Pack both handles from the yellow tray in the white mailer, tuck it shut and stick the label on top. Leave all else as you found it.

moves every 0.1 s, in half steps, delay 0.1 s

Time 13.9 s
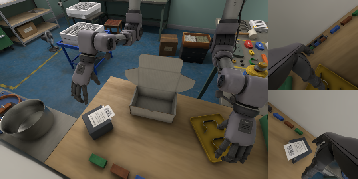C549 R445614344500600500463500407096t515488623i526605624m505606625r484606622l460602603e493587433 L575630293500600500537500593096t515512623i526395624m505394625r484394622l460398603e601588394

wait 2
Lr501511501l501502501
Lr504542494l505524507
Lr505562467l511553495
Lr503549448l512559467
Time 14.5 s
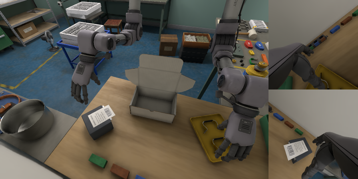C549 R445614344500600500463500407096t515488623i526605624m505606625r484606622l460602603e493587433 L575630293500600500537500593096t515512623i526395624m505394625r487425619l464415609e601588394

Lr501520459l507536454
Lr500503481l501509467
Lr500501493l499498486
Lr500500495l500499494
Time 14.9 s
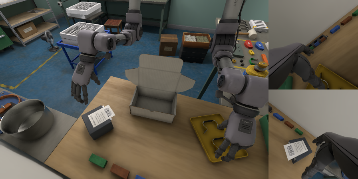C549 R445614344500600500463500407096t515488623i526605624m505606625r484606622l460602603e493587433 L575630293500600500537500593096t515512623i526395624m505394625r489460571l473463564e601588394

hold
Rr501490501l500498501
Rr504458494l505476507
Rr505437467l511447495
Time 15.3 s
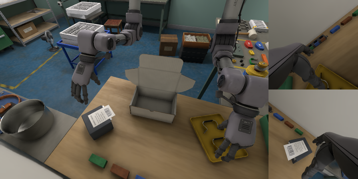C549 R445614344500600500463500407096t515488623i526605624m505606625r485598623l461600604e493587433 L575630293500600500537500593096t515512623i526395624m505394625r489460567l473463560e601588394

Rr503451447l512441467
Rr501480455l507464454
Rl501491467
Rr500500493l499502486
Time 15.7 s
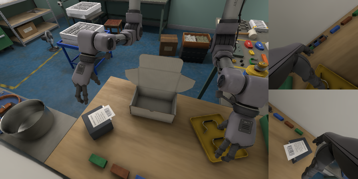C549 R445614344500600500463500407096t515488623i526605624m505606625r489540570l473536569e493587433 L575630293500600500537500593096t515512623i526395624m505394625r489460567l473463560e601588394

Rl500501494
Rt500504501i500497501m500496500r500500499 L505500511t500497501i500503501m500504500
Rt500507501i499493501m500493500 L511500531t500493501i499507501m500507500
Rt500509501i499490501m500490500 L519500555t500490501i499510501m500510500
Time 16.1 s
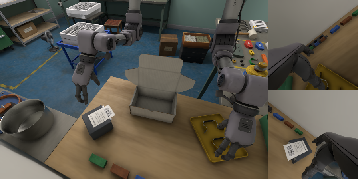C549 R445614344500600500463500407096t515490624i526603625m505604625r489540566l473538560e493587433 L576630295500600500537500593096t515511624i526396625m505396625r489460567l473463560e602588395

Rt500510500i499490500m500490500 L525502572t500490500i499510500m500510500
Rt500510500i499491500m500489500 L526502569t500490500i499509500m500511500
Rt500510500i499490500m500489500 L521500558t500490500i499510500m500511500
Rt500511500i499490500m500489500 L514500536t500489500i499510500m500511500
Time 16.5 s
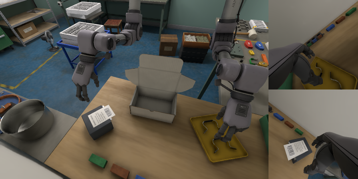C549 R445614344500600500463500407072t515503624i524590626m505590625r489540566l473537560e493587433 L581630309500600500537500593072t515497624i524410626m505410625r489460567l473463560e608591407

Rt500511500i499490500m500490500 Lt500489500i499510500m500510500
Rt500511500i499490500m500490500 Lt500489500i499510500m500510500
Rt500510500i499490500m500489500 Lt500490500i499510500m500511500
Rt500510500m500489500 L498500501t500490500i499511500m500511500
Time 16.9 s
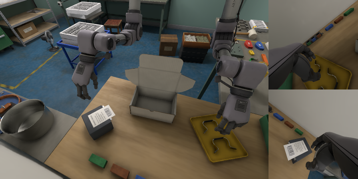C549 R445614344500600500463500407045t515516624i523577626m505577625r489540566l473537560e493587433 L582630312500600500537500593045t515484624i523423626m505423625r489460567l473463560e611592412

Rt500508500i499494500m500495500 Lt500491500i499506500m500505500
Rt500503500i500495500m500496500 L500500500t500497500i500505500m500504500
Ri500498500m500499500 Lt500497500
R500494500t500508498i500494498m500494498r500500499l500500499 L500494500t500496499i500504499m500504499r500500499l500500499
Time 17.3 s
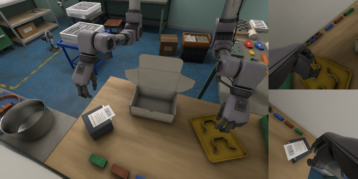C549 R445614344500600500463500407029t515525624i522569626m505568625r489540566l473537560e493587433 L582630312500600500537500593028t515475624i522432626m505432625r489460567l473463560e611592412

R500482500t500501500i500499500m500499500r500501500l500500499e500482500 L500482500t500499500i500500499m500501500l500500499e500482500
R500466500t500504499i500497499m500498499r500500499e500464500 L500466500t500499500i500499500l500500501e500464500
R499454498t500498501i500502501m500502501r500500501l500500501e500456500 L499454498t500501500l500500501e500456500
R500450500i500501500e499456498 L500450500e502458499
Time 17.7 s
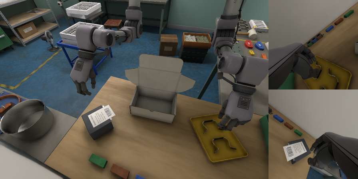C549 R445609344500600500463500407022t515528624i522566625m505565624r489540566l473537559e493583433 L582625312500600500537500593025t515473624i522433625m505434625r489460566l473463560e611588412

R500450500e499458498 L500450500e502458499
R500456500e500458500 L500456500e500458500
R500460500e500460500 L500460500e500458500
R500460500e500458500 L500460500e500458500
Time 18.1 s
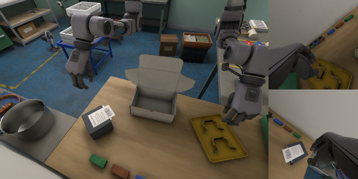C549 R445598344500600500463500407026t515527624i522567625m505567625r489540567l473538560e493574433 L582614312500600500537500593025t515474624i522433626m505434625r489460566l473463560e611579412

R500462500e500460500 L500462500e500460500
R500460500e500460500 L500460500e500460500
R500466500e501460502 L500466500e498460501
R500482500e501468504 L500482500e499468503
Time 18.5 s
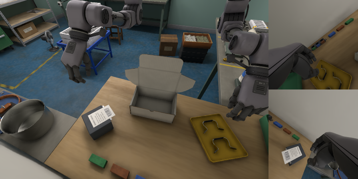C549 R445590344500600500463500407026t515527624i522567625m505567625r489540567l473538560e493565433 L582606312500600500537500593025t515474624i522433626m505434625r489460566l473463560e611570412

hold
hold
R500498500
hold
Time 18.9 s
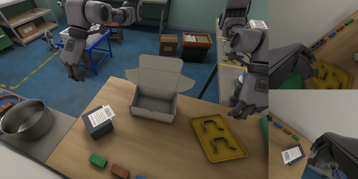C549 R445589344500600500463500407026t515527624i522567625m505567625r489540567l473538560e493561433 L582605312500600500537500593025t515474624i522433626m505434625r489460566l473463560e611566412

hold
B500500497
B502501489
B504503476
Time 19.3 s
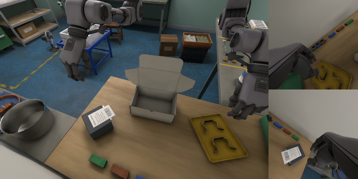C549 R444588345500600500462500407026t515527624i522567625m505567625r489540567l473538560e493561433 L581605312500600500538500593025t515474624i522433626m505434625r489460566l473463560e611566412

B506505464
B508506452
B510507443
B512508436
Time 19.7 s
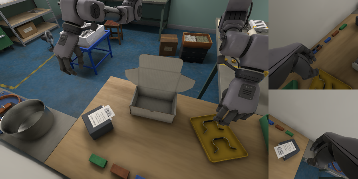C549 R433588355500600500451500413026t515527624i522567625m505567625r489540567l473538560e492561437 L565604306500600500549500587025t515474624i522433626m505434625r489460566l473463560e607566403

B513509430
B513509426
B513509423
B513509423
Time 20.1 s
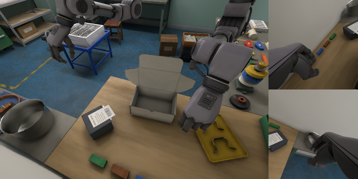C549 R416588377500600500434500425026t515527624i522567625m505567625r489540567l473538560e491561444 L534604301500600500566500575025t515474624i522433626m505434625r489460566l473463560e596566387

B513509427
B512509432
B511508438
B509507445
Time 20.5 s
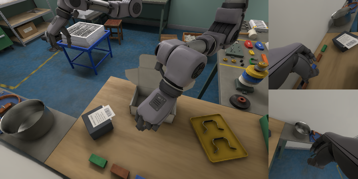C549 R403588402500600500419500441026t515527624i522567625m505567625r489540567l473538560e492561451 L502604302500600500581500559025t515474624i522433626m505433625r489460566l473463560e582566373

B507505457
B505504467
B504502480
hold
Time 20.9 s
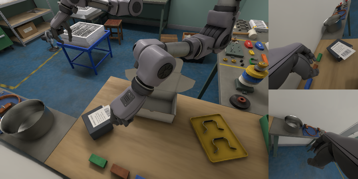C549 R399588418500600500412500452026t515527624i522567625m505567625r489540567l473538560e493561456 L485604307500600500588500548025t515474624i522433626m505433625r489460566l473463560e571566366

hold
hold
hold
hold
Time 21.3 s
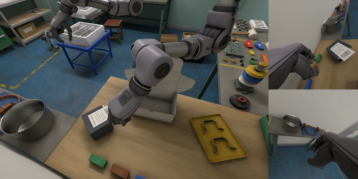C549 R399588419500600500412500452026t515527624i522567625m505567625r489540567l473538560e493561457 L484604307500600500588500548025t515474624i522433626m505433625r489460566l473463560e570566365

L517506503500508500500
L533512507502518499500
L553516508502526499500
L563518512502532499500
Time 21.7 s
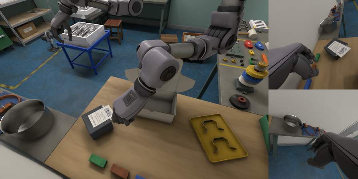C549 R399588419500600500412500452026t515527624i522567625m505567625r489540567l473538560e493561457 L489606308500600501592499540025t515474624i522433626m505433625r489460566l473463560e575566364

L569520514503536501500
L574520514504536499500
L573518512503534498500
L573520512503536498500
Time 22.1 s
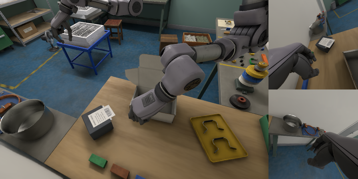C549 R399588419500600500412500452026t515527624i522567625m505567625r489540567l473538560e493561457 L504610311502600502599498515025t515474624i522433626m505433625r489460566l473463560e593561356

L574520514504536499500
L573518512504536499500
L573518512503536498500
L573518512503536498500
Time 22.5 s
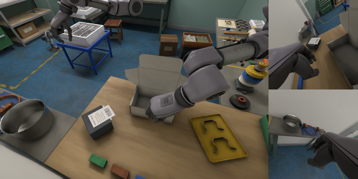C549 R399588419500600500412500452026t515527624i522567625m505567625r489540567l473538560e493561457 L520615314503600503599497487025t515474624i522433626m505433625r489460566l473463560e610550346

L576518514504536499500
L574520514504534499500
L571520513502534499500
L572520515503536498500
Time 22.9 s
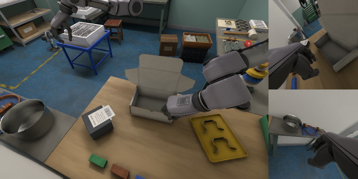C549 R399588419500600500412500452026t515527624i522567625m505567625r489540567l473538560e493561457 L536619317505600504592497462025t515474624i522433626m505433625r489460566l473463560e620538337

L573520512503536498500
L573520512503536498500
L569522514503536498500
L566524514503536498500
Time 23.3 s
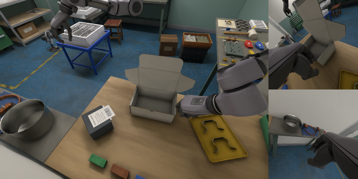C549 R399588419500600500412500452026t515527624i522567625m505567625r489540567l473538560e493561457 L552623320507600504579497438025t515474624i522433626m505433625r489460566l473463560e625530332

L565524512503536498500
L563524512503536498500
L563526512502536499500
L561528513502536499500
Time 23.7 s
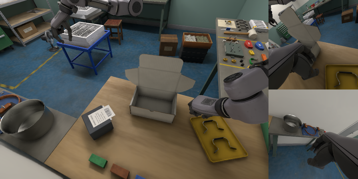C549 R399588419500600500412500452026t515527624i522567625m505567625r489540567l473538560e493561457 L566629323509600504559498419025t515474624i522433626m505433625r489460566l473463560e626529333

L558530512503536498500
L555530512503536498500
L551532512503534498500
L547532510502534499500
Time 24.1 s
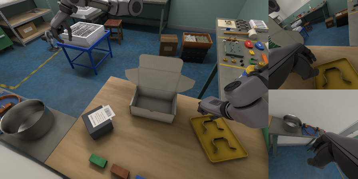C549 R399588419500600500412500452026t515527624i522567625m505567625r489540567l473538560e493561456 L579635325510599503535499406025t515474624i522433626m505433625r489460566l473463560e626533337

L539530508502530499500
L529522505501522497500
L514512503501512497500
hold
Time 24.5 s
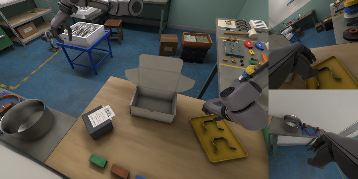C549 R399588419500600500412500452026t515527624i522567625m505567625r489540567l473538560e493561456 L587641327512599502516500401025t515474624i522433626m505433625r489460566l473463560e623539343

hold
L502500499
L500504500
L500518500
L497534502498502501500
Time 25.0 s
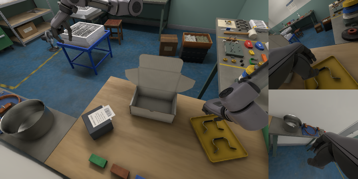C549 R399588419500600500412500452026t515527624i522567625m505567625r489540567l473538560e493561456 L587641327512599502516500401025t515474624i522433626m505433625r489460566l473463560e623540343

L495548503
L496556505500502500500
L497546502
L498534501t500499500i500503500m500502500
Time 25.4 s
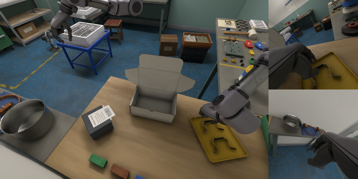C549 R399588419500600500412500452026t515527624i522567625m505567625r489540567l473538560e493561456 L586651327512599502515500401025t515474624i522433626m505433625r489460566l473463560e615548348

L502520499t500496500i499506500m500505500
L501514502m500503501
L499510503t500496500i499506499m500503501
L501510502t500497500i499506499m500502501
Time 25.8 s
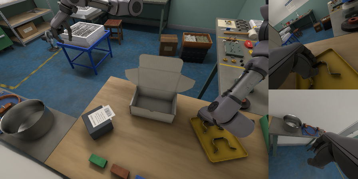C549 R399588418500600500412500452026t515527624i522567625m505567625r489540567l473538560e493561456 L586655327512599503514501401017t515471624i522438626m505440624r489460566l473463560e610552349

Lt500497500i500505500m500503501
Lt500497500i500504500m500503501
Lt500496500i500504500m500503501
Lt500496500i500505500m500504500
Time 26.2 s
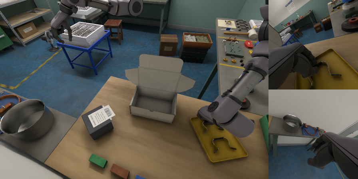C549 R399588419500600500412500452026t515527624i522567625m505567625r489540567l473538560e493561457 L586655328511599504514502401009t515467624i521444625m505442625r489460566l473463560e610552349

Lt500496500m500504500
Lt500496500m500505500
L501508497t500501500m500504500
L500494500t500495499i500504499m500501500l500500499
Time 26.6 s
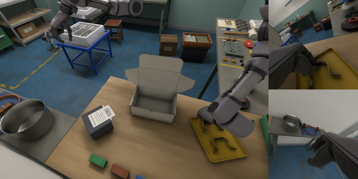C549 R399588419500600500412500452026t515527624i522567625m505567625r489540567l473538560e493561457 L586656328511599503514501401001t515463624i521448626m505447624r489460566l473463560e610552349

L500480500t501483493i499510496m500505497r500500498l500500498
L496462501499496498500t503471486i499515493m500511493r500500497l500500497
L488450503500492500500t504469484i499517492m500513492r500500497
L472446509500484500500t505470485r500500497l500500498
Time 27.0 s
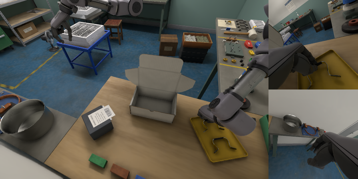C549 R399588419500600500412500452026t515527624i522567625m505567625r489540567l473538560e493561456 L586652328512599502515500401000t515461623i521449625m505448624r489460564l473463558e614549348

L458446513500476500500i499518492r500500497l500500498
L447448518500470500500r500500497l500500498
L441448519501466502500i499518491r500499497l500500498
L437452520501464502500
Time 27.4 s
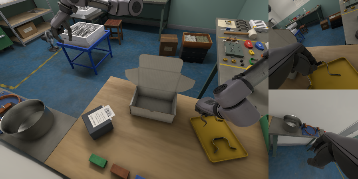C549 R399588419500600500412500452026t515527624i522567625m505567625r489540567l473538560e493561457 L577640330512599503531499405000t515460623i521449626m505448624r489460560l473462555e623541345

L433454522501466502500r500499498l500499498
L430460524501466502500
L425464525500466500500
L422466527500466500500r500499499l500499498
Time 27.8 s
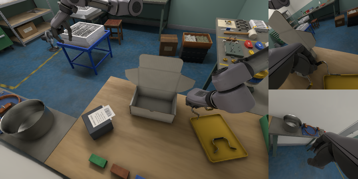C549 R399588419500600500412500452026t515527624i522567625m505567625r489540567l473538560e493561457 L563630335510599507555500416000t515460623i521449625m505448624r488459557l473462553e626537343

L418470528501464502500
L414478530501464502500
L412488534500466500500
L413500538500468500500
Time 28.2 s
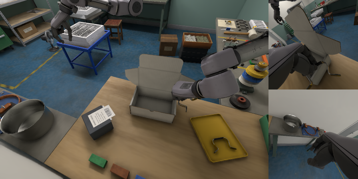C549 R399588419500600500412500452026t515527624i522567625m505567625r489540567l473538560e493561456 L545624341508599509575500433000t515460623i521449625m505448624r488458556l472461551e624543350

L420512535498472501500
L433520529498478501500
L456522524500488500500
L477514513500494500500t505474487i499517492m500511494r500499499l500499500
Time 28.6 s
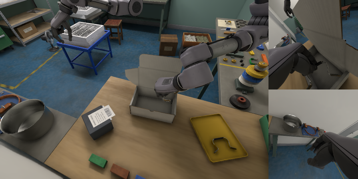C549 R399588419500600500412500452026t515527624i522567625m505567625r489540567l473538560e493561456 L528625349506599511587500451000t515460623i521449625m505448624r488458556l472461551e612556368

Lt505477489i499515493m500509495
Lt504480491i499513494m500508496
hold
L500502500t504479492
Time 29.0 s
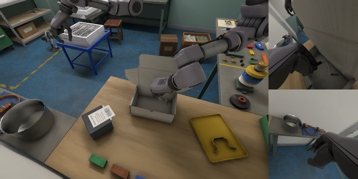C549 R399588419500600500412500452026t515527624i522567625m505567625r489540567l473538560e493561456 L525627350506599511588500453000t515461623i521449625m505448624r488457556l472460551e608559372

L502514499
L500530500
L500550500
L500566500
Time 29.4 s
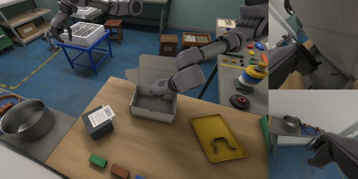C549 R399588419500600500412500452026t515527624i522567625m505567625r489540567l473538560e493561457 L525630350506599511588500453000t515461624i521449625m505448624r488457555l472460551e607559373

L501572502t504478490i499515493
L501574502t504475488i499517493m500510495
L500564500t505472486i499518492m500511494
L500550500t505471485i498519490m500512493
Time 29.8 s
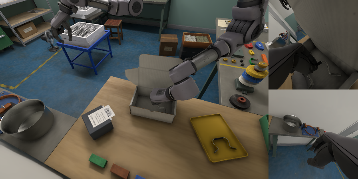C549 R399588419500600500412500452026t515527624i522567625m505567625r489540567l473538560e493561456 L525646351506599511588500453000t515460624i521448626m505448624r488457555l472460551e600562374

L500536500
L499522498t503478490i499515493m500509495
L500510500t501492497i500505498m500503498
Lt500501500i500500501m500499500
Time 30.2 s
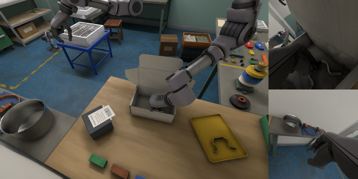C549 R399588419500600500412500452026t515527624i522567625m505567625r489540567l473538560e493561456 L525655350506599511588500453000t515460623i521448625m505448624r488457555l472460551e595564373

L500500500i500499500
Lt500501500m500499500
Li500497501m500499500
Lt501501500i501492501m500497500
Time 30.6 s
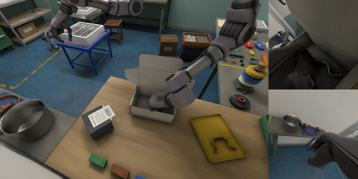C549 R399588419500600500412500452026t515527624i522567625m505567625r489540567l473538560e493561456 L525655351506599511588500453001t515464624i521449626m505447624r488457555l472460551e595564374

Lt501505499i501488498m500493500r500501503l500501502
Lt500509500i501492498m500490501r500503506l501502505
Li501491498r500503507l501502506
Lt499503501r500501506l500501505
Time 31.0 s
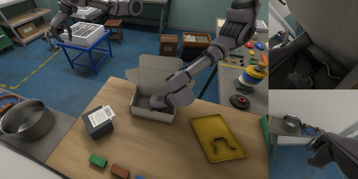C549 R399588419500600500412500452026t515527624i522567625m505567625r489540567l473538560e493561457 L525655350506599511588500453013t516468624i522440625m505439624r488458559l473461553e595564374

Lm500498500r500500504l500500503
Lr500500503l500500502
hold
Li500501500
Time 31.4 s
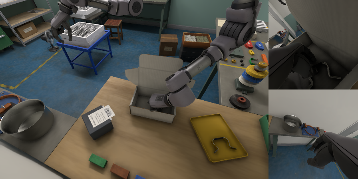C549 R399588419500600500412500452026t515527624i522567625m505567625r489540567l473538560e493561457 L525655350506599511588500453022t515471625i522434625m505435625r489460566l473462559e595564374

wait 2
L500480500
L500456500
L503436501500498500500
L503424498500496500500t500502500i500498500m500499500
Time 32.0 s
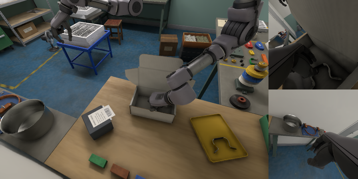C549 R399588419500600500412500452026t515527624i522567625m505567625r489540567l473538560e493561457 L525650351506599511588500453021t515471625i522435625m505435625r489460566l473462559e598563374

L508432490500490500500
L513444484498482501500m500499500
L521458477499474503500
L526472471499468503500
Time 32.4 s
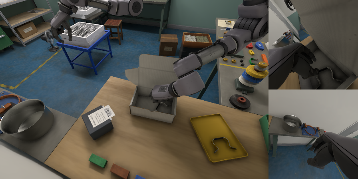C549 R399588419500600500412500452026t515527624i522567625m505567625r489540567l473538560e493561457 L526636349505599510592500460025t515473625i522433625m505434625r489460566l473462559e608559373

L530478469499464503500
L531480468499462503500
L532484469497464502500
L532486469497464502500
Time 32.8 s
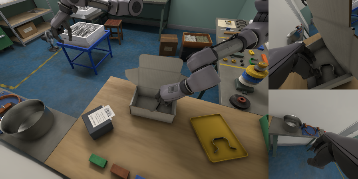C549 R399588419500600500412500452026t515527624i522567625m505567625r489540567l473538560e493561457 L533630342500599511599502485025t515473625i522433625m505433625r489460566l473462559e620551369

L535488470498462504500
L536490467498464504500
L539492468497464502500
L539494468497462502500
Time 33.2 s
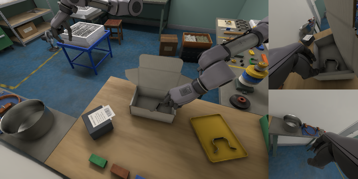C549 R399588419500600500412500452026t515527624i522567625m505567625r489540567l473538560e493561457 L540627335495600508599504512025t515473625i522433625m505433625r489460566l473462559e629544368

L540496469497462502500
L538498470497464502500
L540500469497464502500
L541504471497464502500
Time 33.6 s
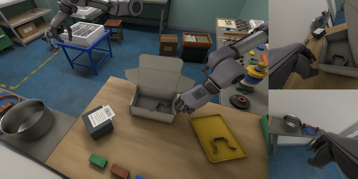C549 R399588419500600500412500452026t515527624i522567625m505567625r489540567l473538560e493561457 L548626328492600505592506539025t515473625i522433625m505433625r489460566l473462559e635538369

L539504472498464501500
L537506473498466501500
L534506475497470502500
L531506482497472502500
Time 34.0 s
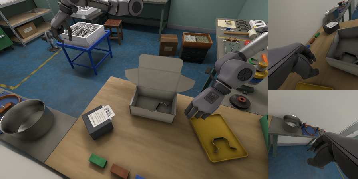C549 R399588419500600500412500452026t515527624i522567625m505567625r489540567l473538560e493561457 L556626322489599501579508561025t515473625i522433625m505433625r489460566l473462559e638535370

L528508484499474503500
L531510482499470503500
L535510477498466504500
L540510476498464504500
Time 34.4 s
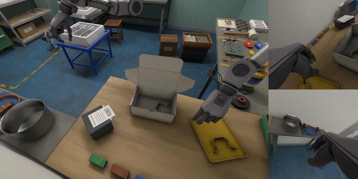C549 R399588419500600500412500452026t515527624i522567625m505567625r489540567l473538560e493561457 L564628317489599498564509576025t515473625i522433625m505433625r489460566l473462559e640532366

L541512475498464504500
L541514478498464504500
L539516479499464503500
L539518479498462501500
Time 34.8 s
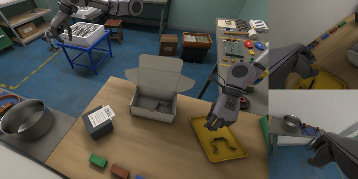C549 R399588419500600500412500452026t515527624i522567625m505567625r489540567l473538560e493561457 L572631312487599492541512590025t515473625i522433625m505433625r489460566l473462559e640531366

L538520482497462502500
L539520486497464502500
L539520486498464501500
L538522485498464501500
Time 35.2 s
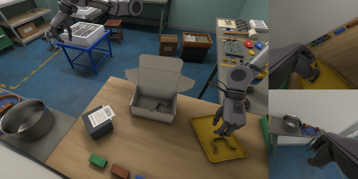C549 R399588419500600500412500452026t515527624i522567625m505567625r489540567l473538560e493561457 L581635308488598488514514598025t515473625i522433625m505433625r489460566l473462559e638535370

L534524487498464501500
L529522490498468501500
L523516495498476501500
L512508497498486501500
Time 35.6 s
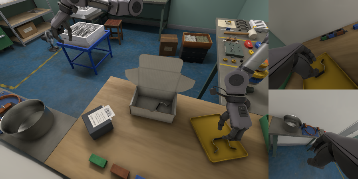C549 R399588419500600500412500452026t515527624i522567625m505567625r489540567l473538560e493561456 L588640305490598484489515598025t515473625i522433625m505433625r489460566l473462559e635539373

L506504498
hold
L500500500
hold
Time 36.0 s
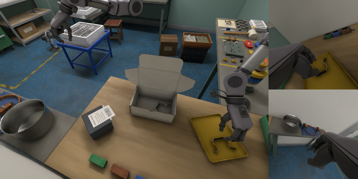C549 R399588419500600500412500452026t515527624i522567625m505567625r489540567l473538560e493561456 L590641305491598483482516597025t515473625i522433625m505433625r489460566l473462559e634540374

L498514501500498500500
L502532503500496500500
L501548504500496500500
L502554503500496500500
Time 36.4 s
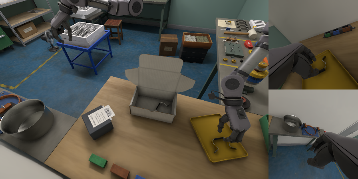C549 R399588419500600500412500452026t515527624i522567625m505567625r489540567l473538560e493561456 L590646305491598482481516597025t515473625i522433625m505433625r489460566l473462559e632543374

L501548502
L501536502t500498500i500501500m500501500
L500524500t500494500i500504500m500504500
L500514500t500494500i500505500m500505500
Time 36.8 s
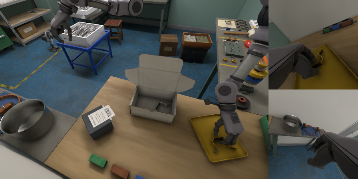C549 R399588419500600500412500452026t515527624i522567625m505567625r489540567l473538560e493561456 L591655306491598482479516597023t515472625i522434625m505434625r489460566l473462559e625549374

Lt500495500i500505500m500505500
L503508501t500496500i500505500m500505500
L502508499t500496500i500505500m500505500
Lt500497500i500505500m500505500
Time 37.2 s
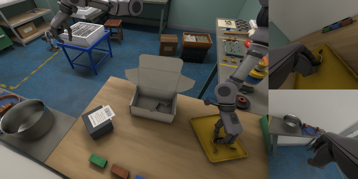C549 R399588419500600500412500452026t515527624i522567625m505567625r489540567l473538560e493561457 L591655306491598483479515597009t515464624i522440625m505441625r489460566l473462559e624549374

Lt500497500i499505500m500505500
Lt499498501i499505500m500505500
Lt499502501i499506500m500501500
Lt500493497i500505498m500504497r500500499
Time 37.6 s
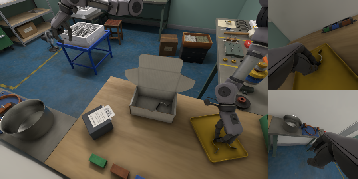C549 R399588419500600500412500452026t515527624i522567625m505567625r489540567l473538560e493561457 L591656305491598482479515597000t515461624i521445626m505445626r489460566l473462559e624550374

L501506502t502480491i499510494m500510494r500500497l500500498
L501494502t504470484i499515492m500515492
L500480500t504472485i499515492r500500497l500500497
L496462501500504500500i499517493r500500497
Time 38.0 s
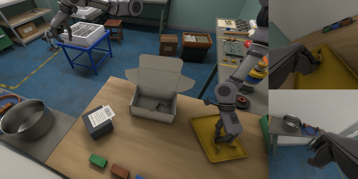C549 R399588419500600500412500452026t515527624i522567625m505567625r489540567l473538560e493561457 L591655306491598483479515597000t516458623i521446625m505447624r489460563l473462557e624549374

L487448502500510500500t503475488i499516493m500513493l500500498
L474446505500518500500i499517492r500500497l500500498
L461446509500528500500t503475487i498519491m500514492l500500498
L451448513500534500500r500499497l500499498
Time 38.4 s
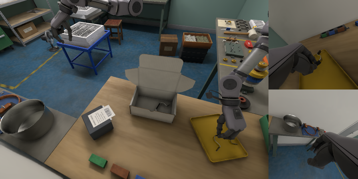C549 R399588419500600500412500452026t515527624i522567625m505567625r489540567l473538560e493561457 L586644307489598484489515598000t516457622i521445626m505447625r489460559l473462555e631544375

L448450512498536501500l500499498
L444454513498536501500
L442458514500536500500r500499499l500499498
L442460517500536500500
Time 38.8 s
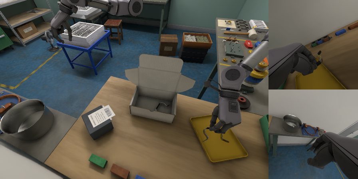C549 R399588419500600500412500452026t515527624i522567625m505567625r489540567l473538560e493561457 L575633310486598487516516597000t516457622i521445626m505447625r488459557l473461552e636538373

L440464518501536502500
L440468518501536502500r500499499l500499499
L438470519500536500500
L437472520500536500500
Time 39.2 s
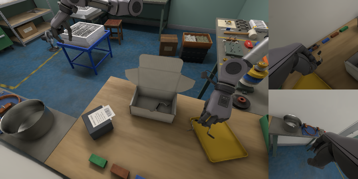C549 R399588419500600500412500452026t515527624i522567625m505567625r489540567l473538560e493561457 L562626314483598491542515590000t516457622i521445625m505447625r488458556l472460551e638535370

L435474521501536502500
L440478522501536502500
L439480523500536500500
L440486525499536498500t502480491i499516493m500512493
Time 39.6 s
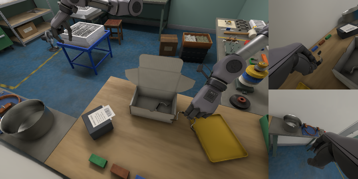C549 R399588419500600500412500452026t515527624i522567625m505567625r489540567l473538560e493561456 L548621318481598497564515575000t516457622i521445625m505447625r488457556l472460550e636538372

L439490528500536500500t502481492
L443492530500538500500t503478490i499518492m500513493
L446494531500538500500t503474487i498519491m500514492
L449498531500536500500
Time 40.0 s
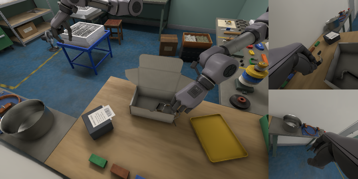C549 R399588419500600500412500452026t515527624i522567625m505567625r489540567l473538560e493561456 L535618325480598502582515555000t516458623i521445625m505447625r488457556l472460550e630544375

L450500533500536500500
L452502536500538500500
L455506537500538500500
L460510538502538499500
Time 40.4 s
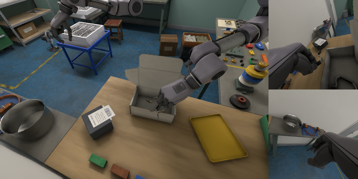C549 R399588419500600500412500452026t515527624i522567625m505567625r489540567l473538560e493561456 L524619333481598507594516531000t516457623i521445625m505447625r488457556l472460550e623550375

L465514537502536499500
L469518540499536498500
L474520544500536500500
L477522546502536499500
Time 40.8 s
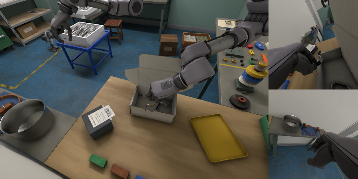C549 R399588419500600500412500452026t515527624i522567625m505567625r489540567l473538560e493561456 L516622342484598511599516504000t516457623i521445625m505447625r488457556l472460550e615555376

L482524543502536499500
L486524540500532500500
L492518532500524500500
L498510518502514499500t503476488
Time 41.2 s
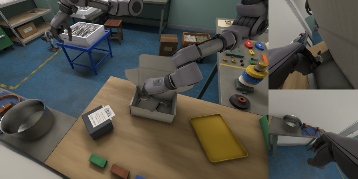C549 R399588419500600500412500452026t515527624i522567625m505567625r489540567l473538560e493561456 L512627351487598515597516480000t516457623i521445625m505447625r488457556l472460550e607560378

L499504506t503479490i499517492m500512493
Lt502484493i499514493m500510494
hold
Li499514494
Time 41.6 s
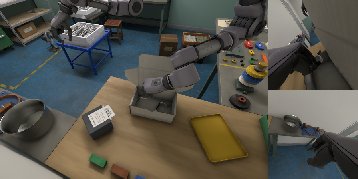C549 R399588419500600500412500452026t515527624i522567625m505567625r489540567l473538560e493561456 L512628352488598516596515476000t516458623i521445625m505447625r488457556l472460550e605560378

L502512499
L502526499
L500546500
L498564501
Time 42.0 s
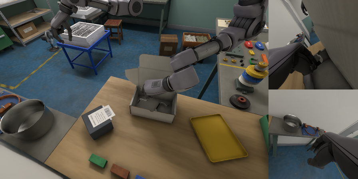C549 R399588419500600500412500452026t515527624i522567625m505567625r489540567l473538560e493561457 L512631352488598516596515476000t516458623i521445625m505447625r488457556l472460550e604561378

L498572501t502482492i499516493
L500574500t502479490i499517492m500512493
L502568499t503476488i498519491m500513492
L500554500t503475488m500514492
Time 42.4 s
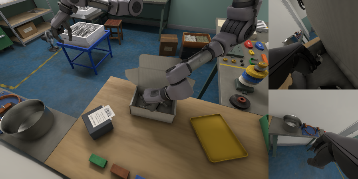C549 R399588419500600500412500452026t515527624i522567625m505567625r489540567l473538560e493561456 L512648352488598516596515476000t516458623i521445625m505447625r488457556l472460550e598563378

L500538500
L500524500t502479490i499517493m500512493
L502514499t501491496i499507497m500505497
Lt500500499i500499500m500499500
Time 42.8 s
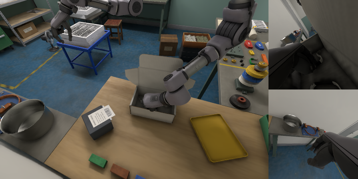C549 R399588419500600500412500452026t515527624i522567625m505567625r489540567l473538560e493561456 L512655352488598516596515476000t516458623i521445625m505447625r488457556l472460550e593564376

Lt500500499
Lt500501500i500499500m500499500
Li500499500m500499500
Lt500501500i500498500m500498500
Lt500506501i501494500m500493500r500501502l500501502
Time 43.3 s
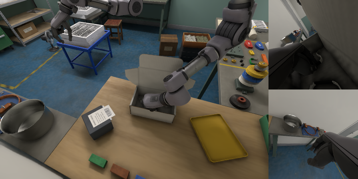C549 R399588419500600500412500452026t515527624i522567625m505567625r489540567l473538560e493561456 L512655352488598516596515476002t516460623i521443626m505445625r488457556l472460550e592565376

Lt500511501i501492500m500491500r500501505l501502505
Lm500492500r500501505l501502506
Lt499505501r500501506l500502505
Lt499502501r500501505l500501504
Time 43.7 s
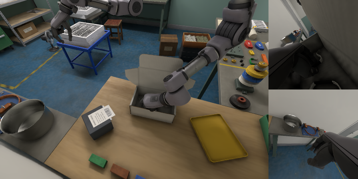C549 R399588419500600500412500452026t515527624i522567625m505567625r489540567l473538560e493561457 L512655352488598516596515476020t516470624i522435626m505435625r488459561l473462556e592565376

Lr500501504
hold
Lt500501500
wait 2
L500482500l500500501
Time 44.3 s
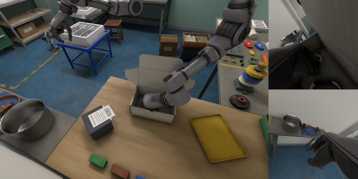C549 R399588419500600500412500452026t515527624i522567625m505567625r489540567l473538560e493561457 L512655352488598516596515476022t515471624i522434626m505434625r489460566l473463559e592565376

L500462500t500501500
L500442500
L502426499t500502500i500498500m500499500
L505418492502498499500m500498500
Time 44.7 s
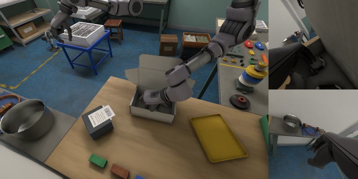C549 R399588419500600500412500452026t515527624i522567625m505567625r489540567l473538560e493561457 L512645352488598516596515476023t515472624i522434626m505434625r489460566l473463560e596563377

L506418484506494498500
L514416477512488497500
L522412476516482495500
L532416484517478493500
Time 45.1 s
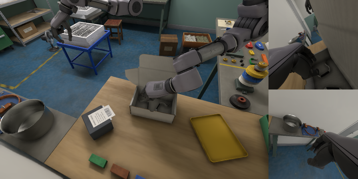C549 R399588419500600500412500452026t515527624i522567625m505567625r489540567l473538560e493561457 L515627349489597521598514484026t515474624i522433626m505433625r489460566l473463560e607560374

L539418494520476494500
L551430505522476493500
L561438513520478494500
L556454513516484495500
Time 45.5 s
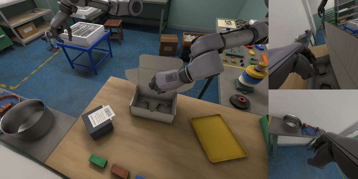C549 R399588419500600500412500452026t515527624i522567625m505567625r489540567l473538560e493561457 L524610349489594532599510503026t515474624i522433626m505433625r489460566l473463560e623548364

L545468511512488497500
L523484506
hold
L500500500500500500500
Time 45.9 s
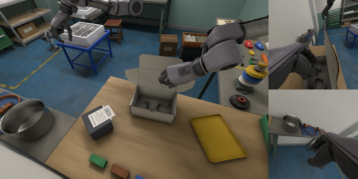C549 R399588419500600500412500452026t515527624i522567625m505567625r489540567l473538560e493561457 L532604351489592538599508511026t515474624i522433626m505433625r489460566l473463560e635534356

hold
hold
B500500501
B501500507
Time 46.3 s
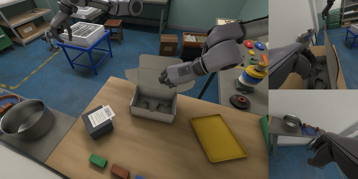C549 R399588419500600500412500452026t515527624i522567625m505567625r489540567l473538560e493561457 L532604351489592538599508511026t515474624i522433626m505433625r489460566l473463560e635534355

B502500517
B504501530
L500500500 B505501542
B506502553
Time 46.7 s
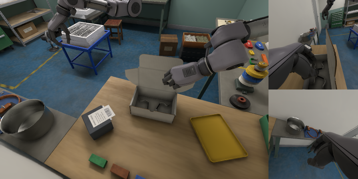C549 R399588408500600500415500447026t515527624i522567625m505567625r489540567l473538560e491561453 L537604349486592537598508517026t515474624i522433626m505433625r489460566l473463560e638534359

B507502562
B508502568
B509502574
B509502577
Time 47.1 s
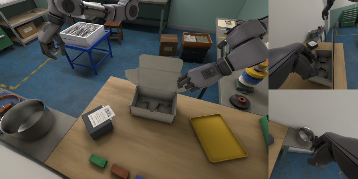C549 R404588377500600500427500431026t515527624i522567625m505567625r489540567l473538560e486561439 L551604345479592534593508535026t515474624i522433626m505433625r489460566l473463560e648534373

B509502577
B509502574
B509502571
B508502563
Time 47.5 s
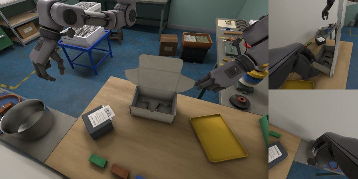C549 R418588341500600500445500417026t515527624i522567625m505567625r489540567l473538560e484561421 L568604344472592528583508556026t515474624i522433626m505433625r489460566l473463560e656534393

B506502556
B505501546
B504501534
B503501523
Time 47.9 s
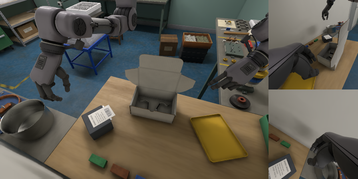C549 R433588319500600500459500409026t515527624i522567625m505567625r489540567l473538560e485561407 L580604345468592524573508568026t515474624i522433626m505433625r489460566l473463560e659534409

B501500511
hold
hold
hold
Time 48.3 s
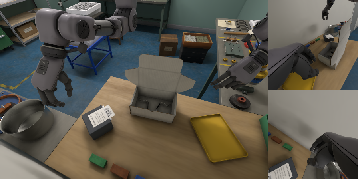C549 R436588315500600500461500408026t515527624i522567625m505567625r489540567l473538560e486561403 L582604346467592523571508570026t515474624i522433626m505433625r489460566l473463560e660534414

hold
hold
R513504520499496498500 L487500506503496501500
R529508541499492496500 L471498514507492503500
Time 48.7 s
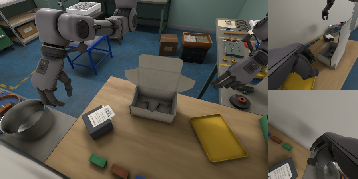C549 R436588316500600500462500408026t515527624i522567625m505567625r489540567l473538560e486561404 L582604346468592523571507570026t515474624i522433626m505433625r489460566l473463560e660534414

R543512565500488493500 L458498523509488503500
R552512576499484491500 L452498525509486503500
R556512583499482491500 L448504527512484504500
R559510586499484491500 L454508525512486504500
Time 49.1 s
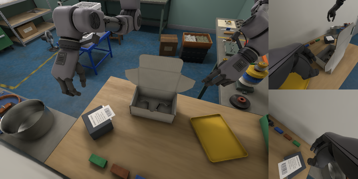C549 R446591330505600499471501404026t515527624i522567625m505567625r489540567l473538560e491565416 L573604351463589526563504577026t515474624i522433626m505433625r489460566l473463560e646543425

R561508586500484488500 L468508516509490503500
R560510585500482488500 L483508511506494501500
R559512586498482489500 L493506504503496501500
R560514588498482489500
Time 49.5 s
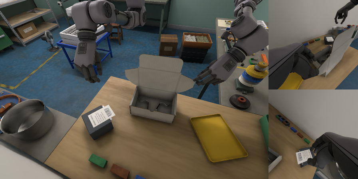C549 R459592348512599499483501401026t515527624i522567625m505567625r489540567l473538560e498567434 L566605354459587528558501582026t515474624i522433626m505433625r489460566l473463560e631548433

R561518582500482488500
R560524580500482488500
R559532579500480488500
R557538573500480488500
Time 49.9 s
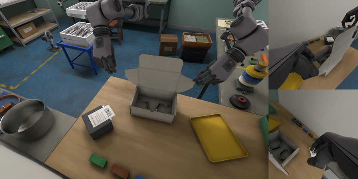C549 R472597366519598500497501400026t515527624i522567625m505567625r489540567l473538560e504564455 L566606354459587528557500582026t515474624i522433626m505433625r489460566l473463560e630548433

R547536558498484489500
R535532539499488491500
R518520520
hold
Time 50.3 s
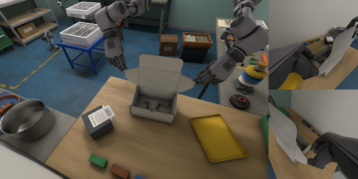C549 R482604378526597502508500400026t515527624i522567625m505567625r489540567l473538560e507559469 L566606354459587528557500582026t515474624i522433626m505433625r489460566l473463560e631548433

R500500500
hold
R500500500
R502506499 L498506501
R504514499 L495514503
R507522500 L490522507
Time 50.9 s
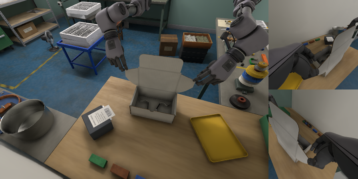C549 R482605378526597502508500400026t515527624i522567625m505567625r489540567l473538560e507559470 L566606354459587528557500582026t515474624i522433626m505433625r489460566l473463560e630548434

R510530501500498500500 L488528508
R510534501 L487530509
R511536498 L485532510
R509530499 L487526509
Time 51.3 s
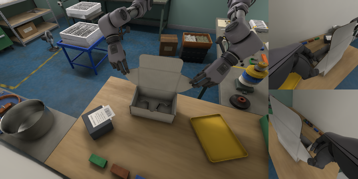C549 R484611378526597502509500400026t515527624i522567625m505567625r489540567l473538560e510559469 L564612356459587528557500582026t515474624i522433626m505433625r489460566l473463560e624550435

R506522501 L492518505
R503512501 L497510502
hold
R500500500
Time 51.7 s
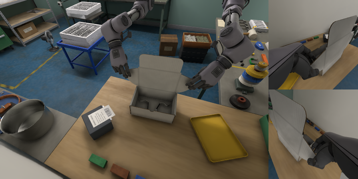C549 R485616378526597502509500400026t515527624i522567625m505567625r489540567l473538560e511559468 L562616357459587528558500582026t515474624i522433626m505433625r489460566l473463560e619551436

Rt500502500i500499500m500498500 Lt500497500i500503500m500501500
Rt500506500i500496500m500495500 Lt500494500i499506500m500504500
Rm500495500 Li499506500m500504500
Rt500505500i500496500m500495500 Lt500495500i499506500m500504500
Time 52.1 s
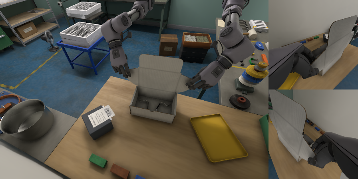C549 R485616378526597502509500400019t515530625i522565625m505564625r489540567l473538560e511559468 L562616357459587528557500582019t515470625i522437626m505435625r489460566l473463560e619551436

Rt500505500i500496500m500495500 Lt500495500i499506500m500504500
Rt500504500i500496500m500495500 Lt500495500i499507499m500504500
Rt500505500i500495500m500495500 Lt500495500i499507499m500505500
Rt500505500i500495500m500495500 Lt500495500i499506500m500505500
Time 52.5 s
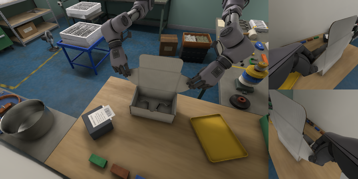C549 R485616378526597502509500400008t515536625i522560625m505558626r489540567l473538560e511559468 L562616357459587528557500582007t515464625i521444625m505440625r489460566l473463560e619551436

Rt500505500i500495500m500494500 Lt500500499i500501500m500505500
Rt500501500i500495500 Lt500500499i500500499m500505500
Rt500505498i500498499m500498499r500500499l500500499 Lm500505500
Rt501513495i500495497m500496497r500500497l500500498 Lt500496499i500505499m500501499
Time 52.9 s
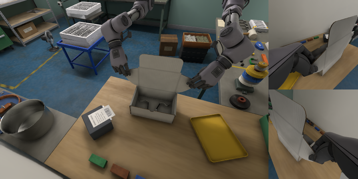C549 R485616378526597502509500400001t515538625i521556626m505552626r489540567l473538560e511559468 L562616357459587528557500582004t515464624i521445626m505446625r489460566l473463560e619551436

Rt502520492i499492496m500494495l500500497 Lt501488497i499509498m500502498r500500498l500500498
Rt502520492i499490496m500493495r500500497 Lt502482494i499512496m500505497r500500497l500500497
Rr500500497l500500498 Lt502480493i499513495m500506497r500500497
Rt502518493r500500497l500500498 Li499514494m500506497r500500497l500500497
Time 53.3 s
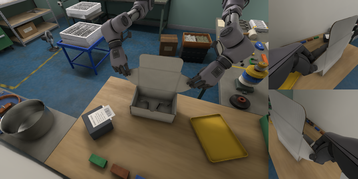C549 R485616378526597502508500400000t515541624i521556625m505552624r489540563l473538557e511559468 L562616357459587528557500582000t515461624i521446626m505449624r489460563l473463557e619551436

Rr500500497l500500498 Lr500500497
Rr500500497l500500498 Lr500500497l500500498
Lr500499497l500500498
R501500497i499489496r500501497l500501498 L499500498500502500500
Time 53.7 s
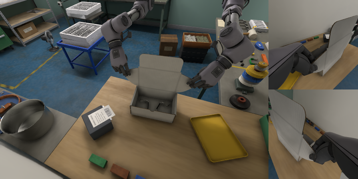C549 R485616378526597502508500400000t515541624i521556625m505552624r489540559l473538554e511559468 L562616357459587528557501582000t515461624i521446626m505450623r489460559l473463555e619551437

R500500488500492500500 L495500489500508500500r500499498l500499498
R497500478500484500500 L491500479500516500500
R499498465500474500500i499490496m500493497r500501499l500501498 L483500470500526500500
R504498462500468500500 L476500468500532500500i499513495r500499499l500499499
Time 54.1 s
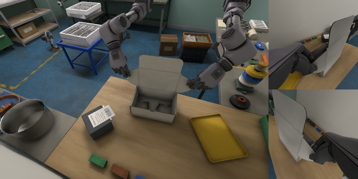C549 R485616375525597504517500401000t515541624i521555625m505552624r488541556l473539553e509560465 L560616354462587532564501577000t514461624i521447626m505450623r488458557l473462553e620553433

R506500465502466499500 L476500470502534499500
R507500471502464499500 L477500479503536501500
R511500476502464499500 L480500484503536501500t504481492i499510496r500499499l500499499
R513500480503464498500 L480500487503536501500
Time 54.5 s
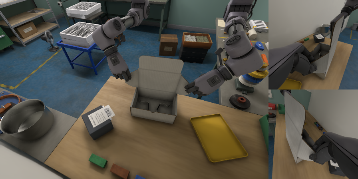C549 R486616368523597511541501409000t514540624i521554625m505552625r488542556l472539551e504565453 L556616349471587541581500558000t513461624i521449625m505449624r488457556l472461552e617560419

R511500481503464498500 L479500490503538501500
R511500481501464497500 L479500490503536501500
R515500483501464497500 L480500492503534501500
R515500483498466497500t504519492i499492497m500492496r500501500l500501500 L478500493499534503500
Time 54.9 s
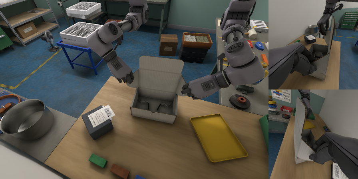C549 R488616365520596518564501423000t514540624i521554625m505552625r488542556l472539551e502566442 L553616347483586548594499535000t513461624i521449625m505448624r488457555l472460551e610565407

R515502483492468495500 L476502492494534506500t505481493m500508496
R516502485485472495500 L475502495490530511500
R520504487481474493500 L475502498487526516500
R520504487479476490500 L476504499486524519500
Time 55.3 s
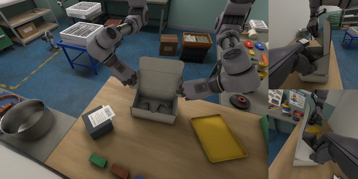C549 R491616361519597515580494440000t514540624i521554625m505553625r488543556l472540551e501567434 L548617345490588547599506511000t514462624i521449625m505448624r488457555l472460551e602567399

R518506488481478489500 L476506499487522520500
R516508487487482487500m500490494 L476508496490518518500
R510512482501488487500 L482512490495510510500t505481493i499508497m500511494
R502518477517494489500 L486518485498502504500
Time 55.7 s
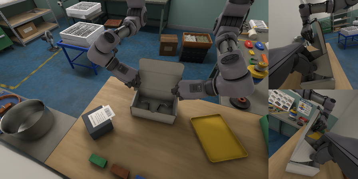C549 R495618358526596508587481455000t514541624i521553624m505554626r488543556l472540551e499567432 L544618344485590542598519495000t514461624i521450625m505446625r488457555l472460551e599567396

R497522473527498490500t506518493i499494497m500487493 L488522482501496497500
R495526474532502491500 L490526481506494494500i499507497m500512492
R492528477533504493500 L490528478513492491500
R491530479533504493500 L493530478519492490500
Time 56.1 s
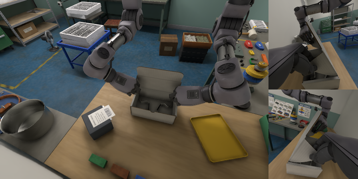C549 R494623353532591527586484452000t514541624i521553624m505555626r488543556l472540551e493565419 L542622340486589544599517497000t514462624i521450625m505446626r488457555l472460551e595567391

R491530479534506494500 L496532479526492488500
R492530484534508497500 L498532482527492487500t506481493i500506498m500514492
R494524487528508499500 L498528487524492489500
R495520492521506499500 L496522491518494491500t504485495i500504498m500511494
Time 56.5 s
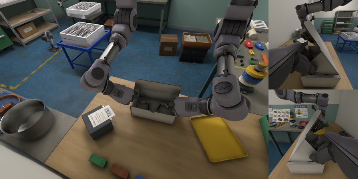C549 R493628350538579547584492446000t514541624i521553624m505555626r488543556l472540551e486561404 L542628337491580560600508504000t514462624i521450625m505446626r488457555l472460551e592566380

R495512496 L498514497t501495499i500502499m500504498
L496506501503498498500t499500500i500500499m500499500
Rt506517493i500494498m500486492 Lt500501500i500499500
R500502500501500502500 L499504503m500499500
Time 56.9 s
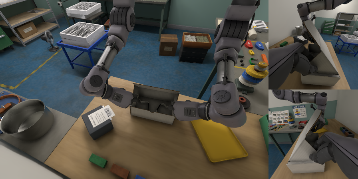C549 R492630349539576552583495444000t514541624i521553624m505555626r488543556l472540551e483558398 L541630336493576565600504506001t513463625i521449625m505445626r488457555l472460551e590565375

Lt501500499i500499500m500499500
Lt500502499i500497500m500497500
Lt501506499i501491500m500493499r500501503l500501502
Lt501508500i501489501m500493500r500503506l500501504
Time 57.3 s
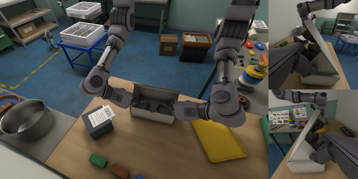C549 R492630349539576553583496445000t515541624i521553624m505555626r488543556l472540551e483557397 L541630336493576565600504507006t514466624i521447625m505443626r488457556l472460551e590565375

Ri500495498m500485491 Lt502507500r500503507l500501504
Lt501502500m500498500r500501506l500501505
Lt500498501r500500504l500501504
Lr500500503l500501503
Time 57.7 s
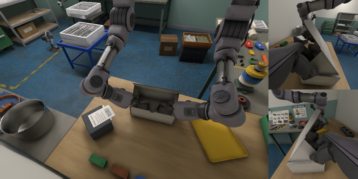C549 R492630349539576553583496445000t515541624i521553624m505555626r488543556l472540551e483557397 L541630336493576565600504507021t515473624i522437626m505437625r489460564l473462557e590565375

Ll500500502
Ll500500501
L502498499t500499500
L502486489
L502470475
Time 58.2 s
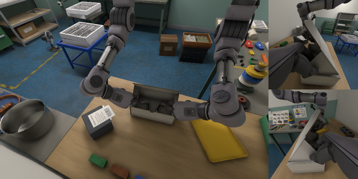C549 R492630349539576553583496445000t515541624i521553624m505555626r488543556l472540551e483557397 L541630336493576565600504507018t515470625i522437626m505436625r489460566l473462559e590565375

L503452460
L502440451501498502500
L495428446502496503500
Rt506517493m500484490 L487424444505494504500
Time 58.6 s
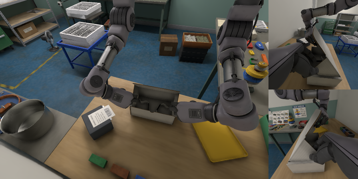C549 R492630349539576553583496445000t515541624i521553624m505555626r488543556l472540551e483557397 L542620328492576565600504507018t515470625i522437626m505436625r489460566l473462559e591564370

L473422448506492506500
L461422451506490506500t500497500i500503500m500501500
L445428464508490505500t500494500i499506500m500505500
L431434476509488506500t500494499i499507499
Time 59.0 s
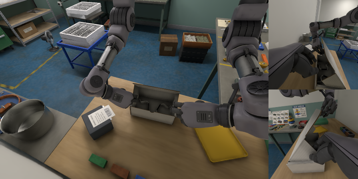C549 R492630349539576553583496445000t515541624i521553624m505555626r488543556l472540551e483557397 L536604317486573567599507513017t515469625i522438626m505437625r489460566l473462559e591561362

L426446496507488507500t500494499i499507499m500505500
L422456515507488507500t500495500i499506500m500505500
L429472542509488506500m500505500
L447490561509488506500t500496500i500503500m500505500
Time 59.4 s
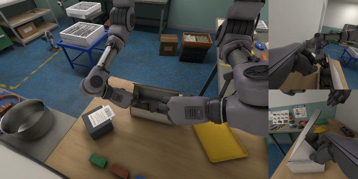C549 R492630349539576553583496445000t515541624i521553624m505555626r488543556l472540551e483557397 L520591315477569569597511522002t515462624i521446625m505443625r489460566l473462559e581560361

L467506570507490507500t500498500m500501500
Ri500496499 L485520565505492504500t501491497i499506498m500504498r500500499l500500499
L498526549502496503500t502479491i499512495m500509495r500500497l500500498
L505524530t503477490i499513495m500510495l500500497
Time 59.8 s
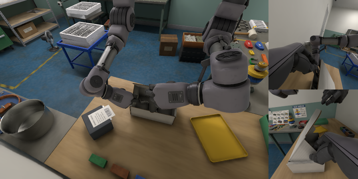C549 R492630349539576553583496445000t515541624i521553624m505555626r488543556l472540551e483557397 L512591329469564570594513530000t515459624i521448626m505447625r489460566l473462559e577564376

L504518517t502487495i499508497m500504498r500500497
L501512509t501497499i500503499m500499501r500500497l500500498
L503510508502500499500t501501500i500503499m500499501r500500497l500500498
Rm500483489 Lr500500497l500500498
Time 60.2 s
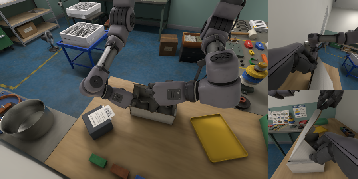C549 R492630349539576553583496445000t515541624i521553625m505555626r488543556l472540551e483557397 L512594333467564570594515530000t515455623i521447626m505449624r489460562l473462556e578564381

R500500500 Lt501490495i499510496m500506497r500499499l500499499
Lt503479489i499516493m500511493r500499499l500499499
Lt504474485i498519491m500514492r500499499l500499498
Lt503479488i499516493m500510494r500499497
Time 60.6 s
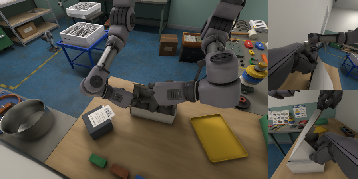C549 R492630349539576553583496445000t515541624i521553625m505555626r488543556l472540551e483558397 L512595333467563570594514531000t515453622i521447626m505449624r488459559l473461554e578565381

Lt504479488i499517492m500510494l500499498
Rt505513496i500497499m500487493 L499504503t504477486i499518491m500511493r500499498l500499498
Rt502504499i500499500m500495498 Lt504476487r500499499
Rt500499500i500501500m500501500 Li498519491l500499499
hold
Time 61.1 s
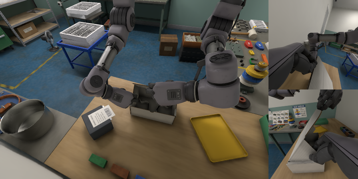C549 R492630349539576553583496445000t515539624i521554625m505555626r488543556l472540551e483558397 L512595333468563570594514531000t515452621i521447626m505450623r488457556l472460551e578565381

Ri500501500
Rt500500499i500501500m500501500 Lt505476487m500512493
Rt500498500i500503500m500503500 Li498520491
Rt500493500i501507500m500508499r500499503l500499502
Rt500492500i501507500m500506499r500499505l501498505
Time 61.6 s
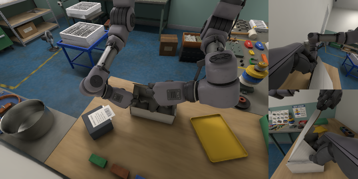C549 R492630349539576552583496444004t515537624i521555625m505558626r488543556l472540551e483558398 L512595333468563570594514531000t515451621i521447626m505450623r488457556l472459550e578565381

Rt500495500r500499505l501498506
Ri500503501r500499505l500499505
Rr500499505l500500503 Lt504479488i499518492m500510494r500499499
R500498500r500499504l500500502 Lt502487494i499513495m500506497r500499498l500499498
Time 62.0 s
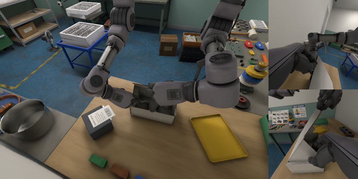C549 R492630349539576552583496444018t515531624i522563625m505563625r488541562l473538557e483558398 L512595333468563570594514531000t515451621i521447626m505450623r488457556l472459550e578565381

R492486491r500499502 Lt501496497i499508497m500502499r500499498
R484470482 Lt500504500i500504499m500498501r500499498
R470456476496500498500 Lt499505500i500503499m500498501r500500501l500501502
R461450480491498494500 Lm500498501r500501503l500502504
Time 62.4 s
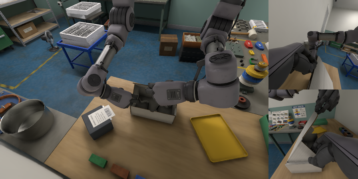C549 R490627347539576552583496444018t515531624i522563626m505564625r489540566l473538559e482557397 L512595333468563570594514531000t515454621i521446626m505449624r488456554l472459549e578565381

R453456497483496489500 Lt499503501r500502505
R452464517476496485500 Ll500501503
R461478542470496484500 Li500502500r500501503l500501502
R473490558467496483500t500501500i500497500m500498500 Lt499511502i500500501m500499501r500502508l501502507
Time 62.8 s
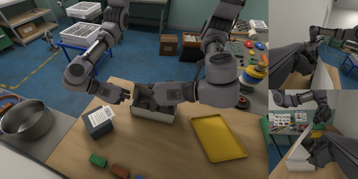C549 R481617345543579544583484447018t515531624i522563626m505564625r489540566l473538559e475558400 L512595333468563570594514531000t515455621i521447626m505448625r488458558l472461553e578565381

R491504570467498483500t500504500i499494500m500495500 Lt499507502m500501501
R504514579467498483500i499494499m500495500 Lt499507502
R519524588467500483500t500504500i499493499m500495500 Li500499500m500502500
R533530593467502486500t500503500i499494500m500495500 Li500499500
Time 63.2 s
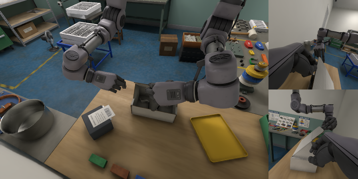C549 R478617359551582525582462456011t515533624i521558625m505559625r489540566l473538559e471563420 L512595333468563570594514531000t515460622i521448626m505448626r489460566l473463559e578565381

R544536593468504488500t500503500m500495500 Li500499500
R550540587469504489500t500504500i500496500m500495500
R557542580468506492500m500496500
R564544575468508492500t500504500m500497500 Li500498501
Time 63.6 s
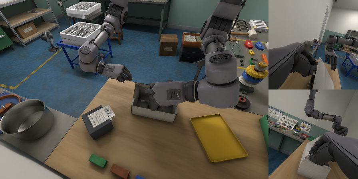C549 R487624377559581503577445466000t515537624i521552626m505553625r489540566l473538559e474565444 L512595333468563571594514531000t515460622i521450626m505449626r489460566l473463560e578565381

R572548570470508494500t500504500
R576548558468510495500t500502500 Lt501496498i500505498m500506497r500500499l500500499
R580546541467512498500t501506498i500496498m500497498 Lt502484493i499513494m500512493r500500497l500500497
R582544523467514498500t501506498r500500497l500500497 Lt503475487i499517491m500515490
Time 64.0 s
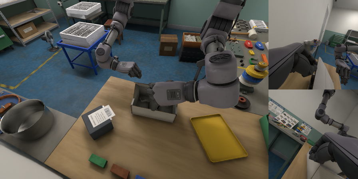C549 R502634391562576481572435476000t515540625i521552626m505551626r489540566l473538559e482564458 L512595333468563571594514531000t515460622i521449626m505450625r489460566l473463559e578565381

R579536493467514500500t501505498i500497499 Lt502483492i499511495m500509495r500500497l500500497
R573526466469516504500t501503499m500499500r500500497 Lt501493497i499506498m500503498r500500497l500500498
R561516443474516505500r500501497l500501498 Lt500502500i500502499m500499500r500500497l500500498
R547508426477514505500 Lt500507501i500499500m500497501r500500497l500500498
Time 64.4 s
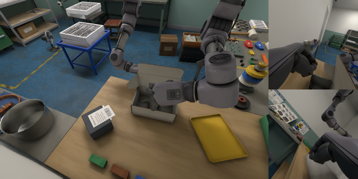C549 R519642390558568456570430484000t515541624i521551625m505550625r489540563l473538556e494564458 L512595334468563571594514531000t515457621i521450625m505454623r489460562l473463556e578565381

R528502422483510504500 Lr500499497l500499498
R513500432489506502500 Lt499504501m500498501r500499499
R500498457 L499502498t500496499i500503499m500502499r500499500l500499500
R496500479 L499504498t502483494i499510496m500508496
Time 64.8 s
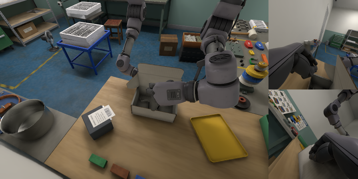C549 R526643374553563443570430488000t515541624i521551625m505550625r488541560l473539555e499566448 L512595334468563570594514531000t515464622i521449625m505451624r488459559l473462553e578565381

R496500491 L499508496t504473488i499516493m500513492r500499499l500499500
L497512492t503478490i499513494m500510494r500499498l500499498
L497514492t502488495i499508496m500505497r500499497
L497516492t501497499i500504499m500501500l500499498
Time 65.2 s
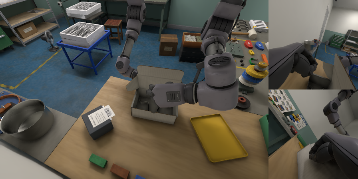C549 R526643371553563443570430488000t515541624i521551625m505550625r488541560l473539555e498566446 L512597333468563571594514531000t515457620i521451625m505454623r488458558l472461553e578564380

L498518494t500506502i500499501m500497502r500499498l500499498
L498518494t500506501i500499500m500497501r500499499l500499499
L498518497m500498501r500500502l500501501
L498520494t500497499i500502499m500501499r500501504l500501503
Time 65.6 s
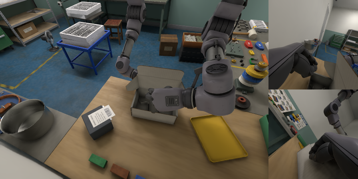C549 R526643371553563443570430488000t515541624i521551625m505550625r488541560l473539555e498566446 L511601331468563571594514531000t515462622i521450626m505452624r488457555l472460550e578564377

L498522494t502484494i499507497m500508496l500501503
L497526492t504473487i499511493m500513491r500501501l500500501
L497532492t503481492i499507496m500508495r500499498l500499498
L498536494t502491496i500503498m500503498
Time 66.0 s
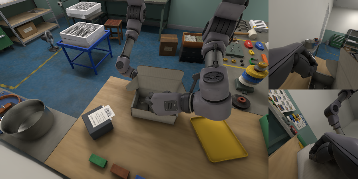C549 R526643371553563443570430488000t515541624i521551625m505550625r488541560l473539555e498566446 L511606330468563571594514531000t514460621i520453624m505454623r488458559l472461553e578563375

L502540499t500501500i500499500m500499501r500499498l500499498
L502540503t500507502i500497501m500497502r500499498l500499498
L503536505i500498501r500501500l500501500
L502528506r500501502l500501502
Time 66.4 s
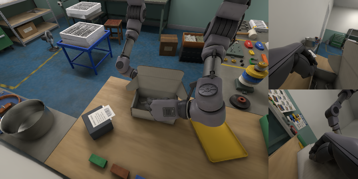C549 R526643371552563443570430488000t515541624i521551625m505550625r488541560l473539555e498566446 L511614329468563571594514530000t514461621i521450625m505452624r488457556l472459550e577563372

L502516503t501490496i499506497m500505497r500502503l500502504
L501504502t503477490i499513494m500511493l500501502
Lt504473488i499515493m500512492r500500499l500499500
Lt502483493i499509496m500507496r500499497l500499498
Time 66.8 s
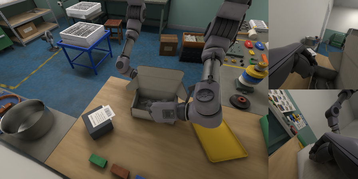C549 R526643371553563443570430488000t515541624i521551625m505550625r488541560l473539555e498566446 L511618330468563571594514531000t515460620i521452624m505454623r488459559l473461553e578563371

R501500502 Lt501493498i500505498m500502499
R503496512 Lt500502501i500501500m500499501r500499498l500499498
R502492525503502501500m500499499 Lt500507502i500499501m500497502r500499498
R495482544509504503500t500499500i500502500m500503500r500500501l500499501 Lt499508501i500495501m500493502r500501501l500501501
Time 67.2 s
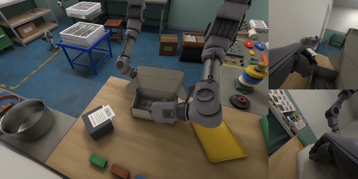C549 R526642372553563443570430488000t515541624i521551625m505550625r488541560l473539555e499566447 L511618330468563570594514531000t515459621i521450625m505453624r488457556l472460551e578563371

R486468555518506505500t500491500i501510500m500512500r500499504l500499503 Lt499512502i501488501m500485502r500501505l501503505
R468456557526508507500t500487500i501510499m500516500r500499505l500499504 Lt499512502i502483501m500482501r500501508l500501506
R451446553529510507500t500488500i501513500m500513500 Lt500508501r500501506l500501507
R437440546529510507500r500500502l500500502 Li501492499r500501505
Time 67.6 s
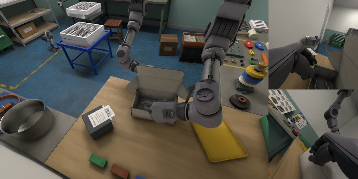C549 R523636382548572449572435476011t515533624i521559625m505560625r489540564l473538558e502562464 L512618330468563571594514531017t514471623i522439627m505439626r488458560l473462555e577563371

R433440537529510507500 Lr500501504
R428438533527510509500 Lt501500501i500500499
R427438531526508507500
R426440529526508507500
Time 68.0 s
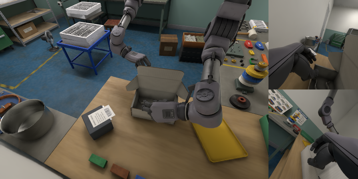C549 R508623392539584463573447458025t515527624i522567625m505567625r489540566l473538560e495554481 L511618330468563571594514531028t514475624i522432626m505432626r489460566l473462560e578563371

R429444527525508505500 Lt500499500m500500499
R444452525520508506500 Lt500499500
R458464520515506505500 Li500501500
R479482511508504502500
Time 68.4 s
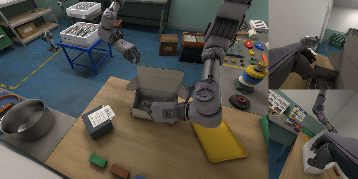C549 R493611399533591477573460445026t515526624i522567625m505567625r489540566l473538560e476545492 L511618330468563570594514531027t515474624i522432626m505432625r489460566l473462560e578563371

hold
R502500499500500500500
hold
B501500500
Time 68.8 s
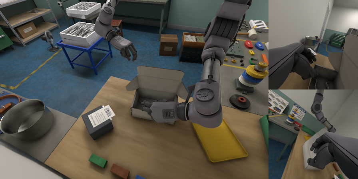C549 R490609400532593480572462442026t515526624i522567625m505567625r489540566l473538560e471541494 L512618330468563570594514531026t515474624i522433626m505432625r489460566l473462560e578563371

B509502500
B522504500
B532506500
B531505500
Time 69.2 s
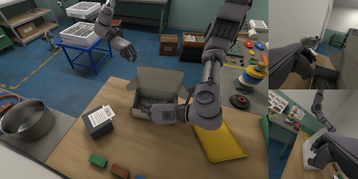C549 R489609397532593480572462442026t515526624i522567625m505567625r489540566l473538560e470541489 L511618327468563571594514531026t515474624i522433626m505432625r489460566l473462560e577563367

B520503500
hold
hold
hold
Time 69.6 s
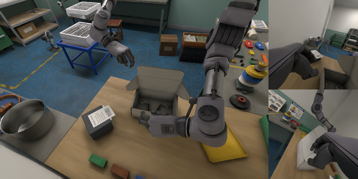C549 R487609387532593480572462442026t515526624i522567625m505567625r489540566l473538560e468541480 L508618317468563570594514530026t515474624i522433626m505432625r489460566l473462560e574563358

hold
hold
hold
R494502487503502501500 L520496506
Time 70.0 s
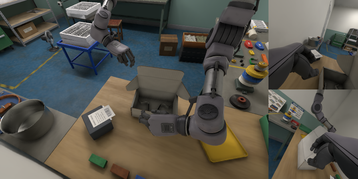C549 R487609387532593480572462442026t515526624i522567625m505567625r489540566l473538560e468541481 L509618318468563570594514531026t515474624i522433626m505432625r489460566l473462560e575563359

R490504473508502502500 L543490510497502499500
R489504457512504504500 L569486514496504501500
R484498446512504504500 L582480516496504501500
R482492440514504503500 L590476517496504501500
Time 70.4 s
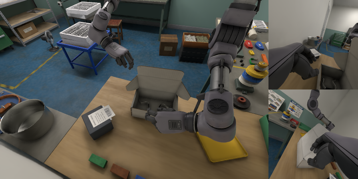C549 R485610383531594485572466439026t515526624i522567625m505567625r489540566l473538560e471547476 L517616319469565570595514529026t515474624i522433626m505432625r489460566l473462560e581565363

R485486441515504505500 L591474519496506501500
R489484440515504505500 L593476518496506501500
R494484439513504506500 L591480522496506501500
R501490440515506505500 L588488528494506502500
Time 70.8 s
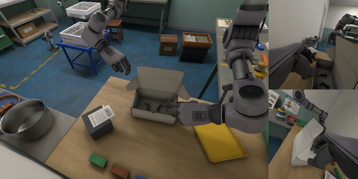C549 R482607370528596494571475434026t515526624i522567625m505567625r489540566l473538560e476557462 L536611323471568568596516525026t515474624i522433626m505432625r489460566l473462560e599566369

R509500444515506505500 L580498534494506502500
R514506455512504504500 L559508535496506501500
R514508470509502503500 L534512530496504501500
R506506487 L514508517
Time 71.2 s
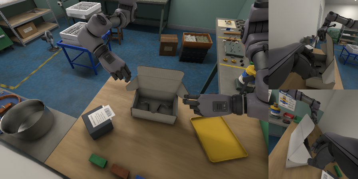C549 R483607358525597503569484429026t515526624i522567625m505567625r489540566l473538560e487565444 L553610330474571565596517520026t515474624i522433626m505432625r489460566l473462560e617563375

R502502496 L504502507
R500500500501500502500
hold
hold
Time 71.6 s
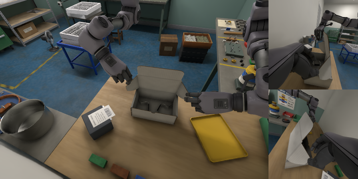C549 R484607357524597505569487429026t515526624i522567625m505567625r489540566l473538560e491565440 L555611333474572565597518519026t515474624i522433626m505432625r489460566l473462560e619563377

R501508502 L498506504
R501516502 L495512508500502500500
R504524502500502500500 L494518516
R507530503 L490522518
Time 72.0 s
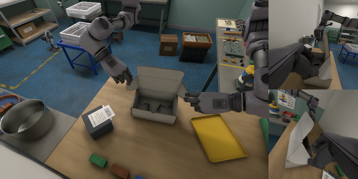C549 R484609357524597505569487428026t515526624i522567625m505567625r489540566l473538560e491565440 L555612333474571565597517519026t515474624i522433626m505432625r489460566l473462560e618563377

R509534503 L489526524
R510534501 L491526523
R507530500 L492522520
R506522501 L495516515
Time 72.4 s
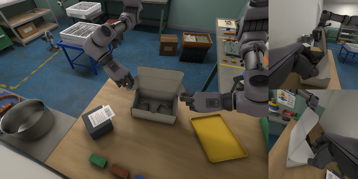C549 R486616357524597505568487428026t515526624i522567625m505567625r489540566l473538560e494565440 L553618338474571565597518519026t515474624i522433626m505432625r489460566l473462560e614564381

R503510501 L497508507
R500504500
hold
Rt500501500i500498500m500499500 Lt500499500i500503499m500501500
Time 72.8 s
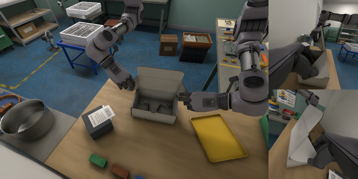C549 R487619357524597505568487428026t515526624i522567625m505567625r489540566l473538560e495565440 L552620340475572565597517519026t515474624i522433626m505432625r489460566l473462560e613565382

Rt500505500i500495500m500496500 L500500500t500495500i499506499m500504500
Lm500504500
Rt500504500i499495500m500496500 Lt500495500i500504500m500504500
Rt500503500i499495500m500496500 Lt500501500i500503500m500504500
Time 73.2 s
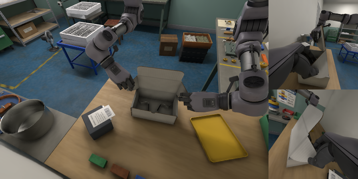C549 R487619357524597505568487428018t515530624i522563625m505564625r489540566l473538560e495565440 L552620340475572565597517519019t515471624i522438625m505435625r489460566l473462560e613565382

Rt500503500i499495500m500496500 Li500503501m500504501
Rt500504500i499494500m500496500 Li500504500m500505500
Rt500504500i499494500m500496500 Li500505500m500505500
Rt500504500i499494499m500496500 Li499506500m500506500
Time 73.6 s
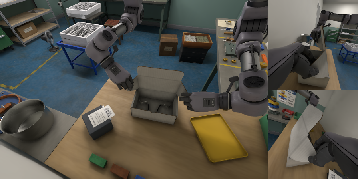C549 R487619357524597505568487428009t515534624i521557626m505559625r489540566l473538560e495565440 L552620340475572565597517519015t515472625i521442626m505441626r489460566l473462560e613565382

Rt500504500m500495500 Lm500505500
Rt500499500i500499499m500495500 Li500504500m500506500
Rt500501500i500499500m500498500 Lt501493499i500503499m500502499
Rt501508497i500495498m500499498r500500499l500500499 Lt500497500i500502500m500501500
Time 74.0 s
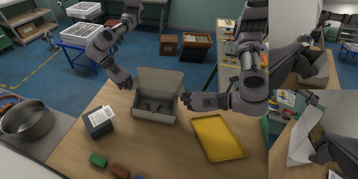C549 R487619357524597505568487428002t515536625i521554626m505553625r489540566l473538560e495565440 L552620340475572565597517519009t515472625i521448626m505447626r489460566l473462560e613565382

Rt502516495i499491497m500496497r500500497l500500497 Lt500497499i500502499m500501499
Rt502520492i499488495m500494496 Lt501492498i500505498m500504498r500500499l500500498
Rt502518493m500494497r500500497l500500497 Lt501491498m500505498r500500497
Ri499487495m500493497r500500497l500500498 Ll500500497
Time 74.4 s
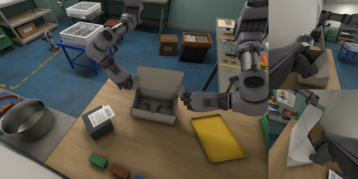C549 R487619357524597505568487428000t515539624i521554626m505552624r489540563l473538557e495565440 L552620340475572565597517519003t515468624i521450625m505450624r489460566l473462559e613565382

Rl500500498 Lt500492498i499506498m500503499r500500497
Rr500500497l500500498 Li499508498r500500497l500500498
R500500500l500501498 Lt500491497i499509497m500503499l500500498
Rr500501497l500501498 Lt501489497i499510497m500503499r500500497l500500498
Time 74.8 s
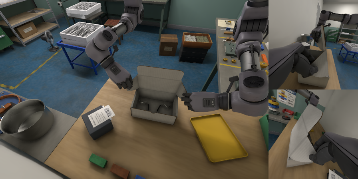C549 R487619357524597505568487428000t515539624i521553626m505551624r489540560l473538554e495565440 L552620340475572565597517519000t515466624i521449626m505454623r489460562l473462556e613565382

Lt501486496i499511496m500504498l500500498
R504498499493496497500r500501498l500501498 L497498502496502505500t501484494i499511495m500505497r500499497l500499498
R509496499487492494500 L493494507491502508500t502481493i499512495l500499498
R516492499485488495500 L486492512488502508500r500499498l500499498
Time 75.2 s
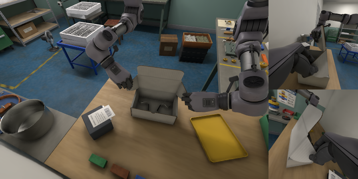C549 R487619357525597504569485429000t515539624i521553626m505551624r488541557l473539552e495565440 L552620340474572564597519518000t515466624i521451625m505455623r488459558l473462553e613565383

R525492498484486498500r500501499l500501499 L483490514487502506500t502483494m500505497r500499498
R530492495489482502500 L479488511488506500500
R530494495496476505500 L478492510494512494500i499510496m500507496r500499499l500499499
R523496492499472503500i499491496m500492495r500501500 L476494504498518497500
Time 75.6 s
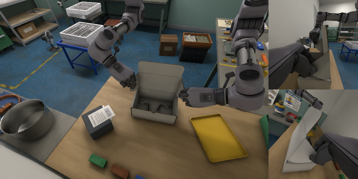C549 R492618357526597497576478439000t514539624i521551625m505553625r488542556l472540551e497565440 L549618342473577559596523513000t514466624i520452625m505453624r488458556l472461552e611565387

R517498489503470498500 L480498499500522500500
R511504488508474495500 L484504494502520499500
R505510482516480495500 L485510488503514498500
R500516478524490494500 L489516483505504497500
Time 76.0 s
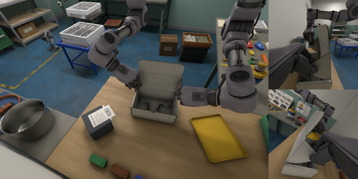C549 R496618355526597504587479455000t513538624i521550625m505553624r488543556l472540551e500566429 L545618343484577561598521499000t514466624i520453625m505453624r488457555l472460551e601567384

R497520473531496492500 L492518481504498495500
R495522474533500493500t505518493i499493497m500490495 L494520480503494493500t503482494i499507497m500509495
R495522477533502495500 L495520482503494493500
R498520482533502500500 L497518485503494493500
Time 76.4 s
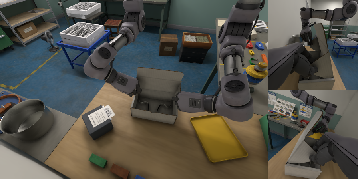C549 R495621351530592525588483456000t513538624i521550625m505553624r488543556l472540551e495567415 L543622339487576564598517499000t514466624i520453624m505453624r488457555l472460551e597567379

R497518485535502503500 L498514489501494494500
R498516487537502505500 L499514491498494494500
R498516489534502504500 L499514491498494494500
R498518489534502504500 L500514493501494494500i500505497m500510493
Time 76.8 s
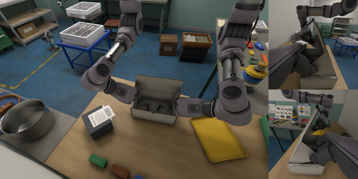C549 R494625348530582548588496452000t513538624i521550625m505553624r488543556l472540551e492564401 L543625336488576564599512504000t515467624i520454624m505453625r488457555l472460551e595567376

R498518489533502507500t506519493 L500514493501494494500
R498518489533502507500 L500514493500496493500
R499518491532502505500 L501514494500496493500
R498514494528502506500 L503512493498496494500
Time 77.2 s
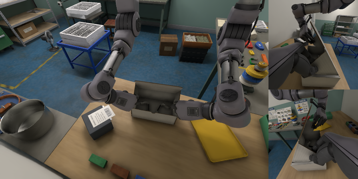C549 R494628346528569567587511452000t514538624i521550625m505553624r488543556l472540551e489560388 L543628335490575565599507507000t515467624i520454624m505452625r488457555l472460551e594567375

R498512497520502506500 L504508495498496497500t502486496i500504499m500509494
R497508499511502502500 L503506498499498498500t500495499i500501500m500504498
Lt500501500i500499500m500501500
Lm500501499
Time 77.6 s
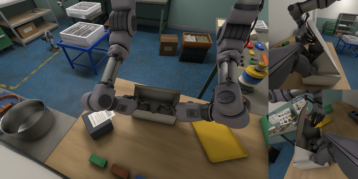C549 R494630346527558577586521454000t514538624i521550625m505554624r488543556l472540551e485555379 L543630334491576565599504509000t515466624i520453625m505450626r488457555l472460551e593567374

Lt500502500m500500499
Li500499501
Lt500503500i500496501m500498499
Lt500506500i501488502m500491499r500501503l500501502
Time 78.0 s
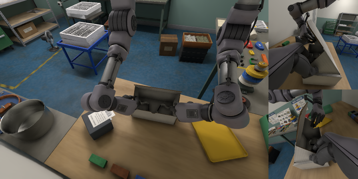C549 R494630346527558577586520454000t514538624i521550625m505554624r488543556l472540551e485555379 L543630334491576565599504509003t515469624i520452625m505449626r488457555l472460551e593567374

Lt500506500i502484500m500485499r500501505l501502505
Rt506519493i500494498m500489494 Lt500503500i501488500m500488500r500501506l501502506
Lt500500501m500495500r500501506l500501505
Lt500498500i500499500m500501501r500501505l500500504
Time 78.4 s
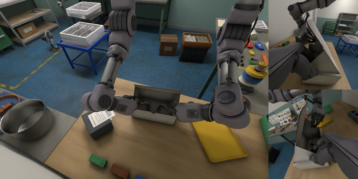C549 R494630346527558577586521454000t514538624i521550625m505554624r488543556l472540551e485555379 L543630334491576565599504509024t515475624i522437626m505435625r488459561l473462556e593567374

Lt500497500
Lt500497500r500501502
Lt500497500
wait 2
L501486487
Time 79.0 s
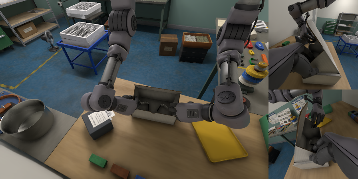C549 R494630346527558577586521454000t514538624i521550625m505554624r488543556l472540551e485555379 L543630334491576565599504509019t515470625i522436625m505437626r489460566l473462559e593567374

L502470475
L501450458500498500500
L500438452502496499500
Rt507520492m500489494 L489428447504492499500
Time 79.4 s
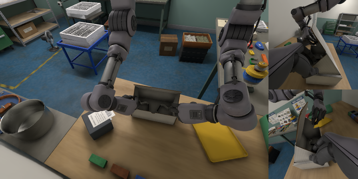C549 R494630346527558577586521454000t514538624i521550625m505553624r488543556l472540551e485555379 L543624329490576565599504510018t515470624i522436625m505437626r489460566l473462559e594567371

L478424452507488500500t500498500i500502500m500502500
L466416455507486500500t500495500i499505500m500506500
L460416464507484500500t500495500i499506500
L451418480510482501500t500495500i499506500m500506500
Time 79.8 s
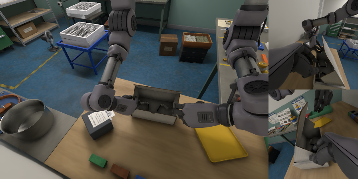C549 R494630346527558577586521454000t515538624i521549625m505553624r488543556l472540551e485555379 L539607318486574566598503518014t515468625i522439626m505439626r489460566l473462559e595566365

L446424495512480500500t500495500i499506500m500506500
L442438514512476500500t500495500i499506500m500506500
L444458534513474501500t500495500i500505500m500505500
L459492551513476501500t500495500
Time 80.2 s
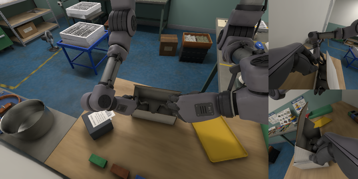C549 R494630346527558577586520454000t515538624i521550625m505553624r488543556l472540551e485555379 L527590317475569568594501533000t515462625i521446626m505447626r489460566l473462559e588566366

L474516555512480500500t501491497i499506497m500505497r500500499
L492528546506488498500t501486495i499508496m500506496r500499498l500500498
L501528531t502484494i499509496m500507496r500500497
L505522518t502487495i499508497m500505497r500500497l500500497
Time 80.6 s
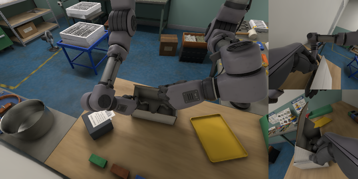C549 R493630346527558577586521454000t515538624i521550625m505553624r488543556l472540551e485555379 L520591327465563569589498546000t515458624i521449625m505451624r489460565l473462559e583567381

L502514511t501496499i500504499m500501500r500500497
Lt500498499m500502500r500500497l500500498
L502506506t501494498i499507498m500504499r500499498l500500498
Ll500499499
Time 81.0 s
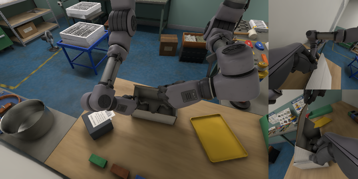C549 R494630346527558577586520454000t515538624i521550625m505553624r488543556l472540551e485555379 L521594329465564569588498547000t515458624i521448626m505451624r489460561l473462556e583567384

Lt501493497r500499501
L499504503t501491497i499508497m500505498r500500501l500500501
L500506500t501490497
L499510498t501489496i499509497m500506497
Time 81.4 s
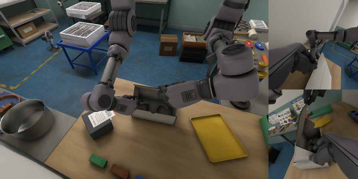C549 R494630346527558577586520454000t515538624i521550625m505553624r488543556l472540551e485555379 L521595330465564569588498547000t515457624i521449626m505451625r488459561l473461555e583567384

L497514495t501488496
L496518493t501487495i499510496m500507496l500500499
L496522493t501489496i499509497m500506497
L497522492t500494498i499507498m500503498
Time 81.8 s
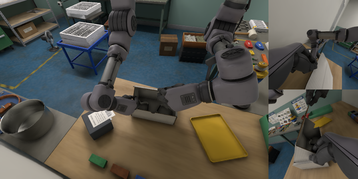C549 R493630346527558576586520454000t515538624i521550625m505553624r488543556l472540551e485555379 L520596328465564569588498547000t516457624i521449626m505452625r489459561l473462555e583567382

Rt507520492i500496498m500488494 L497524492r500500501l500500501
L497526492
L497526492
L498526494l500500501
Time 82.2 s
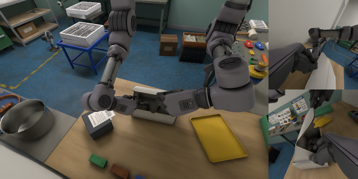C549 R494630346527558576586521454000t515538624i521550625m505554624r488543556l472540551e485555379 L519601325465563569589498546000t516458624i521449626m505452624r489459562l473462555e583567379

L499526496
L501526497
L499522498r500500501
L498516501
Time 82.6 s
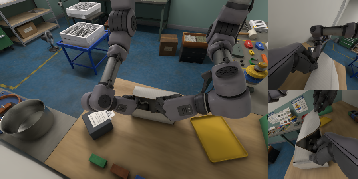C549 R494630346527558577586520454000t515538624i521550625m505554624r488543556l472540551e485555379 L519605324465563569589498546000t517458624i521449626m505452625r489459562l473462556e583567377

L499510503
L499506503
hold
hold
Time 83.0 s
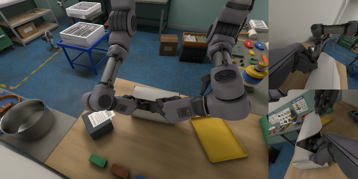C549 R494630346527558577586521454000t515538624i521550625m505553624r488543556l472540551e485555379 L519607323465563569588497546000t517458624i521449626m505451625r489459563l473462556e583567376

Rt504510497i500498499m500494497
Rt500501500i500500501m500499500
Rt500499500i500501500m500501500
Ri500501500
Rt501500499i500503500m500501499
Rt501500500i501507501m500501500
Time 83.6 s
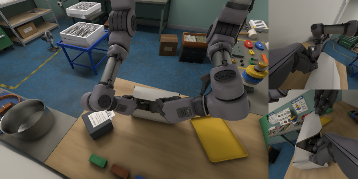C549 R494630346527558577586521453002t514535625i521549625m505555625r488543556l472540551e485555379 L519607323465563569588497547000t517458624i521448626m505451625r489459563l473462556e583567376

Rt501496499i501510500m500505500
Rt501493499i501511498m500507500r500498504l500499504
Rt501495500i501510499m500506501r500497507l501497505
Rt500498501r500497507l501498506
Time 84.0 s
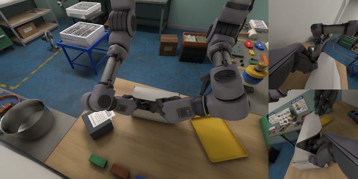C549 R493630346527558577586521453012t515531624i521557625m505559624r488542557l472540552e485555379 L519607323465564569588498547000t517458624i521449626m505451625r489459563l473462556e583567376

R498494494t500501501m500502501r500499505l500499505
R492486481m500501500r500500503
R486476468r500500502l500500502
R481472460497502499500
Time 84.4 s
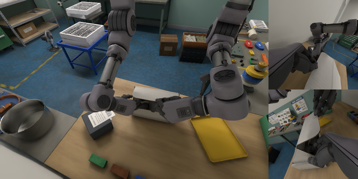C549 R493629344527558577586521454019t515530625i522563625m505563625r489540565l473538558e484554377 L519607324465563569588498547000t517458624i521449626m505451625r489459563l473462556e583567376

R476478463491508497500r500500501
R471488478483514492500
R465498501476516492500
R458500520471516493500
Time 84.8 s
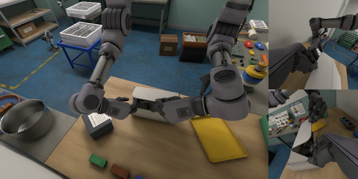C549 R488624336533563571584515448018t515530625i522563625m505563625r489540566l473538559e480552376 L519607323465563569588498547000t517458624i521449626m505451625r489459563l473462556e583567376

R450494537470516494500t500505500i500496500m500497500
R447486551470516494500t500506500i499495500m500495500
R449480564467512493500t500506500i499494500m500495500 L501502502500500500500
R449474576465508494500t500506500i499494500m500495500
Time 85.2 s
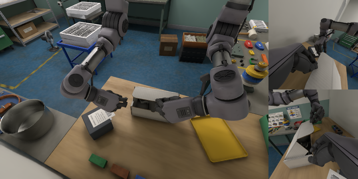C549 R478623342543575551577498437012t515534625i522560626m505561625r489540566l473538559e474561396 L519607323465563569588498547000t517458624i521449626m505451625r489459563l473462556e583567376

R462470580466506496500t500506500i499494500m500495500
R475466586465502494500t500506500i499494500m500495500
R493466588465498494500m500495500
R510466584466494491500t500505498i500497498m500498499
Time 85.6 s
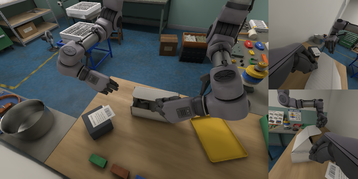C549 R470617358547584528575479437000t515541625i521553626m505554625r489540566l473538559e465564426 L519607324465563569588498547000t517458624i521449626m505451625r489459563l473462556e583567376

R533470576467490490500t501510496i499494497m500497498r500500498l500500499
R556476564469488489500t501511496m500496498r500500497l500500497
R574490552468488488500t501505499i500496499m500498500r500500497
R581510536470492486500m500499500r500500497l500500498
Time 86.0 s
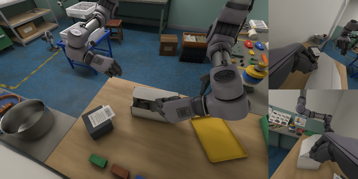C549 R476610373551586510577460450000t515543624i521552625m505551624r489540564l473538558e461558450 L519607324465563569588498547000t517458624i521449626m505451625r489459563l473462556e583567376

R585532523469496489500l500501498
R583550517468500492500r500501498
R580560517468502492500r500501499
R581564518470504494500t500504498i500496499r500501500
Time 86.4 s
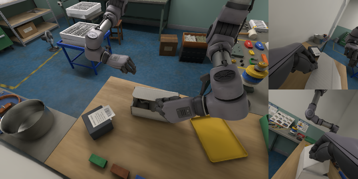C549 R494616378557582491575444464000t515543625i521553626m505551625r489540561l473538555e475559457 L519607324465563569588498547000t517458624i521449626m505452625r489459563l473462556e583567376

R580564517469506496500l500500501
R580566517467508498500
R579564511466508499500
R574560499467508500500l500500499
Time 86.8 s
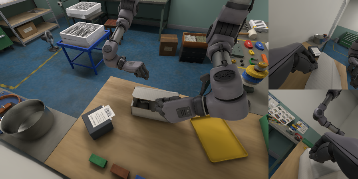C549 R512630381559575470571434475000t514542624i521552626m505551625r488541561l473539556e491560456 L519607324465563569588498547000t517458624i521449626m505452625r489459563l473462556e583567376

R559552485469508504500l500500499
R542542470472508504500
R522528464478506503500r500500499
R505514463487502502500
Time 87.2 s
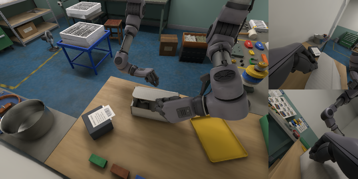C549 R525641378556566449570430487000t514542624i521552626m505551625r488541561l473539555e498563448 L519607324465563569588498547000t517458624i521449626m505452625r489459563l473462556e583567376

R496506469 L501502502
R496502476 L502504503
R497500485 L503510508
R496498486498502501500i500497499 L502520511
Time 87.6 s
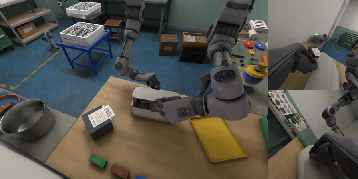C549 R526643372555563445571430491000t514542624i521552626m505551624r488541560l473539555e497565442 L519607324465564569588498547000t517458624i521449626m505451625r489459563l473462556e583567376

L502530513
L503540515
L503540515
L503534515
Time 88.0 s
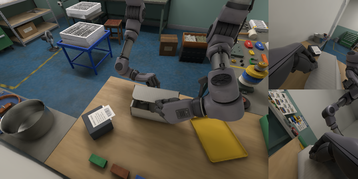C549 R526643371555563445571430491000t514542624i521552626m505551624r488541560l473539555e497565442 L519612325465563569588498547000t519456624i521447626m505449626r489459563l473462556e583567377

L503524512
hold
Lt499497499i500505498m500502498
Lt500494498i499507498m500503499
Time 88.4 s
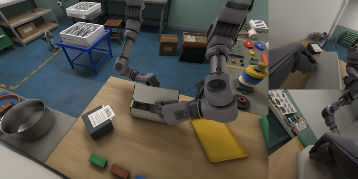C549 R525643370555563444571430491000t514542624i521552626m505551624r488541560l473539555e497565441 L520617327465563569588498547000t516457624i521448626m505452625r489459563l473462556e584567377

Lt500496499i500504499m500500499
Li500504498m500501499r500501501l500500501
Lt500497499m500500499
Lt500495498m500502499
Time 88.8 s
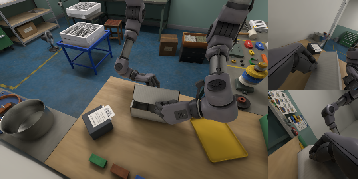C549 R526643370555563444571430491000t514542624i521552626m505550624r488541560l473539555e497565441 L520617327465563569588498547000t516457624i521447626m505451625r489460563l473462557e584567378

Lt500492497i499507497m500503498r500500499
Lt500491497i499508497m500504498l500500499
R499494496 L499500503t500495498m500504499
R498482494
R497468488 L499504506m500504499
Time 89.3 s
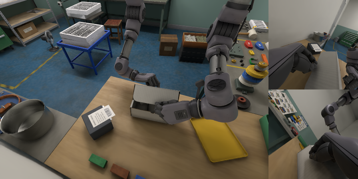C549 R525642370555563445571430491000t514542624i521552626m505550624r488541560l473539555e497565442 L520617327465564569588498547000t515456624i521447626m505451625r489460563l473462556e584567378

R496460479 L499510506i499508498
R493456471 L499516503
R493458467 L500520500
R491462465 L500524500t500497499i500506498m500500499
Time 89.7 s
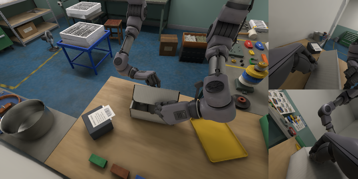C549 R524633365554563444571430491000t514542624i521552626m505551625r488541560l473539555e500564445 L520619328465563569588498547000t515457624i521448626m505452625r489460563l473462556e584567378

R492466462t502512496i499494497m500496498 L500528500t500496499i500504498m500500499r500500501l500500501
R491468458t502519492i499490495m500493496r500500499l500500499 L499534503t500494499i500505498m500501499
R491474458t503520493i499488496r500501498l500501498 L503538508t501492498i500506498m500503499r500499500
R493484464t502513496i499491497m500496498r500501498 L503538512t501494498i500505498m500502499l500500499
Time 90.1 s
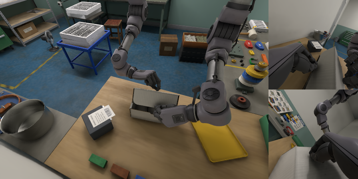C549 R523626357555563444571430491000t514545624i521552625m505550624r488541560l473539554e501564444 L520626328465563569588498547000t515457624i521449626m505451625r489460563l473462557e583567376

R493490471t501507498i499493498m500498500r500500499 L504534514t501496498i500504498m500501499
R496496483t501502499i500497498m500500501r500499502l500499501 L503522512t501495498l500501500
R497500492t501502499r500499504l500499503 L502510506t500497499i500503499r500500499l500500499
R501502497t501505498i500496498m500499499r500499504l500499504 Lt500498499i500502499m500501500l500499500
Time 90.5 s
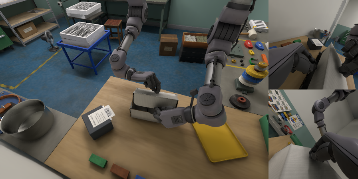C549 R522624352555563444571430491000t515543624i521551626m505551625r488541560l473539554e501565440 L520631330465563569588498547000t515457624i521449626m505451625r489459563l473462557e584567375

Rt501507498m500498499 Lt500499499m500501500l500499500
Rt501508497i500496498l500500501 Li500501499m500501500r500500501l500500501
Rt501509497i500495498m500497499r500500499l500500499 Lt500498499
Li500501499r500500499l500500499
Rt501503499i500499499m500500499r500501498l500500498
Rt500501499i500500499m500501500r500501500l500500499
Rr500500501l500500501 Lr500500499l500500499
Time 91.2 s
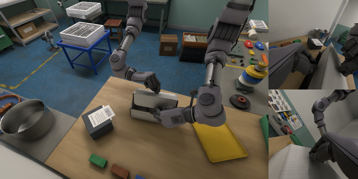C549 R522624352555563444571430491000t514543624i521551626m505551625r489541561l473538555e501565440 L520632330465563569588498547000t515458623i521449626m505451625r489459561l473461556e583567375

Rt500503499m500499500 Li500500499
Rt500504499l500500501
Rr500500499l500500499 Lt500498499
Rt500502499l500500499
Ri500501500 Lt499499499
Rr500500501 Li500499500
Rt500503498r500500501
R499502498r500500499
R497506495t500502499r500500499 L499502496
R496512491 L498504489
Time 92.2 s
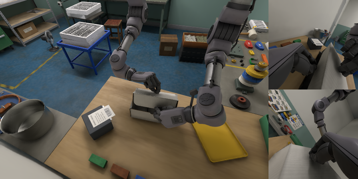C549 R522624352555563444571430491000t514542623i521551626m505551625r489541562l473538556e501565440 L520631330465563569588498547000t514458623i521449626m505451625r488459561l473462555e583567375

R495520484t500506498i500499499m500497499 L495504482
R495524482t501513494i500495497m500494497r500500499l500501499 L495500477t500499499
R495526482t501516492i499493496m500492495r500501497l500501498 L492494474
R496528483t501514493i500494497m500493496 L493488471
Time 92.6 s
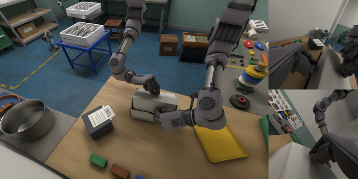C549 R521627350555562444571430491000t514544622i521551626m505550625r489541561l473539555e499566436 L520632327465563569588498547000t514459623i521449626m505451625r488459561l473462555e583566371

R497530488t500504498i500498499m500498499r500501497l500501498 L491482465
R498530489t500496500i500501500m500501500r500501497l500501498 L493478464i500498500
R498528489r500500499 L493480471i500498500
R497524492r500500502l500499501 L496488483i500498500
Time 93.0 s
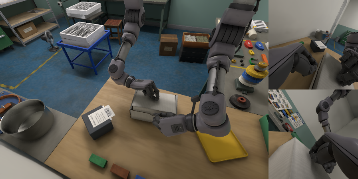C549 R520633347555562444571430491000t514545621i521554626m505551625r488542557l472540553e496567429 L518629320465563569588498547000t514460623i521450625m505452625r488459561l473462555e581565365

R498518497t500502499i500497499m500497499r500499503l500499502 L497494492i500498500
R499516498t500509496i499493497m500494497l500499501 Li500498500
R499510498t501512495i499491496m500492496r500500499l500500499 L500500500i500498500
R499506498t501508497i499494497m500494497r500501497l500501498 Li500498500
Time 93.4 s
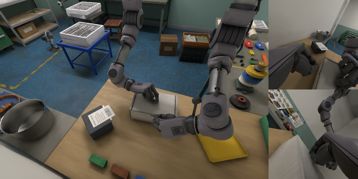C549 R520637346555563444571430491000t514546620i521554626m505551624r488542559l473539554e494567425 L517627318465563569588498547000t514460623i521450625m505452625r488459561l473462555e581565364

Rt501509496i499493497m500493497l500501498 Li500498500
Rt501510496i499491497r500501498l500501498 Li500498500
Rt501511496i499490496m500492496 Li500498500
Rt502512496i499489496 Li500498500
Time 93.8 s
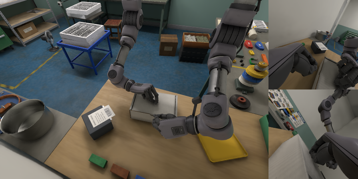C549 R519637345555563444571430491000t515548620i521554626m505551625r488543556l472540551e494567425 L517627318465563569588498547000t514460623i521450625m505452625r488459561l473462555e581565364

R503498501 Li500498500
R503484501t502512496i499488496 Li500498500
R503466501t502513496 Li500498500
R500446500t502514495i499487495 Li500498500
R501430502 Li500495501
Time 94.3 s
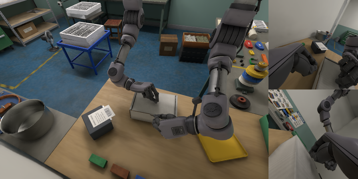C549 R520634345554563444571430491000t514548621i521554626m505551625r488543555l472540550e495567428 L517627318465563569588498547000t514460623i521450625m505452625r488459561l473462555e581565364

R501428502 Lt500504500i501490502m500494500r500500502l500500501
R500458500t503514494 Lt499512501i501484502m500485501r500501504l500501503
Ri499486494m500491495 Lt499516501i502483501m500483501r500501505l500501504
Rt502510496i499488496m500493497r500501499 Li501489499m500487501
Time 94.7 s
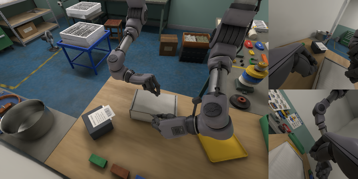C549 R520621346554563445571430490000t514549622i521554626m505551625r488543555l472540550e500566435 L517627318465563569588498547005t514464623i521442628m505445625r489459563l473462556e581565364

R500500500500500500500t501501499i499493498m500498499r500501498l500501498 Lt501505500i501494498m500494500l500500502
Rt500497501i500495499m500499500r500500501l500501500 Li500498499
Rt500498500m500499500r500499503l500499502
R500492500t500499500i500496499r500498504l500498504
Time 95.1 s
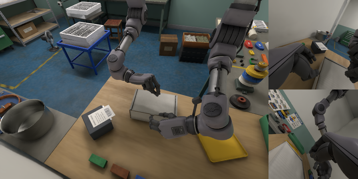C549 R520621345554563444571430490000t515547622i521555627m505552625r488544554l472541549e500566435 L517627318465563569588498547028t514475624i522431626m505433625r489460566l473462560e581565364

R500474500m500499499r500498503 Lt500499501i500501500
R500464500r500499502l500499502
R500460500r500500502
R500468500l500500501 Lt500499500
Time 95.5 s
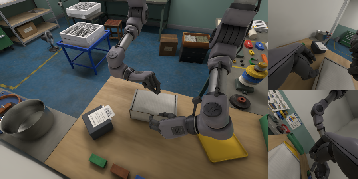C549 R519616345554563444571430490000t515546622i521554627m505552625r488541559l473539553e501565437 L517627318465563569588498547027t514475624i522432626m505433625r489460566l473462560e581565364

Rt500499500r500500501l500500501
hold
Ri500497499
R500500500
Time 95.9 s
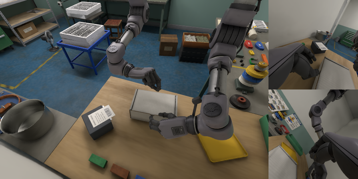C549 R519612345554563444571430490000t515545622i521554627m505552625r488541560l473539555e502565439 L517627318465563569588498547027t515474624i522432626m505433625r489460566l473462560e581565364

B500498501
Rt499500500 B501491504
B502482509
B503472514
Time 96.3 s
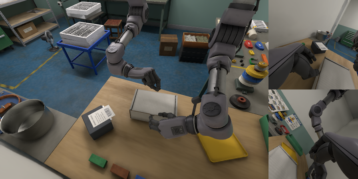C549 R518612346555563445571430491000t514545622i521554627m505552625r488541560l473539555e501565439 L516627318465564569588498547027t515474624i522432626m505433625r489460566l473462560e580565364

Rm500500499 B504464518
Rm500500499 B505455522
Rm500499500 B506448525
Rm500500501 B507442528
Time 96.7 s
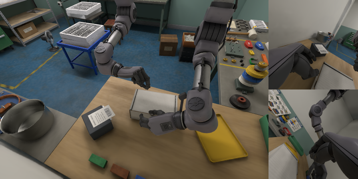C549 R506612349558563448571430495000t514545622i521554627m505552625r488541560l473539555e485565441 L505627321461563567585498552027t515474624i522432626m505433625r489460566l473462560e568565370

Ri500498499 B507438530
Rt500499499m500500499 B508434532
B509431534
Rt500499500 B509431534
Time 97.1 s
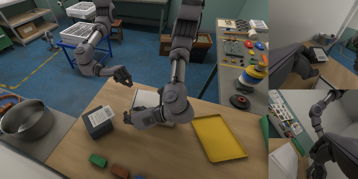C549 R485612353563563454572430502000t514545621i521554626m505552625r488541560l473539555e457565442 L487627325455563563580498560027t515474624i522432626m505433625r489460566l473462560e545565379

B508434533
B508434533
B508437531
B507442528
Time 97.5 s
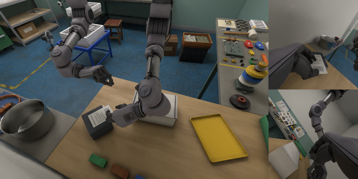C549 R462612354567563460571430509000t514545621i521554626m505552625r488541560l473539555e425565441 L467627327449563558573498568027t515474624i522432626m505433625r489460566l473462560e520565387

B506449525
Rm500499500 B505456522
B504463519
B503472514
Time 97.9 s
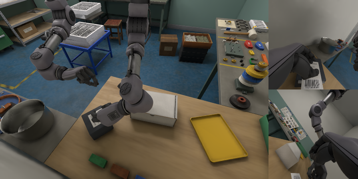C549 R445612354570563465570430514000t514545622i521554626m505552625r488541560l473539555e401565437 L452627327444563554568498573027t515474624i522432626m505433625r489460566l473462560e499565391

B502481509
B501490505
hold
hold
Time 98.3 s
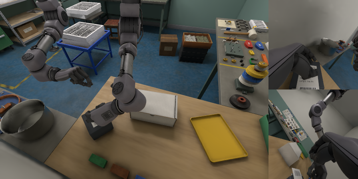C549 R440612354570563467570430516000t514545622i521554626m505552625r488541560l473539555e391565435 L447627327443563552566498575027t515474624i522432626m505433625r489460566l473462560e491565392

hold
hold
hold
hold
L507494503492498498500
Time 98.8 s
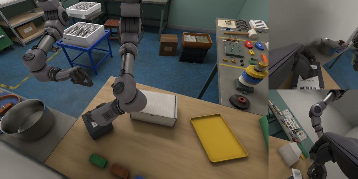C549 R440612354570563467570430516000t514545622i521554626m505552625r488541560l473539555e391565435 L448627327443563553566498575027t515474624i522432626m505433625r489460566l473462560e491565392

L515490505482496495500
L524490511474496493500
L529488512468496492500
L533490517467494490500
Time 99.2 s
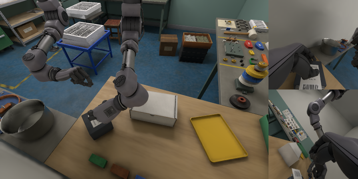C549 R440612354570563467570430516000t514545622i521554626m505552625r488541560l473539555e391565435 L451625328444571543565505576027t515474624i522432626m505433625r489460566l473462560e492566400

L533494521466494491500
L534498526466494491500
L536502526465494490500
L535508527465494490500
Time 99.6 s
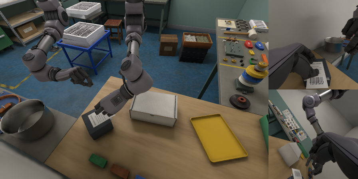C549 R440612354570563467570430516000t514545622i521554626m505552625r488541560l473539555e391565435 L459624331449583521562520576027t515474624i522432626m505433625r489460566l473462560e496567415

L533512529466494491500
L534514530466492491500
Ri500497499 L530516528466494491500
L526520528463494491500
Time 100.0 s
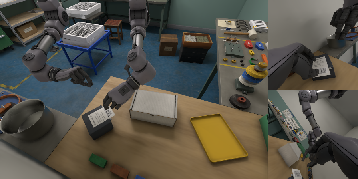C549 R440612354570563467570430516000t514545622i521554626m505552625r488541560l473539555e391565435 L466627336455589495561535572027t515474624i522432626m505433625r489460566l473462560e501565430

L522522526463494491500
L521526525465494490500
L516526521465494490500
L508526516463494491500
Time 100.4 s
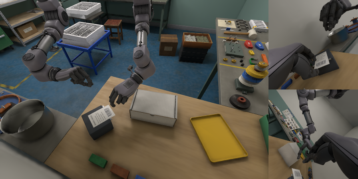C549 R440612354570563467570430516000t514545622i521554626m505552625r488541560l473539555e391565435 L472631341462587469561548563027t515474624i522432626m505433625r489460566l473462560e507562440

L502528513466494491500
L496530505466494491500
Rm500499499 L490528499465494490500
L490520495470496491500
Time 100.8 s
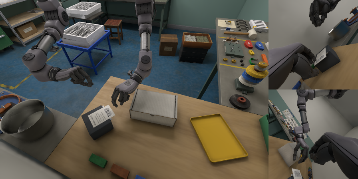C549 R440612354570563467570430516000t514545622i521554626m505552625r488541560l473539555e391565435 L473637343470579446562559552027t515474624i522432626m505433625r489460566l473462560e510561441

Ri500498500 L490514495478496495500
Rm500499500 L495508496487498499500
hold
L500500500
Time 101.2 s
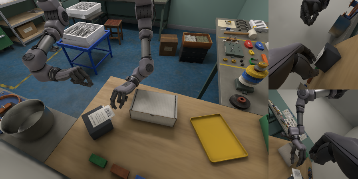C549 R440612354570563467570430516000t515544622i521554627m505551625r488541560l473539555e391565435 L471640341476569432563565543027t515474624i522432626m505433625r489460566l473462560e509562437

hold
Rt500501500
L493500497
L487500492
L480500487
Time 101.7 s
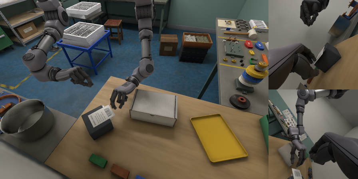C549 R440612354570563467570430516000t514544622i521553627m505551625r488541560l473539555e391565435 L471640341475569432563565543027t515474624i522432626m505433625r489460566l473462560e509563437

L475500483
L474500481
L472500483
L476500485
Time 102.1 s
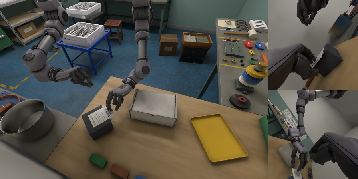C549 R440612354570563467570430516000t514544622i521553627m505551625r488541560l473539555e391565435 L466640338475569432563565543027t515474624i522432626m505433625r489460566l473462560e504564434

L482500488
L491500494
hold
Rm500499499
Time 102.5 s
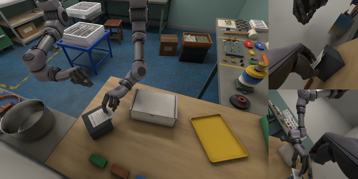C549 R440612354570563467570430516000t514544622i521553627m505551625r488541560l473539555e391565435 L462640335475569432563565543027t515474624i522432626m505433625r489460566l473462560e501564432

Lt500498500i500504500m500502500
Lt500495500i499507500m500505500
Li499507499m500505500
Ri500497499 Lt500495500i499507499m500505500
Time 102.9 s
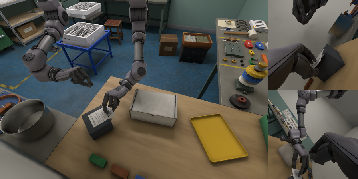C549 R440612354570563467570430516000t515544622i521553627m505551625r488541560l473539555e391565435 L462640335475569432563565543019t515471624i522437626m505436625r489460566l473462560e501564433

Lt500496500i499506500m500505500
Lt500495500i500501500m500505500
Ri500498499 Lt501494500m500506500
Lt501494500i500500499m500506500
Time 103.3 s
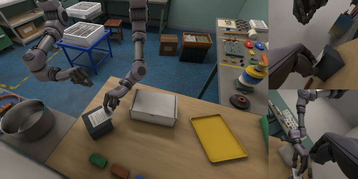C549 R440612354570563467570430516000t515544622i521553626m505551625r488541560l473539555e391565435 L462640335475569432563565543012t514468625i522440626m505442626r489460566l473462560e501564433

Lt501499499m500506499
Lt501493498i500504499m500502498
Lt501489497i500505499m500504498r500500498l500500498
Lm500503498r500500497
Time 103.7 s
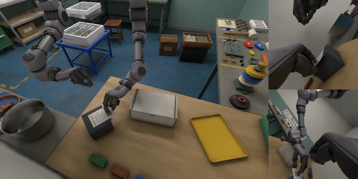C549 R440612354570563467570430516000t515544622i521554626m505551625r488541560l473539555e391565435 L462640335475569432563565543009t514467625i522440625m505445625r489460566l473462560e501564433

Lr500500497l500500497
Lr500499498
Li500505499m500505498r500499498l500499498
L499500498t502492497i500505498r500499498l500499498
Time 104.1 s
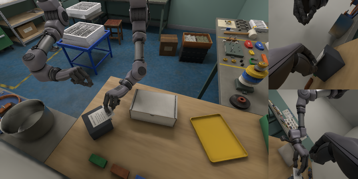C549 R440612354570563467570430516000t515544622i521554626m505551625r488541560l473539555e391565435 L462640335475569432563565543005t514463624i522441626m505444625r489459562l473462556e501564433

L499492498t502491497i500506498m500506498r500500498
L499482498501500497500t502491497m500506497r500500498l500499498
L498468501t501492498i500506498m500506497r500499498
L499456503t501492497m500506497r500499498l500499498
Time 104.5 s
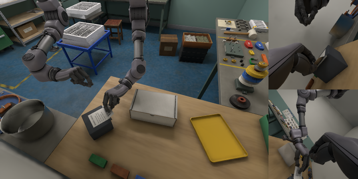C549 R440612354570563467570430516000t515544622i521554626m505551625r488541560l473539555e391565435 L462637335476569432564564543000t515459623i521444624m505447624r488459560l473461554e501564435

L501448502r500499498
L500440500t500495498i500503499m500503498r500499498l500499498
L499432498m500503499r500499498
R497496499 L498426501499502503500
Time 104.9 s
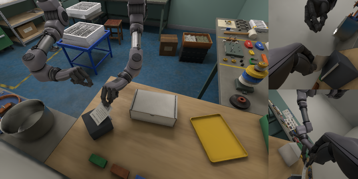C549 R440612354570563467570430516000t515544622i521554626m505551625r488541560l473539555e391565435 L462625335476570432564564543000t515458622i521445624m505448624r488457557l472460552e499561442

R490486499504502502500 L495428503499508503500
R484476501507506503500 L489438505499516506500
R473468506510510505500 L481454508498524508500i500504499
R463468512514510507500 L474466515498530508500
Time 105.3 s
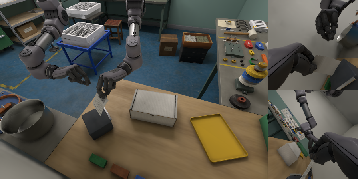C549 R437609354569565467571431511000t515544622i521554626m505551625r488541560l473539555e390564437 L460611336468568435565566537000t515458623i521445624m505448624r488457556l472460551e497559448

R455478520516512506500 L464476521499534510500
R452492525516512506500 L458482523499536510500t500493498m500504498
R450506526516512506500 L453486523499536510500t500491497i500504498m500505497
R448516522516512506500 L450488526500536512500t500490496i500505498
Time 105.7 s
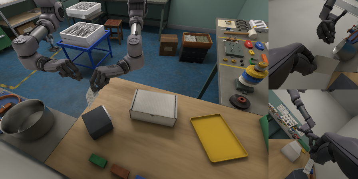C549 R427605358562573470575434497000t515544622i521554626m505551625r488541560l473539555e382562446 L451605341448565445568571520000t515458623i521445624m505448624r488457556l472460551e499560445

R447522518513510506500 L448490527500534512500t500489496i500506498m500506497
R448524512510510505500 L452490525499532510500
R457522504508508505500 L460490519498528508500
R472516501506504501500 L471492514500522507500
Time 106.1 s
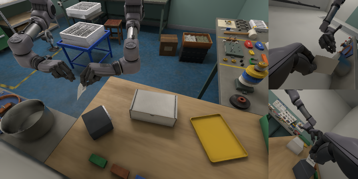C549 R416610362557578473577438484000t515544622i521554626m505551625r488541560l473539555e370559450 L440603347431560459565576503000t515458623i521445624m505448624r488457556l472460551e494562440

R487508499503502501500 L486494507i500507498
L494498502501504502500t499494498i500504498m500504498r500500499l500500499
hold
hold
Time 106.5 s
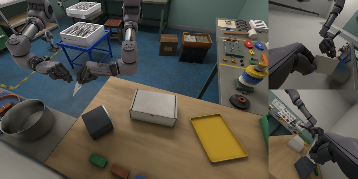C549 R413612362556579474577439482000t515544622i521554626m505551625r488541560l473539555e366558450 L437602349427559465563577498000t514458623i521446624m505448624r488457556l472460551e492563437

Li500504499 B500501500
B501506502
B502516505
B504527508
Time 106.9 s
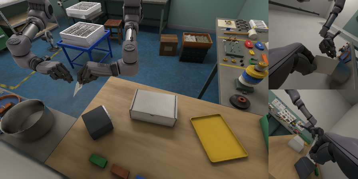C549 R415612361556579474578439483000t515544622i521554626m505551625r488541560l473539555e367558450 L438602349427559465563578498000t514458623i521445625m505448624r488457555l472460550e493563437

B505538511
L504500499 B506547513
R503500501 B507555516
B508560518
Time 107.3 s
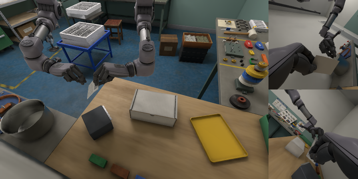C549 R434612358557579476578439485000t515544622i521554626m505551625r488541560l473539555e381558445 L458602346428559462563578501000t514458623i521446625m505448624r488457555l472460550e508563436

B508563519
B508566519
B508565519
B508563518
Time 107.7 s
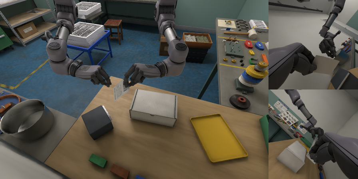C549 R466612353558579479579439490000t515544622i521554626m505551625r488541560l473539555e407558438 L491602343431559458563577504000t514458623i521446625m505448624r488457555l472460550e534563436

B507560517
B506553515
B506544513
B505536511
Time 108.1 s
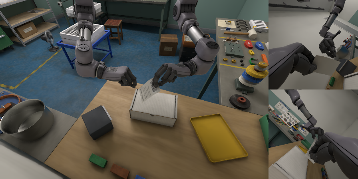C549 R495612351559579482579439494000t515544622i521554626m505551625r488541560l473539555e433558432 L520602342433559455563577507000t514458623i521446625m505448624r488457555l472460550e559563437

B503526508
B502514505
hold
hold
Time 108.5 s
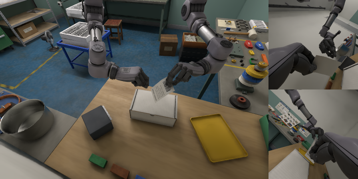C549 R506612350559579483579439495000t515544622i521554626m505551625r488541560l473539555e444558430 L532602342434559453563578509000t514458623i521446625m505448624r488457555l472460550e571563438

hold
hold
hold
hold
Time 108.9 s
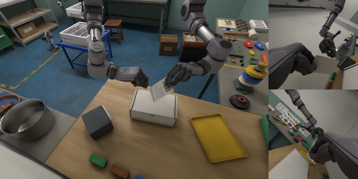C549 R505612350559579483579439495000t515544622i521554626m505551625r488541560l473539555e444558430 L531602341434559453563578509000t514458623i521446625m505448624r488457555l472460550e571563438

R489508502503502501500 L491504504499506503500
R479516501505504504500 L480510506498514504500
R466524503508506505500 L467514507499520506500
R460530505510508505500 L462518511499526506500
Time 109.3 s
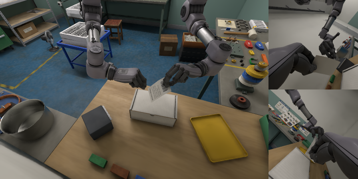C549 R502614351558580484580441492000t515544622i521554626m505551625r488541560l473539555e442557429 L528603343430557457561579504000t514458623i521446625m505448624r488457555l472460550e570564435

R460534505509508506500 L463522512497528507500t499493497
R464536504509508506500 L468524509498528508500t499494498
R473534503509508506500 L476522506500524507500t499492497i500505498
R482526502508506505500 L485516503499518506500t500490497i500506498m500505498
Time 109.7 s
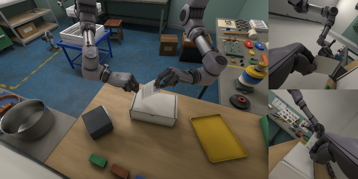C549 R494622352553583487582445483000t515544622i521554626m505551625r488541560l473539555e437555428 L520608345419552472556582491000t514458623i521446625m505448624r488457555l472460550e567565426

R491514501 L494510502498510501500t499492497i500505498
Lt499494498i500504499m500504498
R500500500
hold
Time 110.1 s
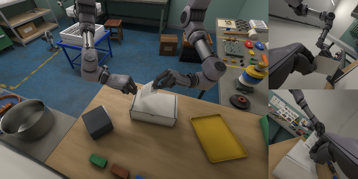C549 R492624352552585488582447480000t515544622i521554626m505551625r488541560l473539555e436555428 L518609346417551476554583487000t514458623i521446625m505448625r488457555l472460550e567566420

L500502500
R502504499 L503512498
R502508499 L506524494
R502508499 L513536491
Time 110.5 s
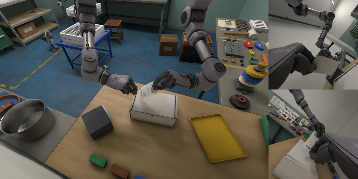C549 R492625352552585488582447480000t515544622i521554626m505551625r488541560l473539555e436556428 L519611345417551476555583487000t514458623i521446625m505448625r488457555l472460550e567566420

R500506500 L519544490
R504504499 L528546491
R512504497 L531544492
R527508494 L529544493500500500500
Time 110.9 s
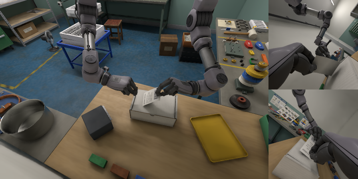C549 R493626352552584488582447480000t515544622i521554626m505551625r488541560l473539555e438556427 L523620343417551476554583487000t514458623i521446625m505448625r488457555l472460550e573567412

R543514489 L526546492
R553518487 L523542495
R556522487 L518536495
R544524490 L509524499t500492497i500505498m500505498
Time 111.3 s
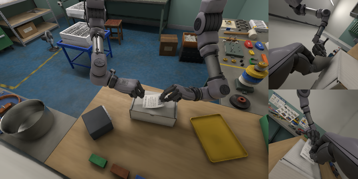C549 R503629349552584488582446480000t515544622i521554626m505551625r488541560l473539555e447560426 L529630342417550476554583487000t514458623i521446625m505448625r488457555l472460550e578566402

R529528493 L503512498t500494497i500504498m500504498
R517528496 L500504500
R512526497
R517518496
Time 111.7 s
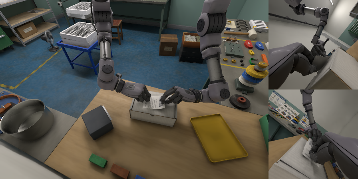C549 R509635348552584488582446480000t515544622i521554626m505551625r488541560l473539555e456563422 L529632342417550476554583487000t514459623i521446624m505448624r488457555l472460550e580566397

R524512494
R532510494501500502500t500505498i499494498m500495498
R532510494t501511495i499490496m500491496r500500499l500500499 Lt500493498i500501499
R524510496t501512494i499489495m500491495r500501497l500501498
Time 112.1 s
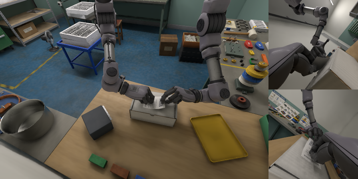C549 R514637346552585488582447480000t515547621i521554626m505551624r488541560l473539555e461564420 L529632342417551476554583487000t513459623i521447624m505448625r488457555l472460550e580566397

R514512500i499489496 Lt500494499m500504498
R510512501t501513495i499489496r500501497l500501498 Lt500498499i500501500m500502499
Lt501500499i500500501m500501499
Ri499487495m500494498 Lt501501499i500499500m500500499
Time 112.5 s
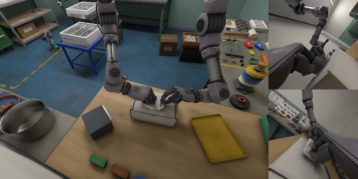C549 R516637346552585488582447480000t515549620i521554626m505549623r488543557l472540552e464564420 L529632342417551476554583487000t513460623i521447624m505446625r488457555l472460550e580566397

Rt502513495l500500499
Rt502513496i499486495 Lt500499500i500498500m500499500
Rt501508498i499488496m500496499 Lt500501500i500496501m500497500
Rt500502500i499491497m500498500r500499501l500500501 Lt500502500i500497500m500497500
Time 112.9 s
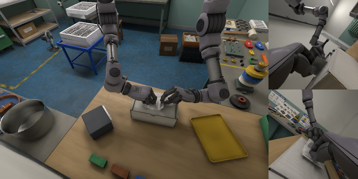C549 R516637346552585488582447480000t515550621i521556627m505550624r488543556l472540551e464564420 L529632342417551476554583487002t513462623i521446624m505445625r488457555l472460550e580566397

Rt501502501i499490497m500498500r500499503l500499503 Li500498500
Rr500499504 Lt500502499
R505512504l500499503
Rr500499502 L507500500
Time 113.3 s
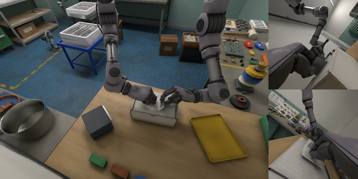C549 R516637346552585488582447480000t515551622i521558628m505552625r488542560l473539554e464564420 L529632342417551476554583487007t513465623i521443624m505443625r488457555l472460550e580566397

L512500500
L518498498t500498500
L519496497
L518496495t499495499
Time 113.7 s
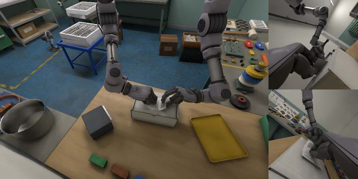C549 R516637345552584488582446480000t515552622i521558628m505553626r489541561l473539555e464565420 L531632342417551477554583487010t514468623i521443624m505443625r488457555l472460550e581566396

L516494495
L516494495t498493498
Rr500500501 L514496496t498493498
L509496496t497492498
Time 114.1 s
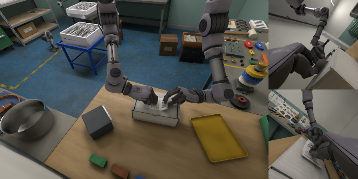C549 R517637345553584487582446480000t515552622i521558628m505554626r489541561l473539555e465565419 L533632341417551477554583487009t515468624i521443624m505443625r488457555l472460550e582565396

Lt497492498
L508496497
Lt497493497
hold
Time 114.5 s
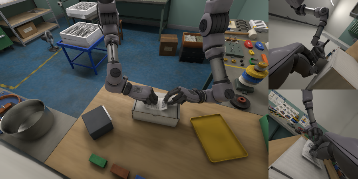C549 R517637345553584487582446480000t515552622i521558628m505554626r489541562l473539555e465565419 L534632341417551477554583487006t514464624i521443624m505443625r488457555l472460550e582565396

hold
L508496497t498496498
L511496498t501502501i500499500m500498500r500501503l500501502
L510498501t503506502i500497501m500496500r500501505l500501504
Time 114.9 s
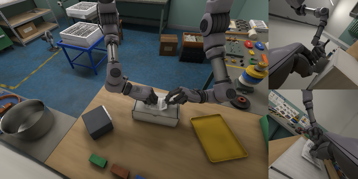C549 R517637345553584488582446480000t515552622i521558628m505554626r489541562l473539555e464564419 L535631341417551476554583487001t512460621i521443624m505443625r488457555l472460550e583565396

L512496500t503506502i500497501r500501505l500501504
L513496498t502505502i500497501r500501505l500501505
L517494496r500501505l500501504
R499510503 L524492494r500501504l500501504
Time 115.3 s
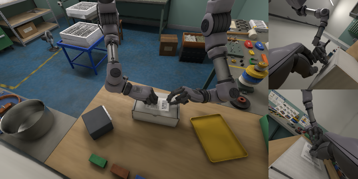C549 R517637345553584488582446480000t515552622i521558628m505554626r489541562l473539555e464565419 L538631340417551476554583487012t515467624i522440625m505439625r489459562l473461556e585565396

R504508502 L534488494r500501503
R516506499 L547482491i500499500
R529504497 L557474489
R540504495t500492502i499493498m500499500r500500501l500499501 L566460488
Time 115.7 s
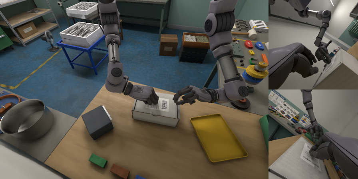C549 R518637345552585488582447480000t515551623i521558628m505553626r489541562l473539555e466565419 L546627338417551476554583487014t515468624i522439625m505439625r489460566l473462559e589565397

R542504494r500500502l500499503 L566450491t500502500i500498500m500498500
R541506493t500494501m500499499r500500503 L567446497t500506500i500495500m500494500
R541506493t500498500i499492497m500497498l500500502 L571448499t500509500i501492500m500491500
R541506493t501504498i499489496m500494497r500500499l500500499 L573450502t500510500i501490501m500490501
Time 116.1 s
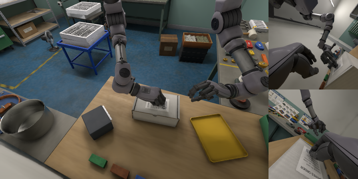C549 R527636343552585488582447480000t515549622i521557627m505552626r489541564l473538558e473565418 L560616336417551476555583487021t515471624i522435625m505435625r489460566l473462559e598564403

R539506494t501508497i499487495m500493496r500500497l500500498 L573450502t500511500i501489501m500489501
R530504495t501509496i499487495m500493496l500500498 L575450501t500511500i501489500m500489500
R519504497t501507498i499488496m500494497r500500497l500500498 L572454501t500509500i501491500m500491500
R509504499t502511496i499486495m500493496r500500497l500500498 L558464500
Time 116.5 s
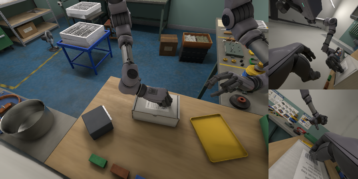C549 R534637342552585488582447480000t515549622i521556627m505551625r489541562l473538556e480565416 L577606337417551477555583487048t515485625i523421626m505421625r489460566l473462559e611561407

Rt502509496i499487495l500500498 L543470500i500498500
Rt501507497m500494497r500501498l500501498 L522484500
Rt501508497 L508496502
Rt501507497r500501499
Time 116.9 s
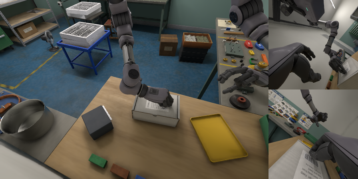C549 R535637342552585488582447480000t515550622i521556627m505551625r488541559l473538553e481565416 L584600337417551476555583487055t515488625i524418626m505418626r489460566l473462559e619557409

Rt501505499i499488497m500496498
R498504501t501503500i499489497m500497499r500500501l500500501
R488504503t501500500i499491497r500499502
R476504506t500495502i499493498m500499500r500499504l500500503
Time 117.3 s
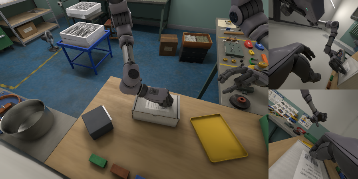C549 R535636342552585488582447480000t515550623i521557627m505551626r488542559l473539554e481565416 L584600337417551476554583487055t515488625i524418626m505418626r489460566l473462559e619557409

R462506511t500494502m500500499r500499504l500499503
R452506515t500497501i499492498m500498499r500499504l500499503
R448506515t500495501i499492497m500499499l500499502
R448506515t500496501m500498499r500500502
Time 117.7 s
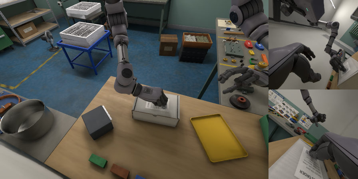C549 R527636343552584488582447480000t516550623i521557627m505552626r489540564l473538557e475565418 L584600337417551476554583487055t515488625i524418626m505418626r489460566l473462559e619557409

R447506513t500500499i499490497m500496498r500500499l500501500
R448506515t500497500i499494498m500498499r500501498l500501499
R449506514
R458506513t500497500r500500499l500500499
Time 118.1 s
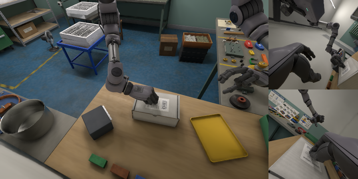C549 R517636346552584488582447480000t515548622i521555627m505551625r489541563l473538557e466564420 L584600337417551476554583487055t515488625i524418626m505418626r489460566l473462559e619557409

R471506510t500498500r500500499l500500499
R483506507i500496499r500500499l500500499
R491506504t499498501r500500499l500500499
Rt499497500i500497499r500500499l500500499
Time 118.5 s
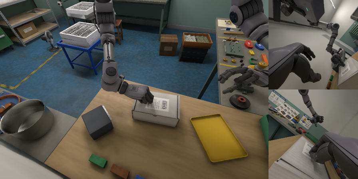C549 R512637347552584488582446480000t515547621i521555627m505551625r489541562l473538556e460564421 L584600337417551476554583487055t515488625i524418626m505418626r489460566l473462559e619557409

Rt499501499i500494498m500498499
Rt500502500i499493498
R497502502t500503500
R497488502t500504500i499493498
R497470502t501502500i499493498m500497499
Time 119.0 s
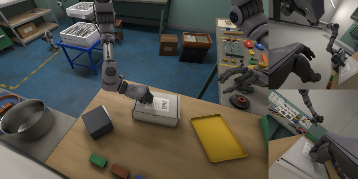C549 R512637347552585488582447480000t515548621i521554627m505551625r489541561l473538555e460564421 L584600337417551476554583487055t515488625i524418626m505418626r489460566l473462559e619557409

R491452501t501505498i499493497m500497498
R481440500t501505498
R461440502t500496501i500503500m500506500r500500501l500500501
R441444505t500477503i501516501m500521502r500499503l500499503
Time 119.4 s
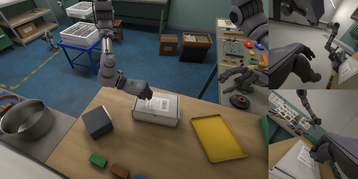C549 R510627347551585488583447480000t515547622i521554626m505550625r489541561l473538555e457562426 L584600337417551476554583487055t515488625i524418626m505418626r489460566l473462559e619557409

R432448506t500466503i502524500m500525501r500499505l500499504
R428450507t500471501i502524499m500524500
R425450506i501513498
R427452505
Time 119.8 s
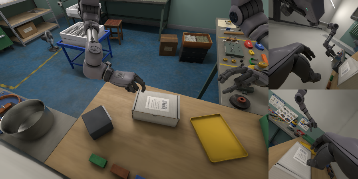C549 R496615349551585488583447480044t515518625i523577627m505576626r489540565l473537559e437556429 L584600337417551476554583487055t515488625i524418626m505418626r489460566l473462559e619557409

R438460504
R456470502t500499500i500501500
R477484501
hold
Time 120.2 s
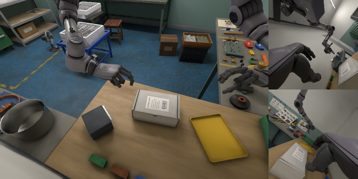C549 R483607350551585488583447480055t515512624i524582625m505582625r489540566l473537559e415543426 L584600337417551476554583487055t515488625i524418626m505418626r489460566l473462559e619557409

hold
hold
hold
hold
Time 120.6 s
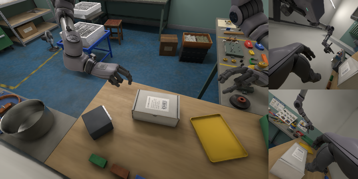C549 R482606349552585488582447480056t515511624i524582626m505582625r489540566l473537559e413542425 L584600337417551476554583487055t515488625i524418626m505418626r489460566l473462559e619557409

hold
R497500499
hold
hold
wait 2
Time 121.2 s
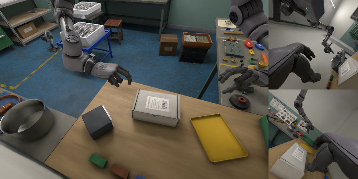C549 R481606349552585488582447480056t515511624i524582626m505582625r489540566l473537559e413542425 L584600337417551476554583487055t515488625i524418626m505418626r489460566l473462559e619557409

hold
hold
hold
hold
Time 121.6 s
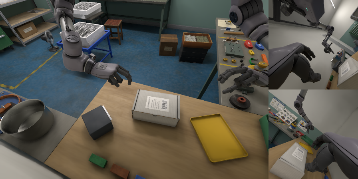C549 R481606349552585488582447480056t515511624i524582626m505582625r489540566l473537559e413542425 L584600337417551476554583487055t515488625i524418626m505418626r489460566l473462559e619557409

hold
hold
hold
hold
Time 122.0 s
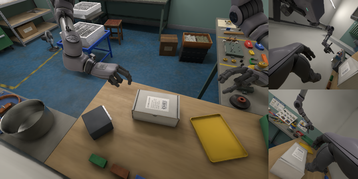C549 R481606349552585488582447480056t515511624i524582626m505582625r489540566l473537559e413542425 L584600337417551476554583487055t515488625i524418626m505418626r489460566l473462559e619557409

done
